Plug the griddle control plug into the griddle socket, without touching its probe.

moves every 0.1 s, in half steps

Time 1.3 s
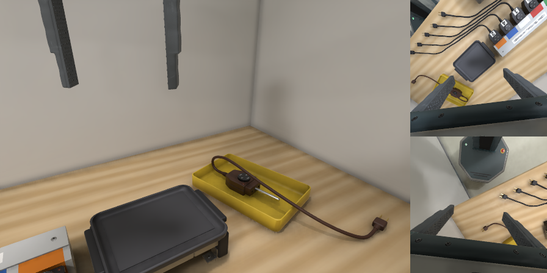C525 R605549314500600500400500505128e632402328 L473523338500600500400500505128e437459261

R503500498 L503498498500500500460
L509506506500494500460
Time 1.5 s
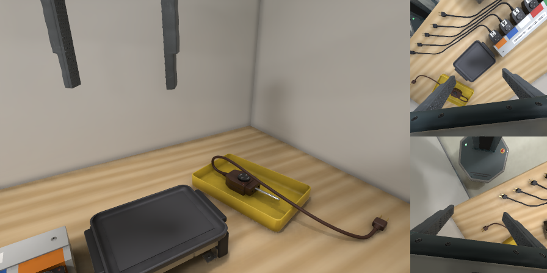C525 R605549314500600500400500505128e632402328 L473523338500600500400500504107e437459261

L522522519500486500460
R502498496 L537540535500478500460
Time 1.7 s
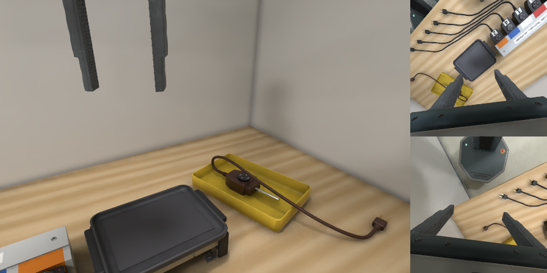C525 R605549314500600500400500504128e631402328 L474525340500600500400500500068e437462262

L551556547500470500460
L559566555501464502483
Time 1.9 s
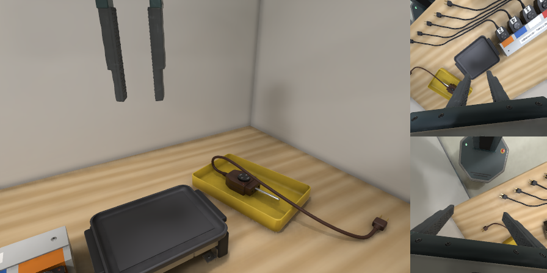C525 R605549314500600500400500504128e631402328 L479530344501600500400500491036e439469267

L564572562501460502500
L566576563501458502500
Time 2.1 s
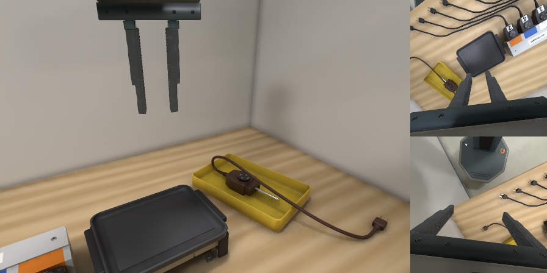C525 R605549314500600500400500504128e631402328 L482535348500600500402500482036e443478274

L570578565501456502500
L570578565501456502500
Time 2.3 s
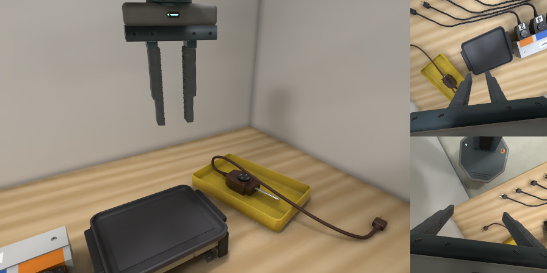C525 R605549314500600500400500504128e631402328 L488541354500600500405500470036e448486280

L570580565503456500500
L567580565503456500500
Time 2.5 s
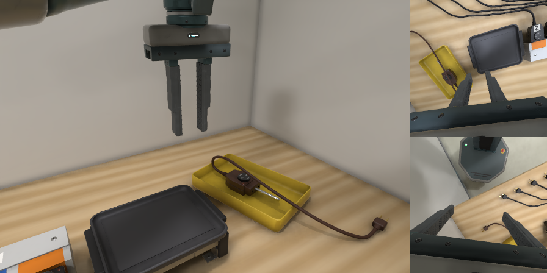C525 R605549314500600500400500504128e631402328 L495550361500600500411500455036e453494286

L563584563503456500500
L560586560501456502500
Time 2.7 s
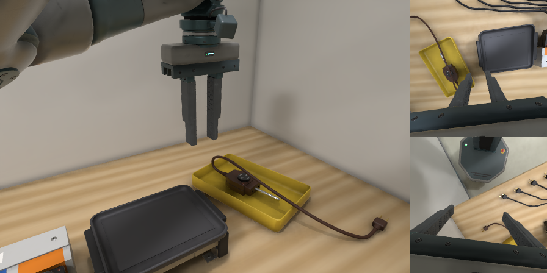C525 R605549314500600500400500504128e631402328 L500557366500600500418500443036e459500291

L557590555501458502500
L552590549503464500500
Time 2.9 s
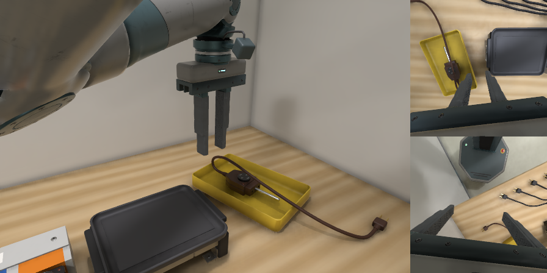C525 R605549314500600500400500504128e631402328 L504563370500600499423499436036e465506295

L542588539503474500500
L531580527503484500500
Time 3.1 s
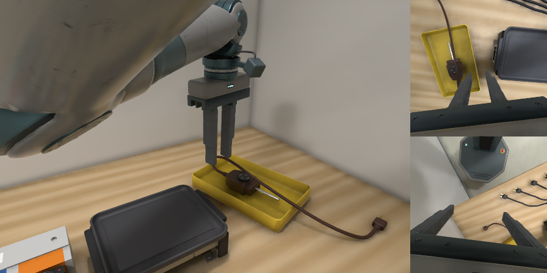C525 R605549314500600500400500504128e631402328 L508571374500600500430500429036e470510298

L520568517
L513546510
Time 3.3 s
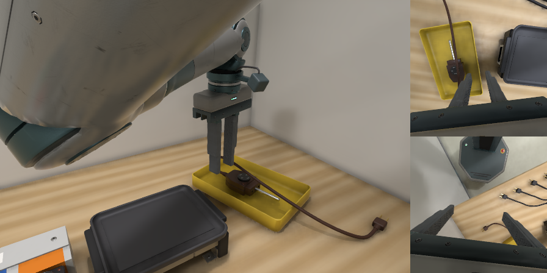C525 R605549314500600500400500504128e631402328 L510577376500600500432500427036e474513299

L508524504
hold
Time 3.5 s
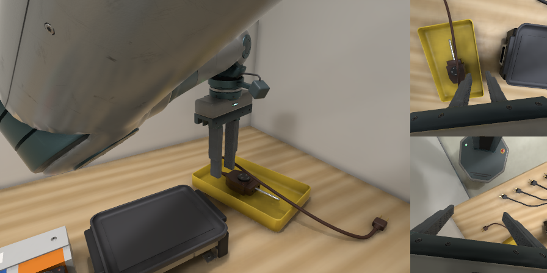C525 R605549314500600500400500504128e631402328 L510581377500600500432500427036e475514299

L502500499
hold
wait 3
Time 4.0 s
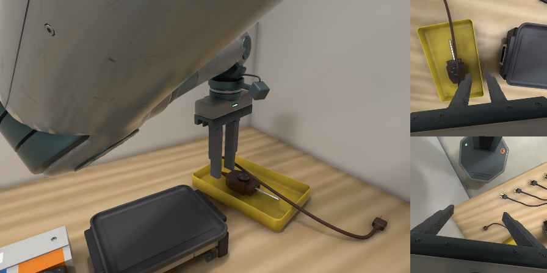C525 R605549314500600500400500504128e631402328 L510581377500600500432500427036e475515299

L502494496
hold
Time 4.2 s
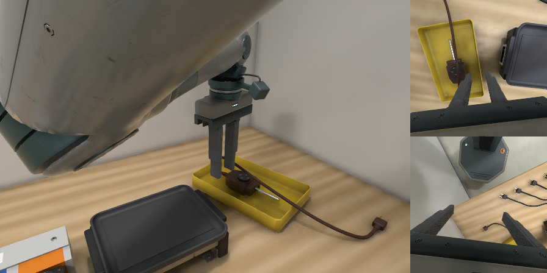C525 R605549314500600500400500504128e631402328 L510581377500600500432500427036e475515299

hold
L503496498
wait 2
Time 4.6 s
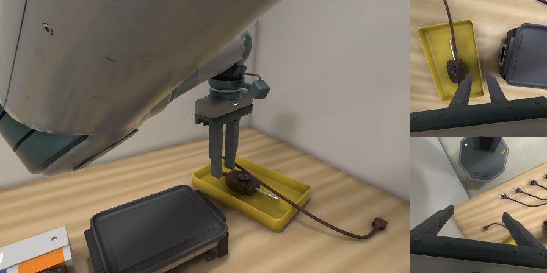C525 R605549314500600500400500504128e631402328 L511580377500600500432500427036e475514299

hold
L502514496500498500500
L501532494
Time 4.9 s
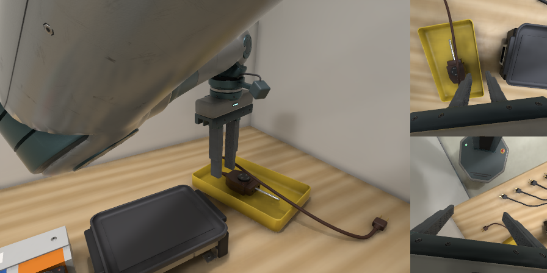C525 R605549314500600500400500504128e631402328 L511581377500600500432500427036e475515299

L502548493497498500500
L504552495
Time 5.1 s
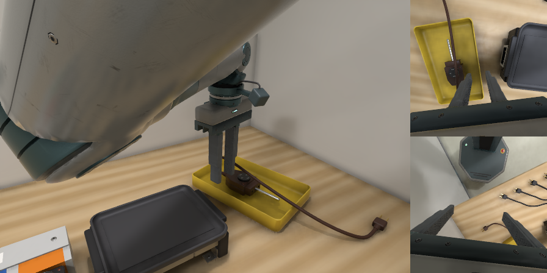C525 R605549314500600500400500504128e631402328 L510584376500600500432500426036e476516298

L504554495
R503500498 L502552496
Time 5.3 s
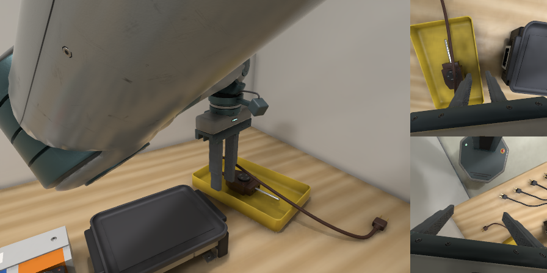C525 R605549314500600500400500504128e631402328 L511590376500600499433499426036e477518298

L502546496
L502536499
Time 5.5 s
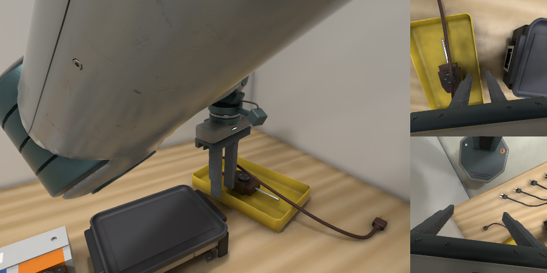C525 R605549314500600500400500504128e631402328 L511594376500600499433499426036e479519298

L502522499
L500510497
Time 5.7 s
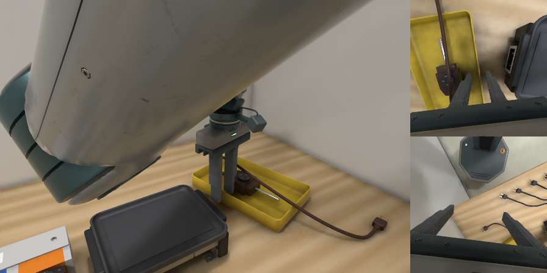C525 R605549314500600500400500504128e631402328 L511596376500600499433499426036e479520298

hold
hold
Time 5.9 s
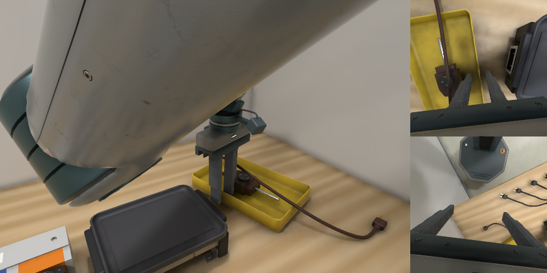C525 R605549314500600500400500504128e631402328 L511597376500600499433499426036e479520297

hold
L502498499500500500464
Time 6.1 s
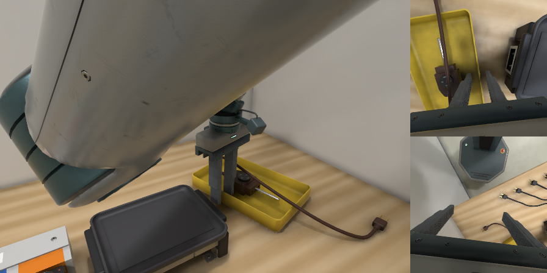C525 R605549314500600500400500504128e631402328 L511597376500600499433499426036e479520297

hold
hold
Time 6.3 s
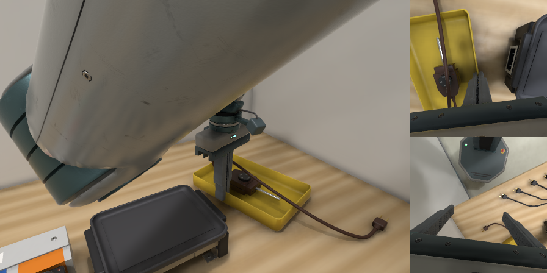C525 R605549314500600500400500504128e631402328 L510598376500600499433499426002e479520297

L503496498
L506496501
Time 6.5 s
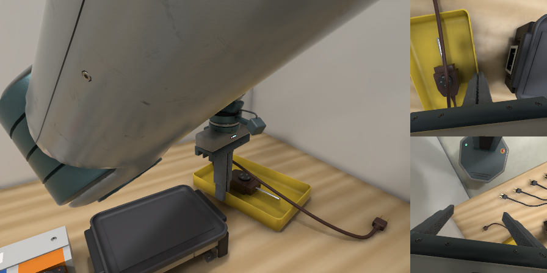C525 R605549314500600500400500504128e631402328 L511598376500600499433500426002e479520297

L518496514
L533496530
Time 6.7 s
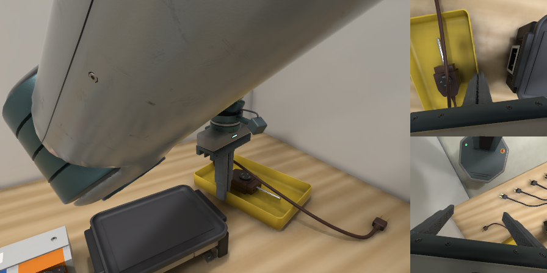C525 R605549314500600500400500504128e631402328 L512598377500600499433500426002e480520298

L545496543
L550496550
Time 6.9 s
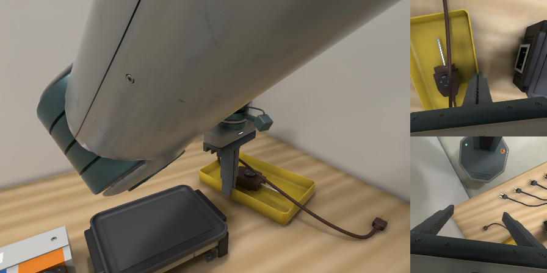C525 R605549314500600500400500504128e631402328 L516597381500600499433499426002e484521302

L549496551e551494554
L546496548e550492550
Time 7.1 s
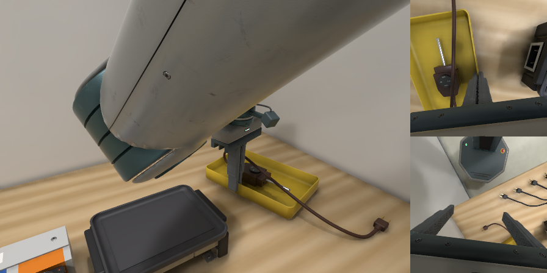C525 R605549314500600500400500505128e631402328 L520598386500600499433499426002e488521306

L540496540
L534496532
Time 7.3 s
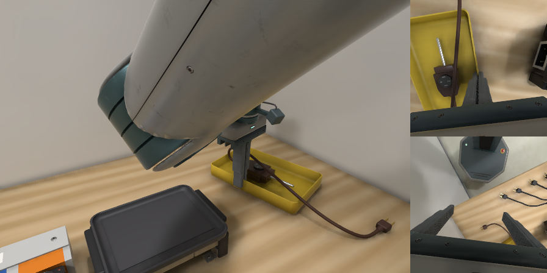C525 R605549314500600500400500504128e631402327 L523598389500600499433499426002e492520310

L522496519
hold
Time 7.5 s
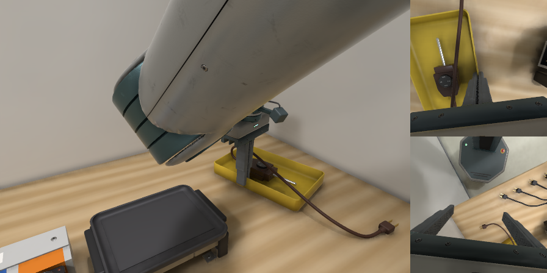C525 R605549314500600500400500504128e631402328 L525598391500600499433499426002e495520312

L504496502
hold
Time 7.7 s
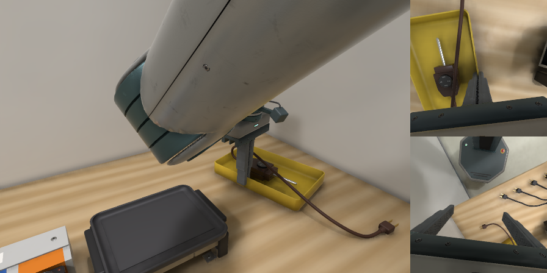C525 R605549314500600500400500504128e631402328 L525598391500600499433500426002e495520312

hold
hold
L503478498501500502540
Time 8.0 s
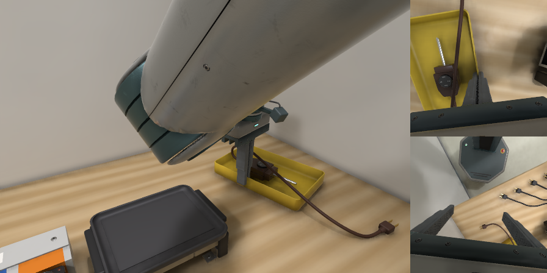C525 R605549314500600500400500504128e631402328 L525598391500600499433500426002e495520312

L503460498501500502540
L502436499500500500540
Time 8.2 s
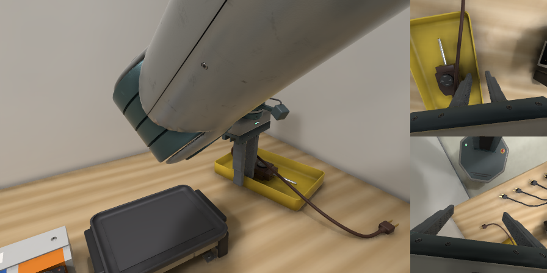C525 R605549314500600500400500504128e631402328 L525595391500600500432500426042e494519312

L503422500500500500522
L516416515
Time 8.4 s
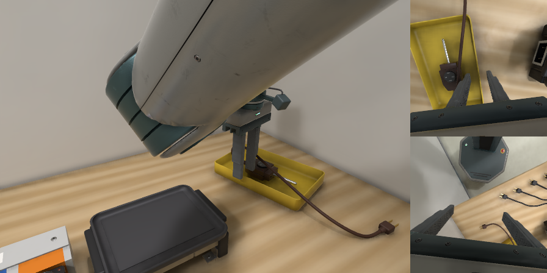C525 R605549314500600500400500505128e631402328 L525589392500600500433500426042e493518313

L536424531
L553446550500500500500
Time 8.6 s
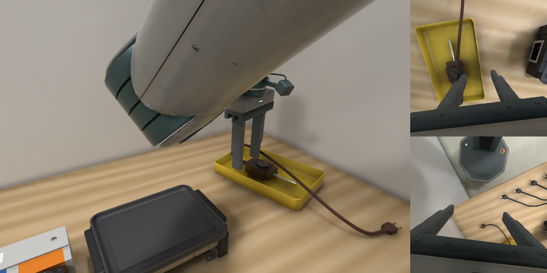C525 R605549314500600500400500504128e631402328 L526584393500600500432500426064e494516315

L560470560
L557486559
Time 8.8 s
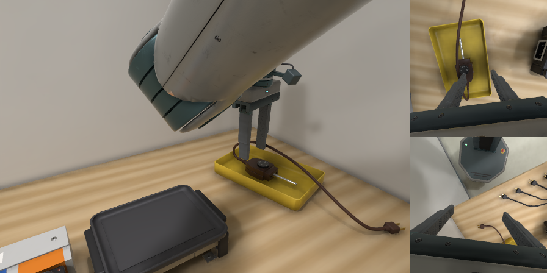C525 R605549314500600500400500504128e631402328 L532579399500600500432500426064e499514320

L547492549
L530494530
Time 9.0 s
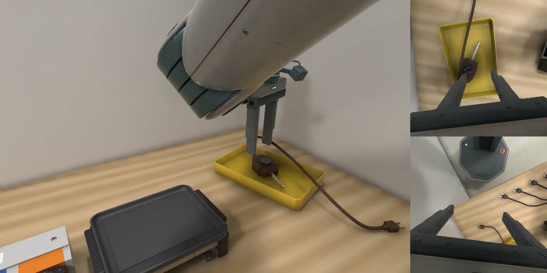C525 R605549314500600500400500504128e631402328 L536579404500600499432500426064e505512324

L515496514503500500500
hold
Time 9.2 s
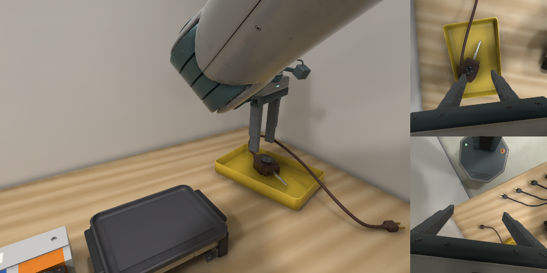C525 R605549314500600500400500504128e631402327 L538579406500600500432500426064e507511326

hold
hold
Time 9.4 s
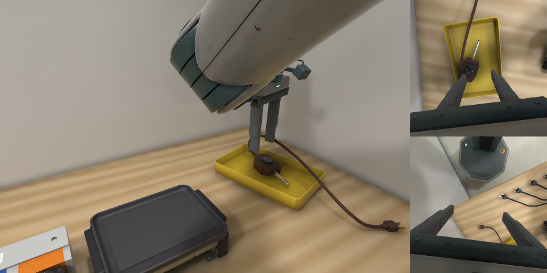C525 R605549314500600500400500504128e631402327 L538579406500600500432500426064e507511326

hold
hold
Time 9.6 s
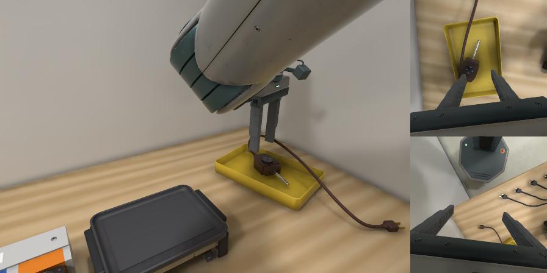C525 R605549314500600500400500504128e631402327 L538579406500600500432500426064e507511326

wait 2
L502498496
hold
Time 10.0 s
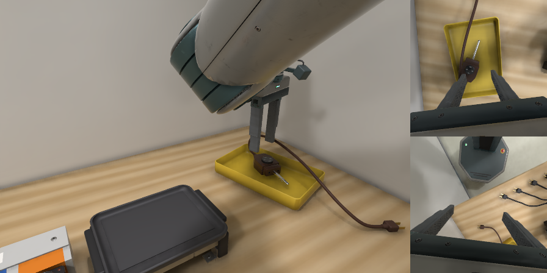C525 R605549314500600500400500505128e631402327 L538579406500600500432500426064e507511326

hold
hold
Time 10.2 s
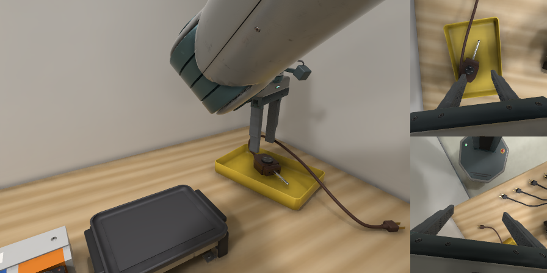C525 R605549314500600500400500504128e631402327 L538579406500600500432500426064e507511326

L499484496500500500505
L496472495500502500500
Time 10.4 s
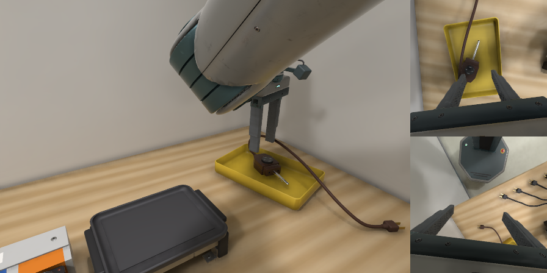C525 R605549314500600500400500504128e631402327 L538578406500600500432500426069e507511326

L495462496500510500500
L498464501500520500500
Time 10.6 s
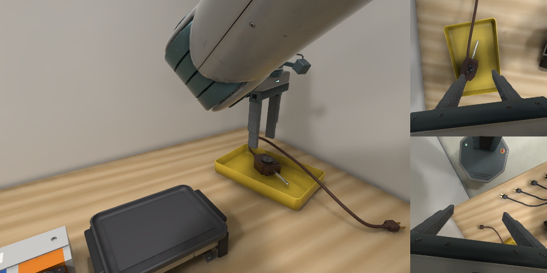C525 R605549314500600500400500504128e631402327 L537575405500600500430500428069e505511326

L508474507500532500500
L518484514500538500500e517474525
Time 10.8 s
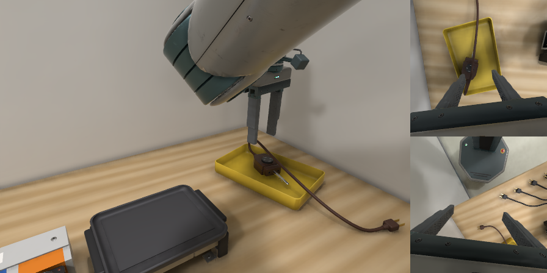C525 R605549314500600500400500504128e631402327 L538573406500600500424500435069e505509327

L524492519498542501500
L527496519498542501500
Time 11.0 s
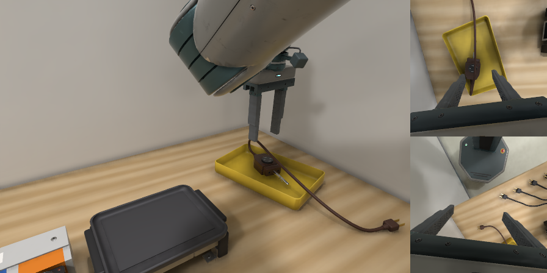C525 R605549314500600500400500504128e631402328 L540573408500600500416500445069e506507329

L527498519500544500500
L523498517500540500500
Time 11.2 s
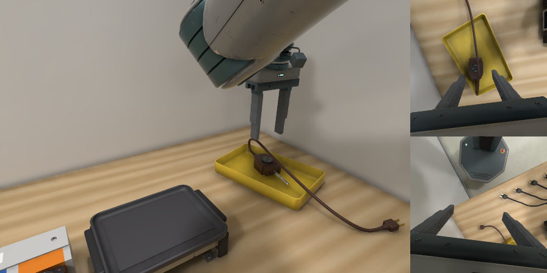C525 R605549314500600500400500505128e631402328 L542573410500600499410500456069e509505331

L518498511500528500500
hold
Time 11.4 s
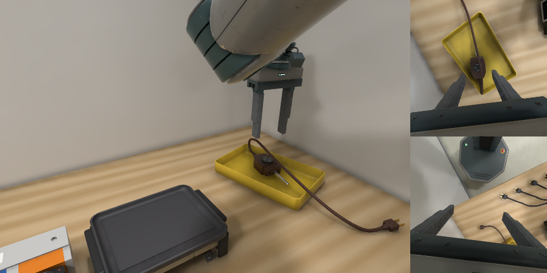C525 R605549314500600500400500504128e631402328 L543573411500600499407500463069e511504332

hold
hold
hold
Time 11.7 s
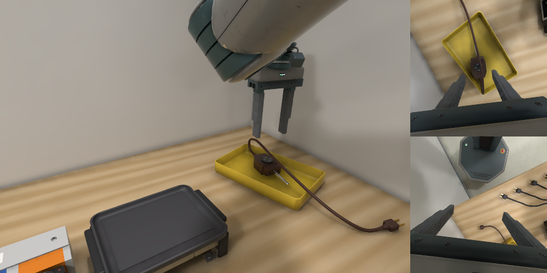C525 R605549314500600500400500504128e631402328 L543573411500600499406500465069e511504332

L500514497
L499532498503502500500
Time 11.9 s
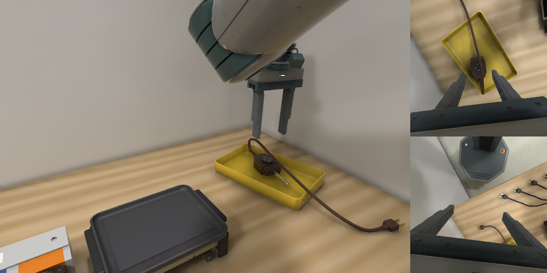C525 R605549314500600500400500504128e631402328 L543574411500600499406500465069e512504332

L499552498
L499564498
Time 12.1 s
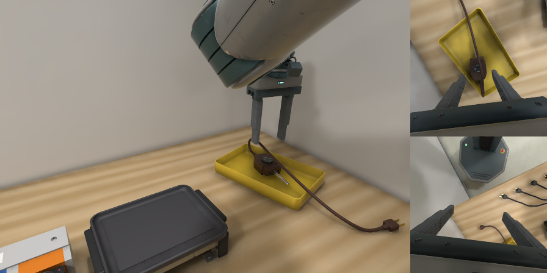C525 R605549314500600500400500504128e631402328 L543579412500600500406500466069e512506332

L500572497
L502576499
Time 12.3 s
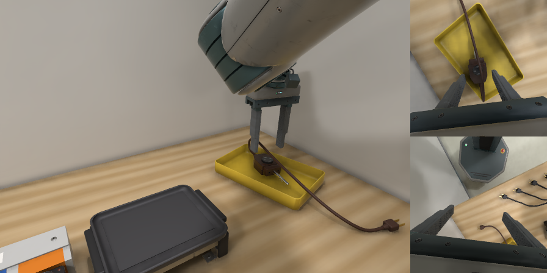C525 R605549314500600500400500504128e631402328 L543585412500600500406500466069e514507331

L502572499
L500566497
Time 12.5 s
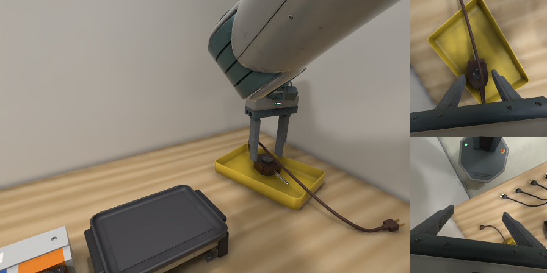C525 R605549314500600500400500504128e631402328 L543591412500600500406500466069e517509331

L502552496
L500540497
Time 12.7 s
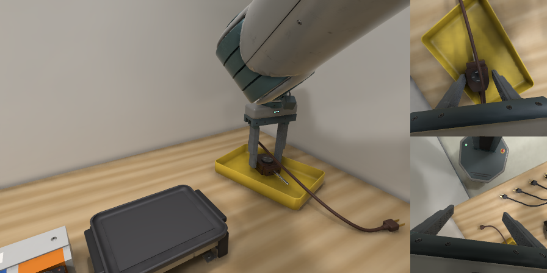C525 R605549314500600500400500504128e631402328 L543597412500600500406500466069e520510331

L503522498
hold
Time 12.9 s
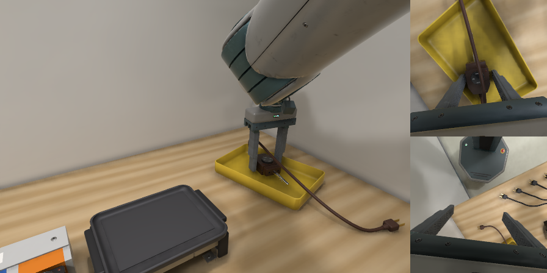C525 R605549314500600500400500504128e631402328 L543599412500600500406500466069e521511331

hold
hold
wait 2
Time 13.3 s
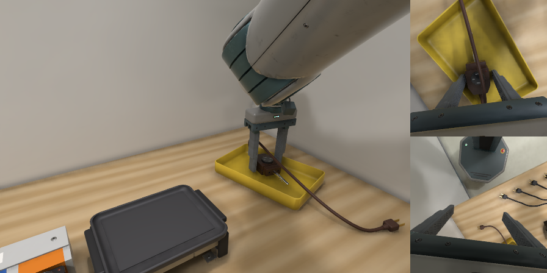C525 R605549314500600500400500504128e631402328 L543599412500600500406500466069e521511331

hold
L499496496
hold
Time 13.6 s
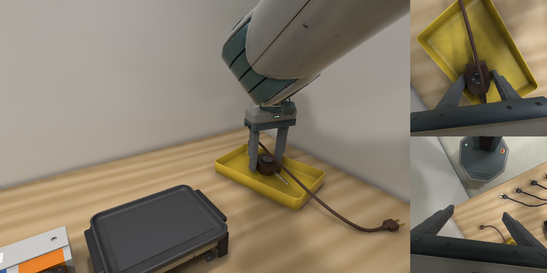C525 R605549314500600500400500504128e631402328 L543599412500600500406500466069e521511331

hold
hold
L502496496500502500460
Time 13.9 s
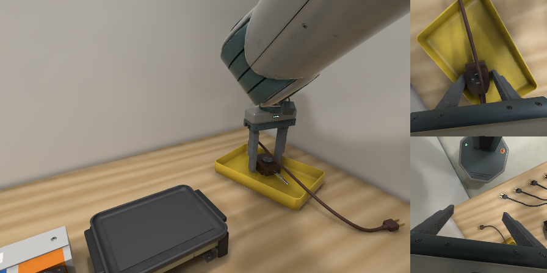C525 R605549314500600500400500504128e631402328 L543599412500600500406500466069e521511331

L502496496500502500460
L502496496500500500460
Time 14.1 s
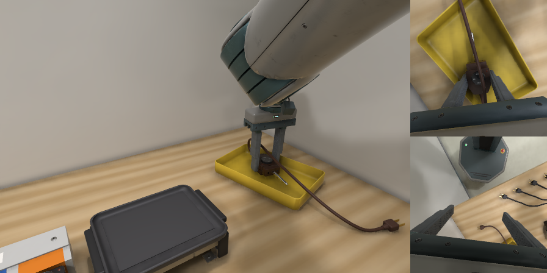C525 R605549314500600500400500504128e631402328 L543599412500600500406500466054e521511331

L502498496500500500490
L502494499501500502490
L502476499511500504490
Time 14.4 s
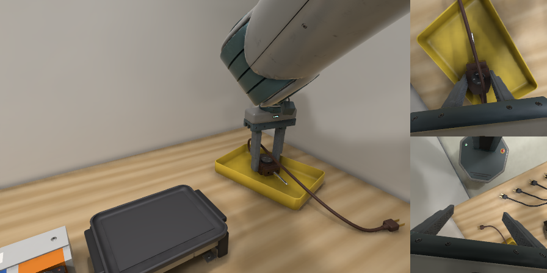C525 R605549314500600500400500504128e631402328 L543599412500600500406500466054e521511331

L500454500522500509500e442512476
L498438494529504508500
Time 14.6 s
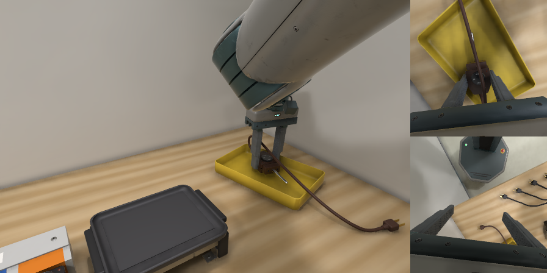C525 R605549314500600500400500504128e631402328 L543596412497600506406499466054e516512329

L496432485529512508500
L494442472525522506500
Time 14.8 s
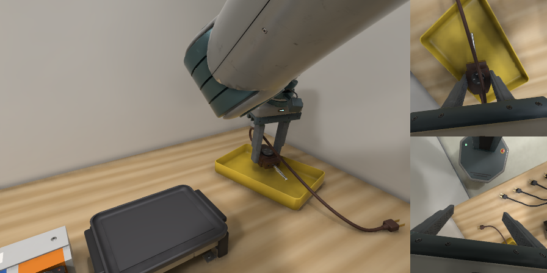C525 R605549314500600500400500504128e631402327 L542591411495599515405500468054e508514325

L491462462515534504500
L488484454507540502500
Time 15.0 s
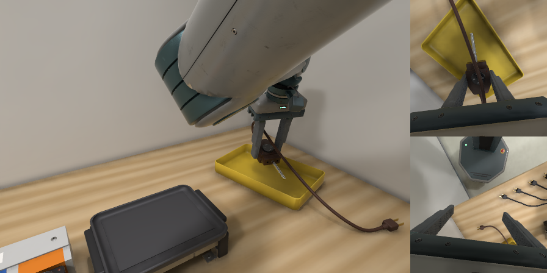C525 R605549314500600500400500504128e631402327 L541587409495598521403500476054e501514321

L487494450502544499500
L486498448500544500500
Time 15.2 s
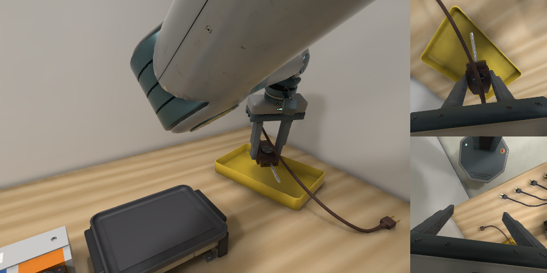C525 R605549314500600500400500504128e631402327 L540587406497597523401500486054e496515318

L484496449500546500500
L484496449500546500500
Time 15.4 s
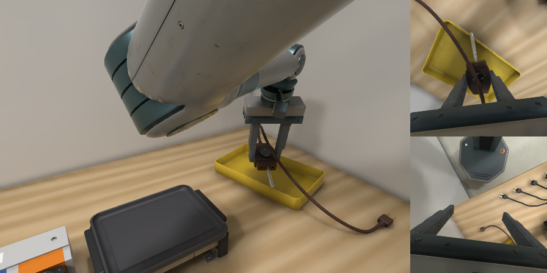C525 R605549314500600500400500504128e631402327 L538587401500597523400500502054e491514314

L486496448499546498500
L486496448499544498500
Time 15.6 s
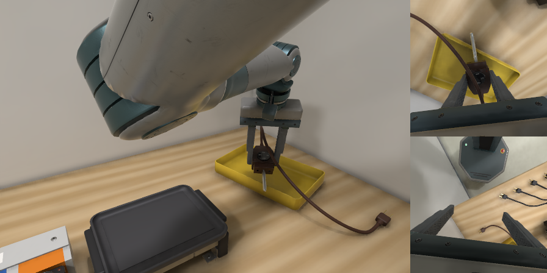C525 R605549314500600500400500504128e631402327 L537586397504597523401500516054e486514311

L486496448500544500500
L484498449500544500500
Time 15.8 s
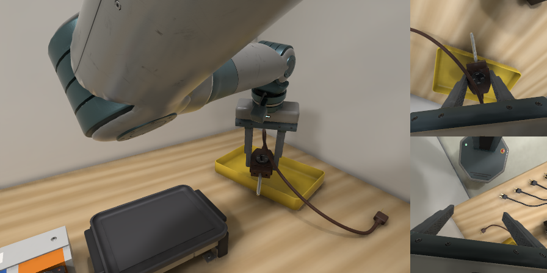C525 R605549314500600500400500504128e631402328 L536586392507597522404500528054e482513308

L485496451500546500500
L485496451500546500500
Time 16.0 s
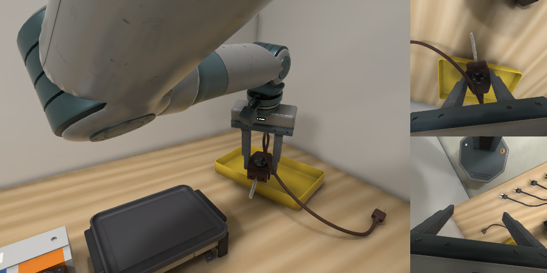C525 R605549314500600500400500504128e631402328 L534587389510597521409500541054e478511306

L484496449500546500500e460476477
L484498449500544500500
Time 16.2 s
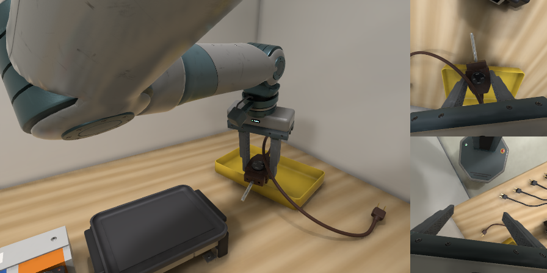C525 R605549314500600500400500504128e631402328 L533586384512597520415500553054e474510303

L484496449498544501500
L486496448500546500500
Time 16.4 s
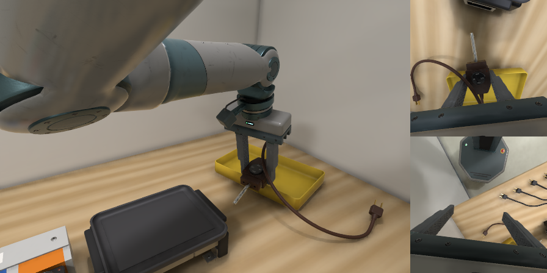C525 R605549314500600500400500504128e631402328 L531587381514597518421500561054e471508301

L487496450500546500500
L487502452497544502500
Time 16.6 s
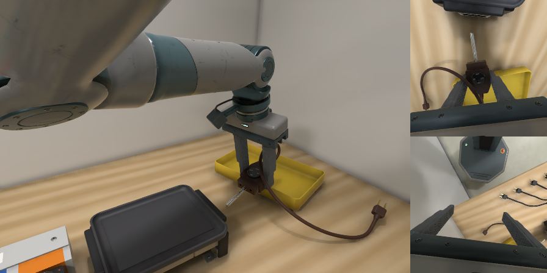C525 R605549314500600500400500504128e631402328 L530586376517597516432500573054e468506299

L486510458493538508500
L489524466486530515500
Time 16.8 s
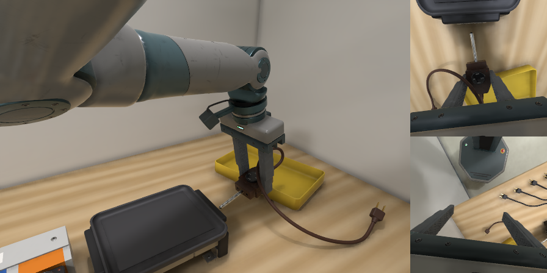C525 R605549314500600500400500504128e631402328 L529587373517598512441500581054e466505298

L493538478482518526500
L499538488483508528500
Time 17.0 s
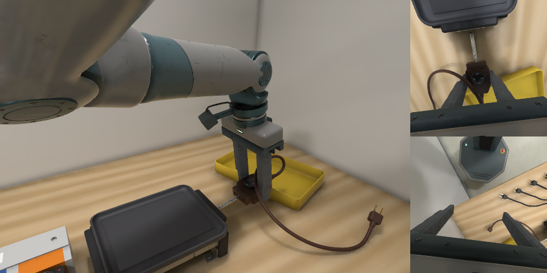C525 R605549314500600500400500504128e631402328 L528590370512599507447501585054e468505300

L501526494489502521500
hold
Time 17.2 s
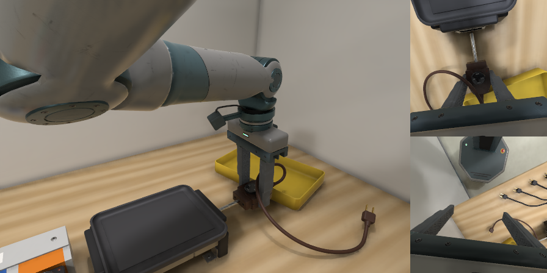C525 R605549314500600500400500504128e631402328 L528593370506600503448501585054e472507304

L500500497
hold
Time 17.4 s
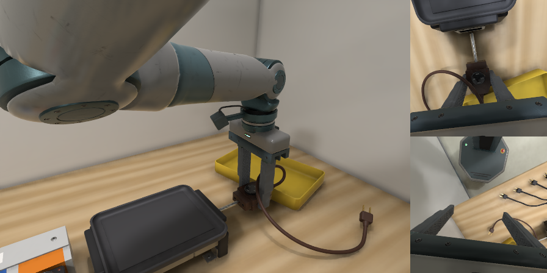C525 R605549314500600500400500504128e631402328 L528594370503600502448500585054e473507304

hold
L496496495
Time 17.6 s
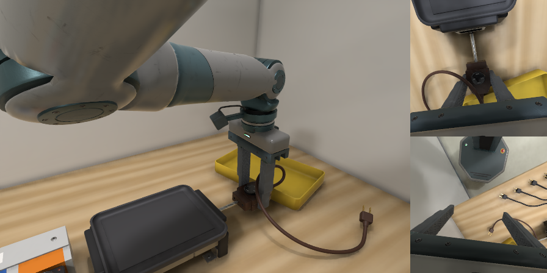C525 R605549314500600500400500504128e631402328 L527594370503600502448500585054e473507304

L492494493
L486494488
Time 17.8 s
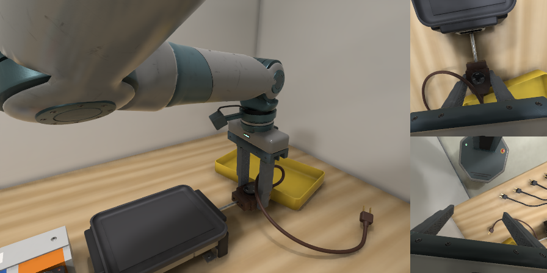C525 R605549314500600500400500504128e631402328 L527594370503600502448500585054e473507304

L485496486
L484498485
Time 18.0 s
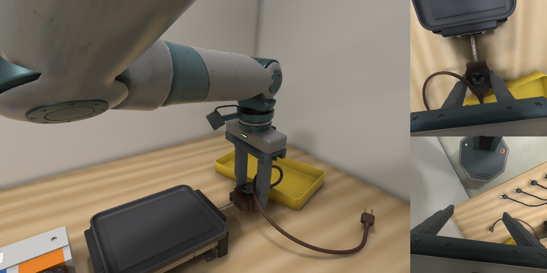C525 R605549314500600500400500504128e631402328 L526594369503600502448500585054e471507303

L485498486
L484498489500498503500
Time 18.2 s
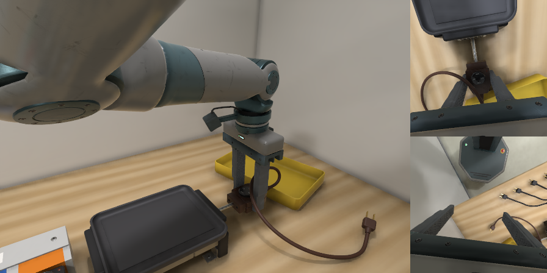C525 R605549314500600500400500505128e631402328 L524594368503600502448500585054e470506302

L487498490
L486498488
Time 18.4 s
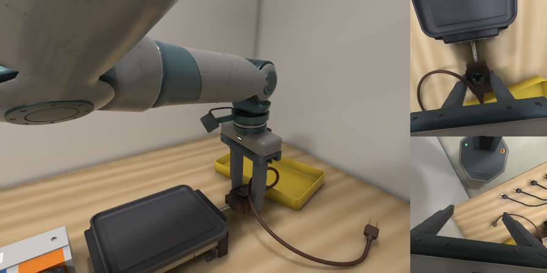C525 R605549314500600500400500504128e631402328 L523594367503600502447500585054e470506301

L482498486498500504500
L482498486498502504500
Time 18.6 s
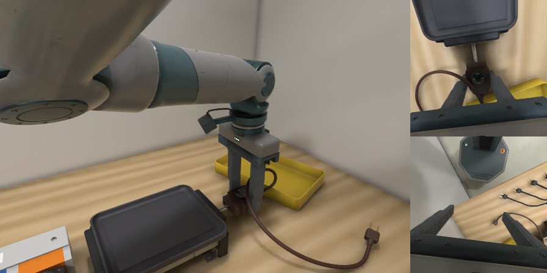C525 R605549314500600500400500504128e631402328 L521594366503600502447500585054e469506300

L484498485496502505500
L489498488
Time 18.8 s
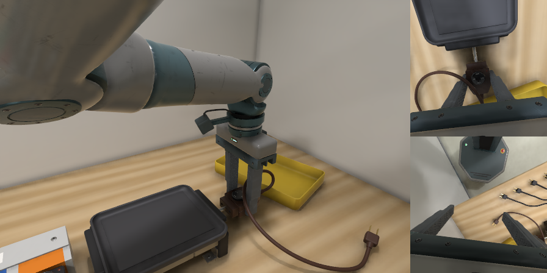C525 R605549314500600500400500504128e631402328 L520594366502600501447500585054e468505300

hold
hold
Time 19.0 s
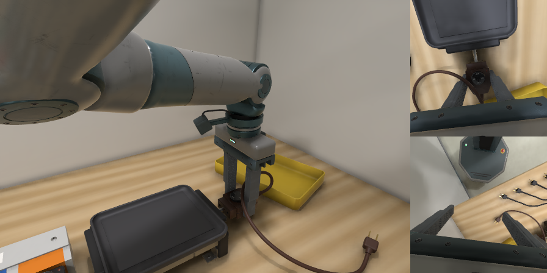C525 R605549314500600500400500504128e631402328 L519595365501600500447500585054e468505299

hold
L494494495
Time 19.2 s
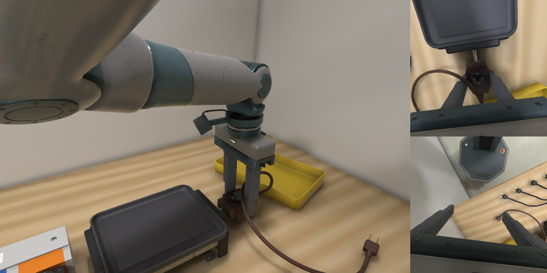C525 R605549314500600500400500504128e631402328 L519595365501600500447500585054e468505299

L487494490
L482494486
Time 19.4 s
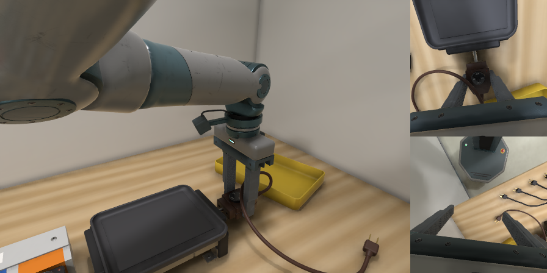C525 R605549314500600500400500504128e631402328 L519595365501600500447500585054e467505299

L478494484
L474496482
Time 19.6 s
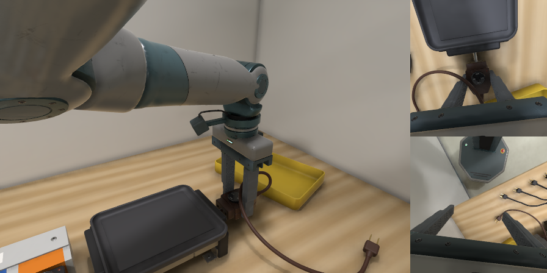C525 R605549314500600500400500505128e631402328 L518595364502600501447500585054e466505298

L469496479
L461496475
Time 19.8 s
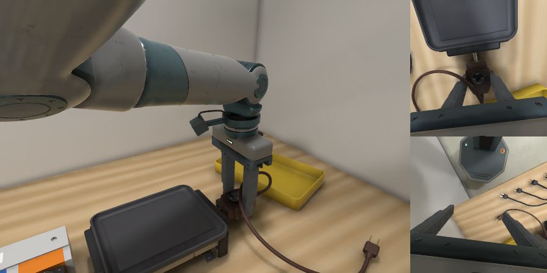C525 R606549314500600500400500505128e631402328 L518595364502600501447500585054e466504298

L454496469
L446496465
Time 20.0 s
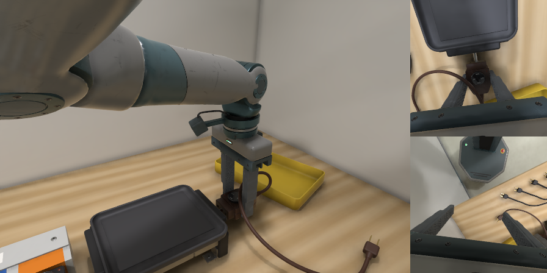C525 R606549315500600500400500505128e631402327 L518595364503600501448500585054e465504297

L440496460
L437496460
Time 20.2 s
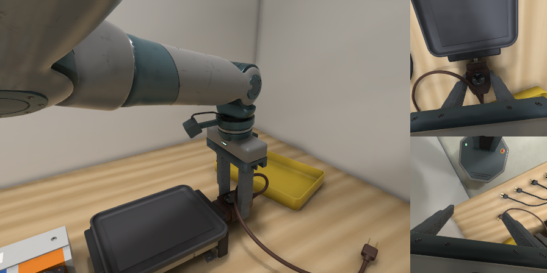C525 R606549314500600500400500504128e631402327 L515595362503600502447500585055e463503294

L449496466
L454496469
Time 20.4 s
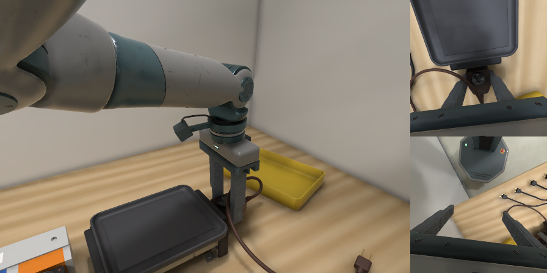C525 R605549314500600500400500504128e630402327 L511595360504600502448500585054e461502292

L465496477
hold
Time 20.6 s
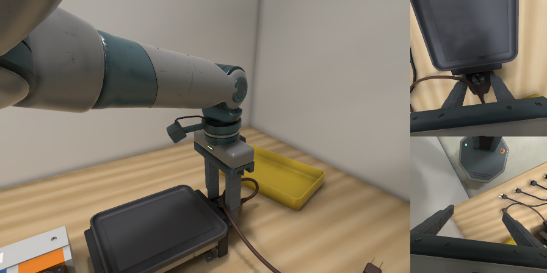C525 R605549314500600500400500504128e631402328 L510595359504600502447500585054e460501291

L477496483
R500498493 L477496483
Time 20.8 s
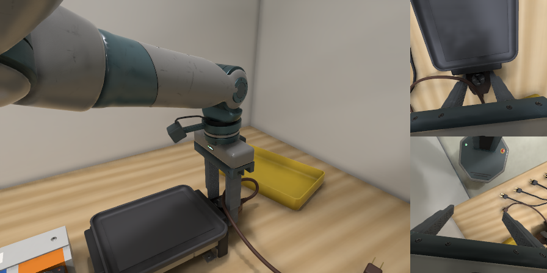C525 R606549314500600500400500505128e631402328 L510595359504600502447500585054e459501291

hold
R498498494
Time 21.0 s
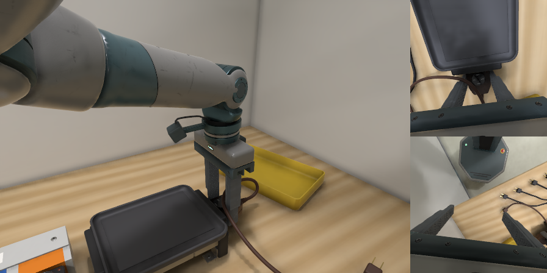C525 R606549314500600500400500505128e631402328 L510595359504600502447500585054e459501291

L478496484
hold
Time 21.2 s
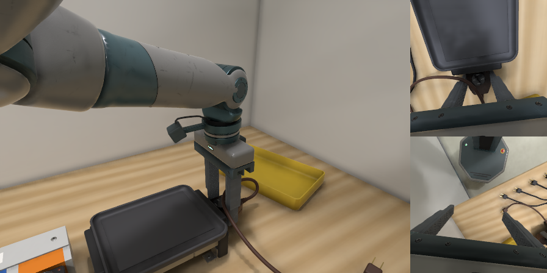C525 R605549314500600500400500504128e631402328 L510595359504600502447500585054e459501291

L482496486
L488496491
L496494495
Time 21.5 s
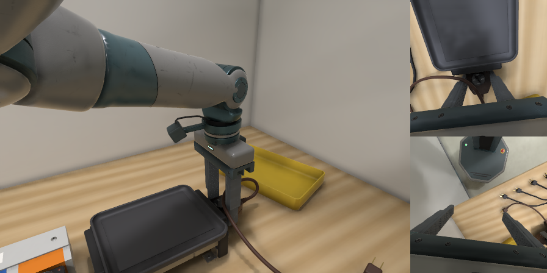C525 R605549314500600500400500504128e631402328 L510595359504600502447500585054e460501291

L503494500
L507494502
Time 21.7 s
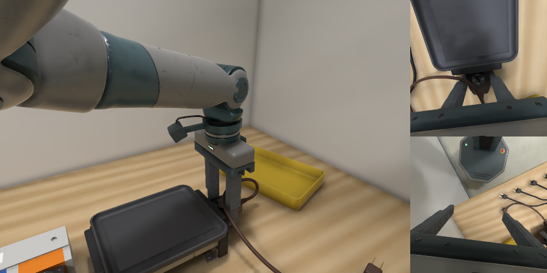C525 R605549314500600500400500504128e631402328 L510595359503600502447500585054e460502291

hold
hold
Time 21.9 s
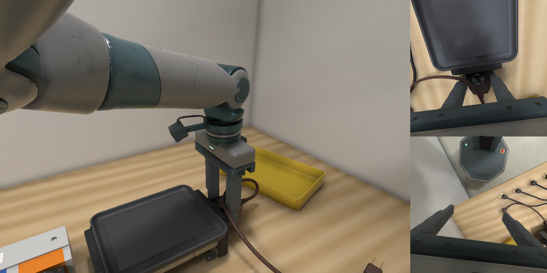C525 R605549314500600500400500504128e631402328 L510595359502600501447500585054e461502292

L507494502498500504500
hold
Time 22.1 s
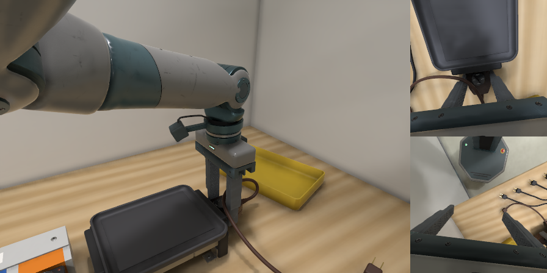C525 R605549314500600500400500504128e631402328 L510595359502600501447500585054e461502292

hold
L503496498500500500500
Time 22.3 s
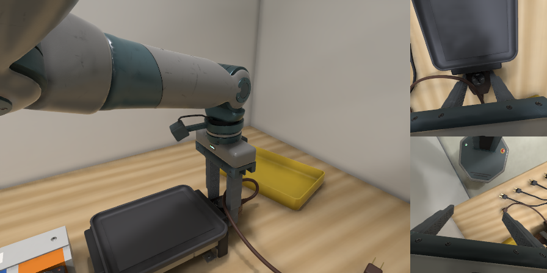C525 R605549314500600500400500505128e632402328 L510595359501600501447500585054e461502293

hold
hold
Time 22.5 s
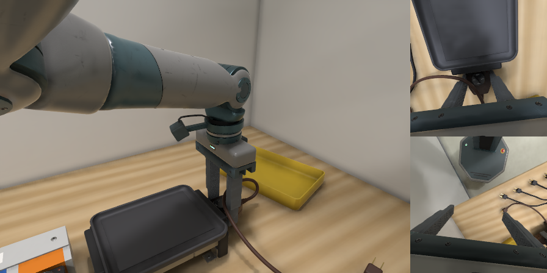C525 R605549314500600500400500505128e632402328 L510595359501600501447500585054e461502293

L502496499
L502496499
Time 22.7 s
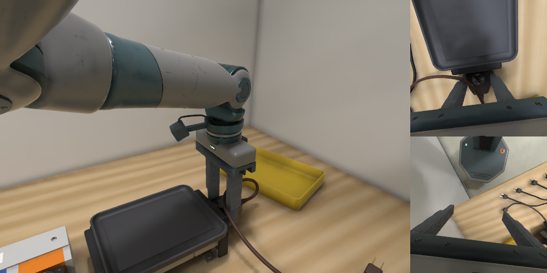C525 R605549314500600500400500505128e632402328 L510595359501600501447500585054e461502293

hold
hold
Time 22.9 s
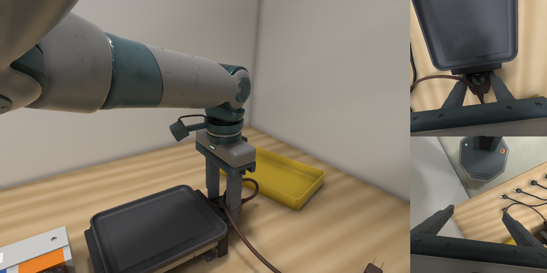C525 R605549314500600500400500505128e631402328 L510595359501600501447500585054e461502293

hold
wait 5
L500498497500500500522
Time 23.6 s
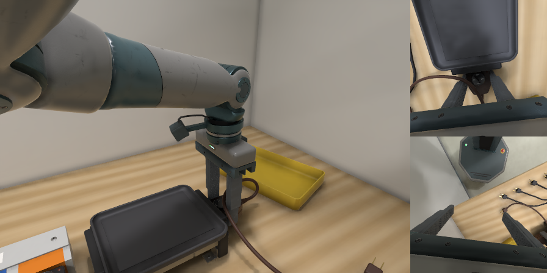C525 R605549314500600500400500504128e631402328 L510595359502600501447500585054e461502292

hold
hold
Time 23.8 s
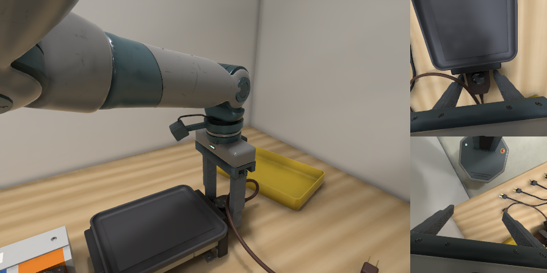C525 R605549314500600500400500504128e631402328 L509595359502600501447500585076e461502292

L502498496
L503488498
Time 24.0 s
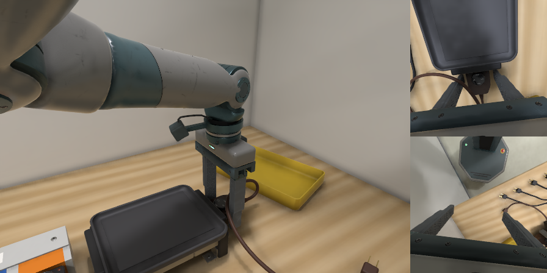C525 R605549314500600500400500504128e631402328 L509595359502600500447500585076e461502292

L508466501500500503500
L511438504
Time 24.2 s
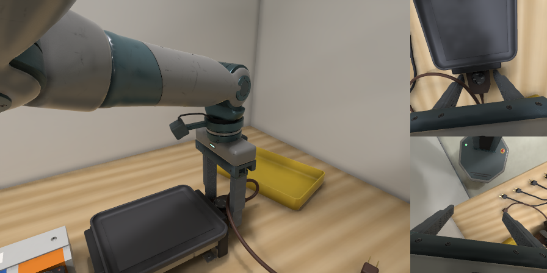C525 R605549314500600500400500504128e631402328 L510594359502600500447500585076e461501293

L511414504
L510404503498504501500
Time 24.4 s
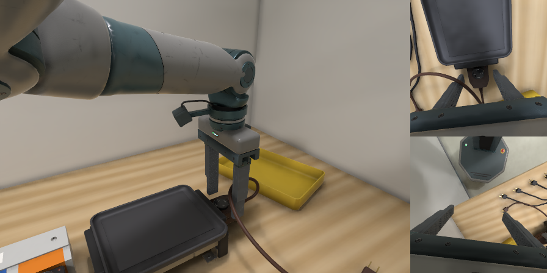C525 R605549314500600500400500504128e631402328 L511587360500600500447500585076e460499294

L511404504500512500500
L513416510498524501500
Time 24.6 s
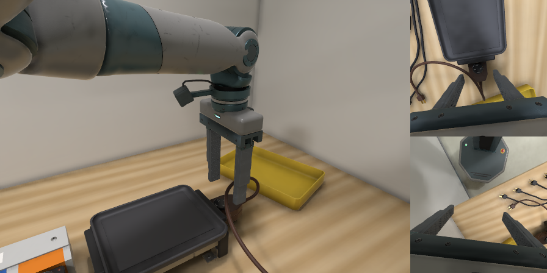C525 R605549314500600500400500504128e631402328 L511581360500600500448500585076e459496294

L516434518498534501500
L522452526498542501500
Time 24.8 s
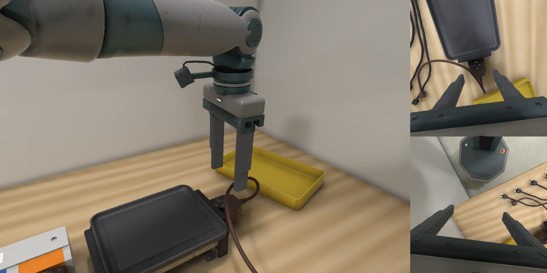C525 R605549314500600500400500504128e631402328 L512573362500600500457500590076e459494296

L527468532499546498500
L529478538500546500500
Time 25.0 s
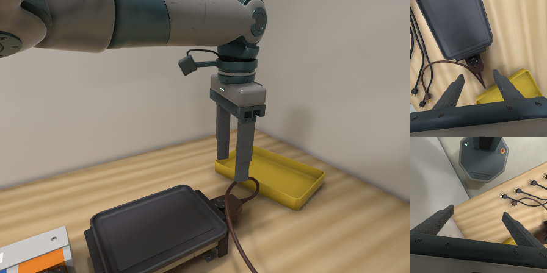C525 R605549314500600500400500504128e631402328 L514570364500600500466500594076e460493299

L530486543500546500500
L531494544498546501500
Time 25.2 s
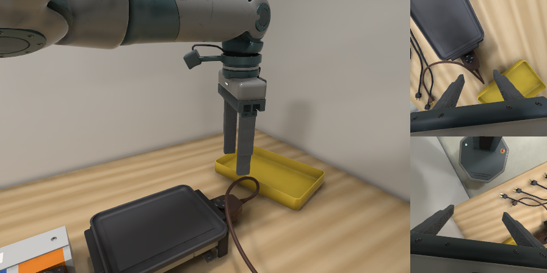C525 R605549314500600500400500505128e631402328 L516569367500600500479500598076e463493303

L531496544500548500500
L531498544500548500500
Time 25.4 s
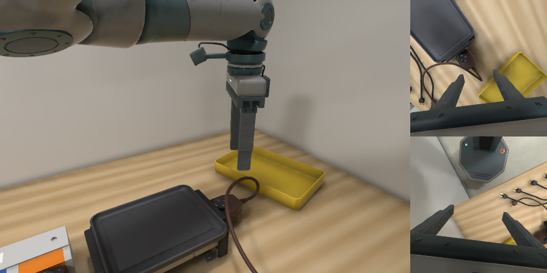C525 R605549314500600500400500505128e631402328 L518569371500600499492501600076e466494306

L531498544501546502500
L533498543501546502500
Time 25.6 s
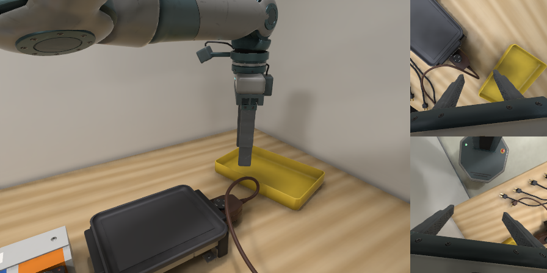C525 R605549314500600500400500504128e631402328 L521569376500600499510501599076e469494310

L531496544501546502500
L533500543500546500500
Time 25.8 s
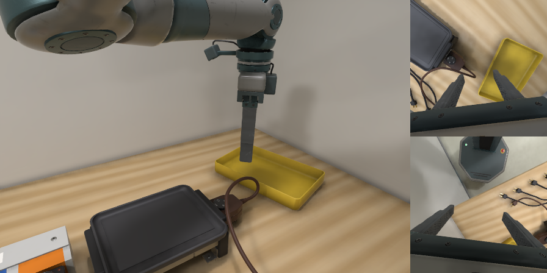C525 R605549314500600500400500504128e631402328 L524569380500600499523501597076e472494313

L531504544500546500500
L529512541501546502500
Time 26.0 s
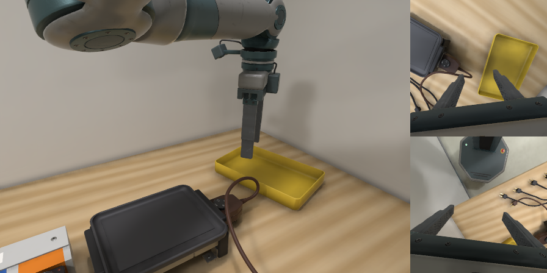C525 R605549314500600500400500504128e631402328 L526569383499600498533502594076e476494317

L525522536503546500500
L521532527503546500500
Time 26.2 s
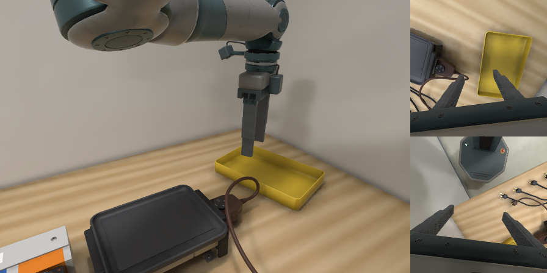C525 R605549314500600500400500504128e631402328 L528570386499600499546502589076e479494319

L512542516500546500500
L508538507500538500500
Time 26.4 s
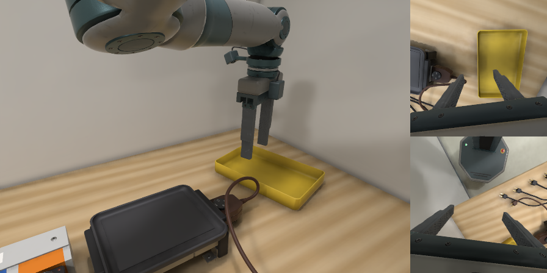C525 R605549314500600500400500504128e631402328 L530574389499600499560501580076e482495321

L503526500500524500500
hold
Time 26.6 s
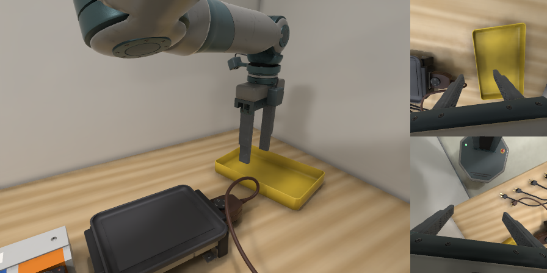C525 R605549314500600500400500504128e631402328 L530577389499600499567502574076e483496321

L502500499503504500500
hold
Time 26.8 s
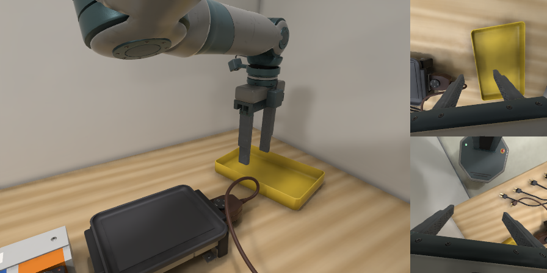C525 R605549314500600500400500504128e631402328 L530578390499600499569501573076e483496321

hold
L502510496500498500460
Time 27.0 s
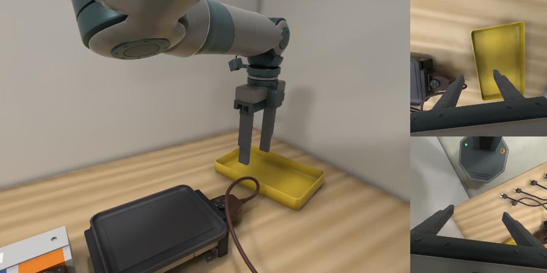C525 R605549314500600500400500504128e631402328 L530578390499600500569501573076e483496321

L501522494
L498536491502498499500
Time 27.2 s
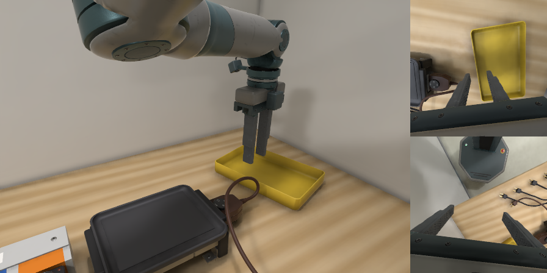C525 R605549314500600500400500504128e631402328 L530580389499600499568501573036e483497321

L498542491502498499500
L498548491502498499500e508516497
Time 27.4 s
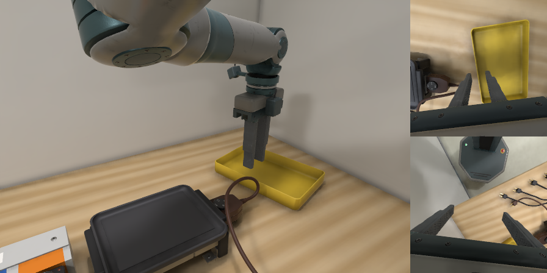C525 R605549314500600500400500504128e631402328 L530583389499600500568501573036e483499320

L501548494
L502548496
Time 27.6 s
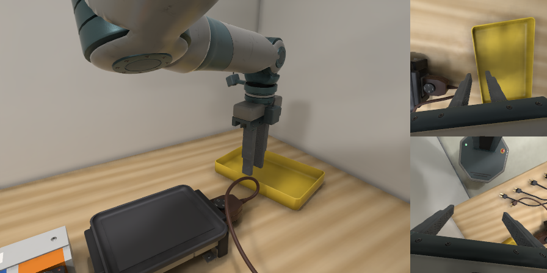C525 R605549314500600500400500504128e631402328 L529588388500600500567500574036e484500320

L503548498
L502546496
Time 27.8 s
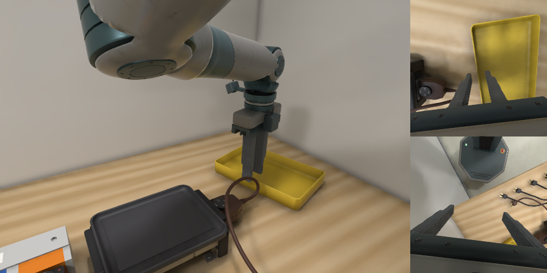C525 R605549314500600500400500504128e631402328 L530592388500600500567500574036e485502320

L500540497
L500526497
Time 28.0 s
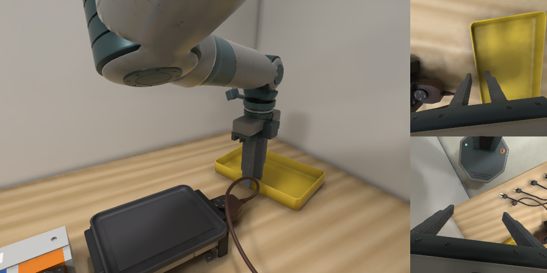C525 R605549314500600500400500504128e631402328 L530596388500600500567500574036e486503319

L502512499
hold
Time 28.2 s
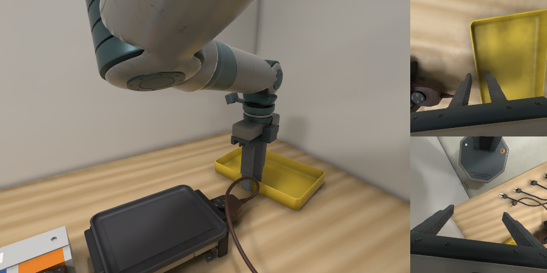C525 R605549314500600500400500504128e631402328 L530597388500600500567500574036e487504319

hold
hold
L502498499502500499464
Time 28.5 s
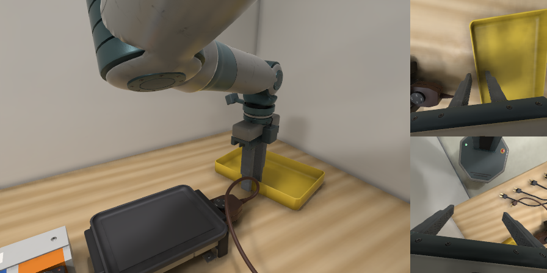C525 R605549314500600500400500504128e631402328 L530598388500600500567500574036e487504319

hold
hold
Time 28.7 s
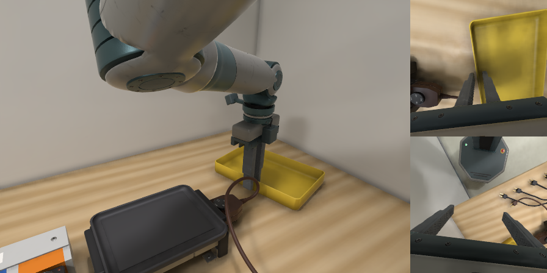C525 R605549314500600500400500504128e631402328 L530598388500600500567500574006e486504319

L502496496
L501496494
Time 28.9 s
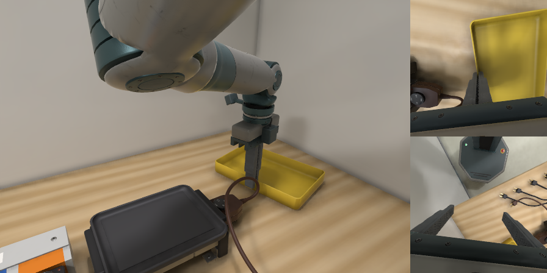C525 R605549314500600500400500504128e631402328 L529598388500600500567500574002e486504319

L490496483
L477496470
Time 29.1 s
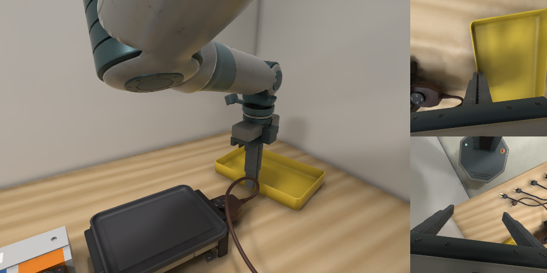C525 R605549314500600500400500504128e631402328 L529598388500600500567500574002e486504318

L468496461
L464496459
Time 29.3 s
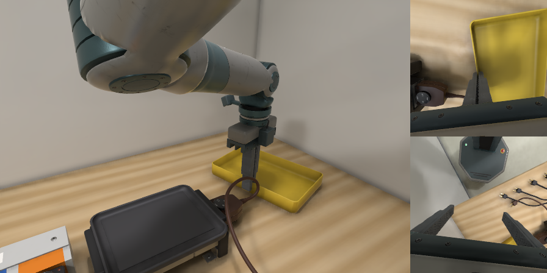C525 R605549314500600500400500504128e631402328 L526598385500600500567500574002e482504316

L469496463500500500500
L477496470
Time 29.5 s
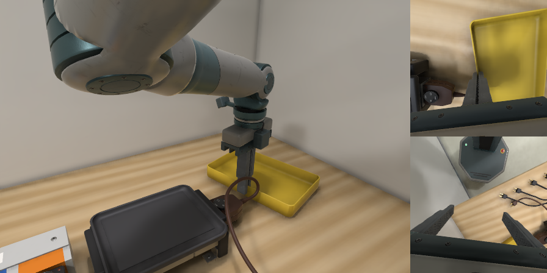C525 R605549314500600500400500504128e631402328 L523598382500600500567500574002e479503313

L487496480
hold
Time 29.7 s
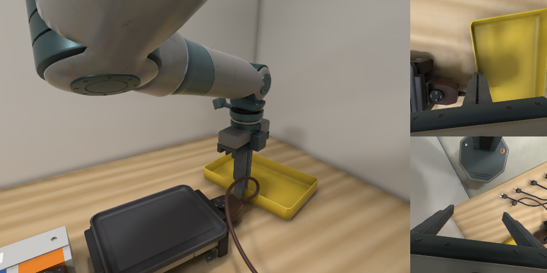C525 R605549314500600500400500504128e631402328 L522598380500600500567500574002e477503312

hold
L500496497
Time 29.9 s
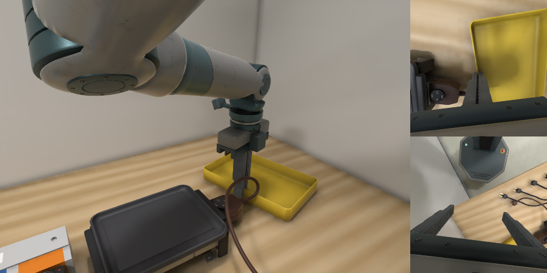C525 R605549314500600500400500505128e631402328 L521598379500600500568500574002e477503312

hold
hold
L500498497500500500520
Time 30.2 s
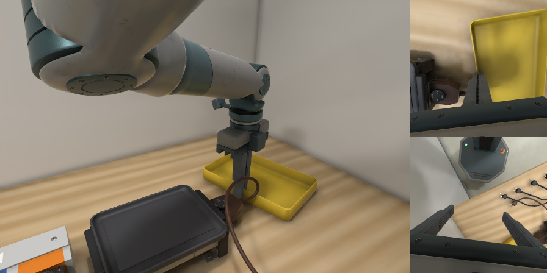C525 R605549314500600500400500504128e631402328 L521598379500600500567500574002e477503311

hold
hold
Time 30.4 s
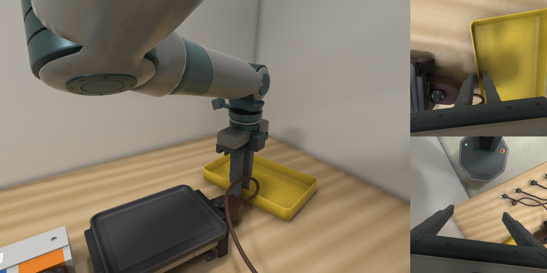C525 R605549314500600500400500504128e631402328 L521598379500600500568500574022e477503311

hold
L503486498
L503466498
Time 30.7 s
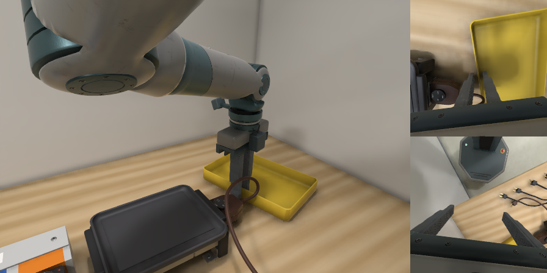C525 R605549314500600500400500504128e631402328 L521598379500600500568500574022e477503311

L502440499
L502418499
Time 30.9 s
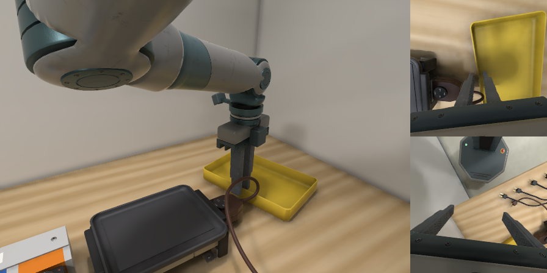C525 R605549314500600500400500504128e631402328 L521595379500600500568500574022e475501311

L510406503
L520398510
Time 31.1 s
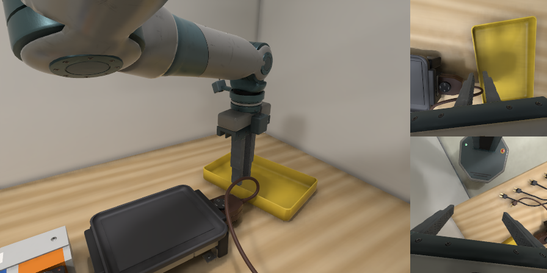C525 R605549314500600500400500504128e631402328 L522586380500600501567499574022e473498312

L531406514
L537416519
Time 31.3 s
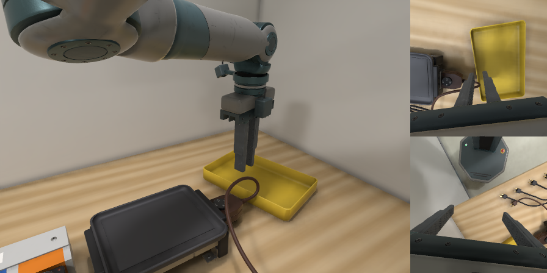C525 R605549314500600500400500504128e631402328 L524578381500600501567499574022e473495313

L534440515
L522464509
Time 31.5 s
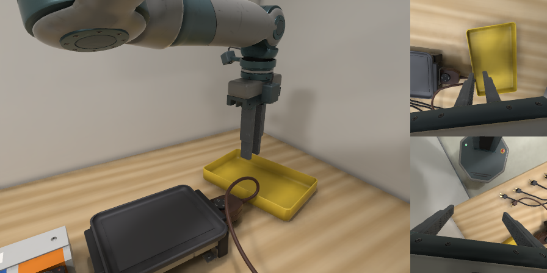C525 R605549314500600500400500504128e631402328 L527572383500600500568500574022e475493316

hold
hold
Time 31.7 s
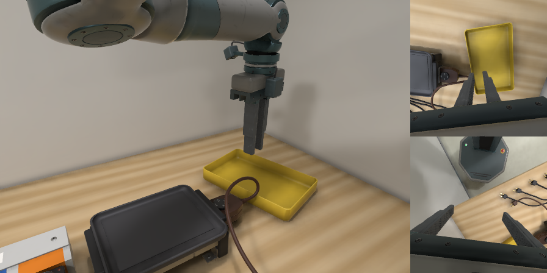C525 R605549314500600500400500504128e631402328 L528570383500600500567500574022e475493316

hold
hold
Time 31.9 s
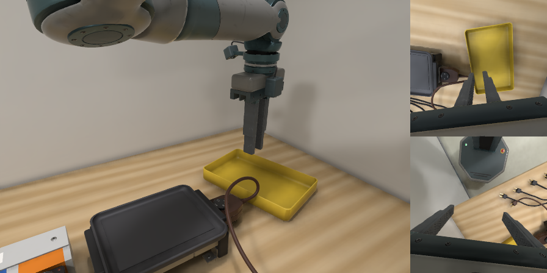C525 R605549314500600500400500504128e631402328 L528570383500600500567500574022e475493317

hold
hold
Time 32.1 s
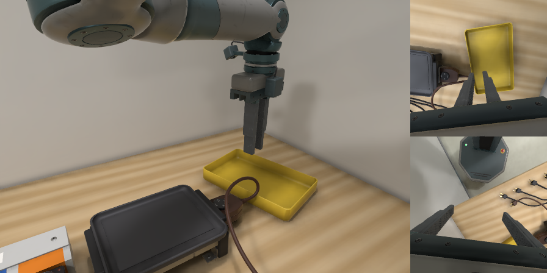C525 R605549314500600500400500504128e631402328 L528570383500600500567500574022e475493317

hold
L502498499
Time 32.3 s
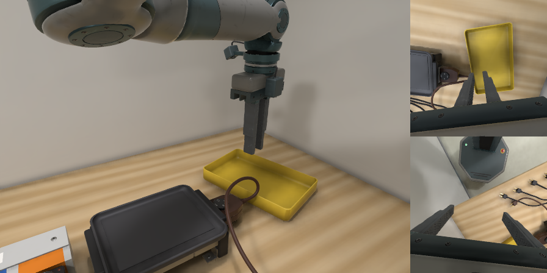C525 R605549314500600500400500504128e631402328 L528570383500600500568500574022e475493317

hold
hold
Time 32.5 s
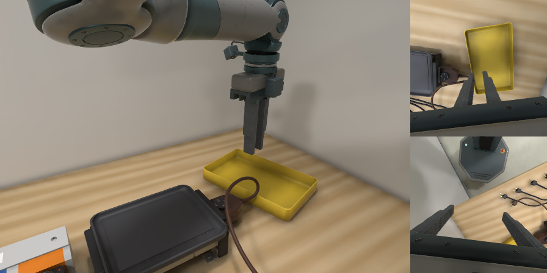C525 R605549314500600500400500504128e631402328 L528570383500600500568500574022e475493317

L503498498
hold
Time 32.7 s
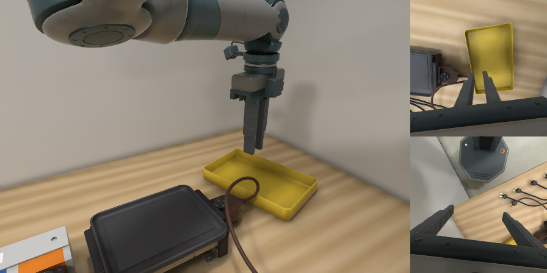C525 R605549314500600500400500504128e631402328 L528570383500600500567500574022e475493317

hold
hold
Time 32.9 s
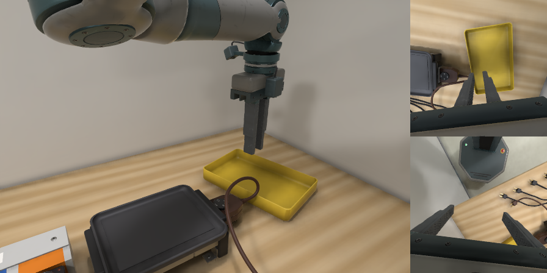C525 R605549314500600500400500504128e631402328 L528570383500600500567500574022e475493317

done
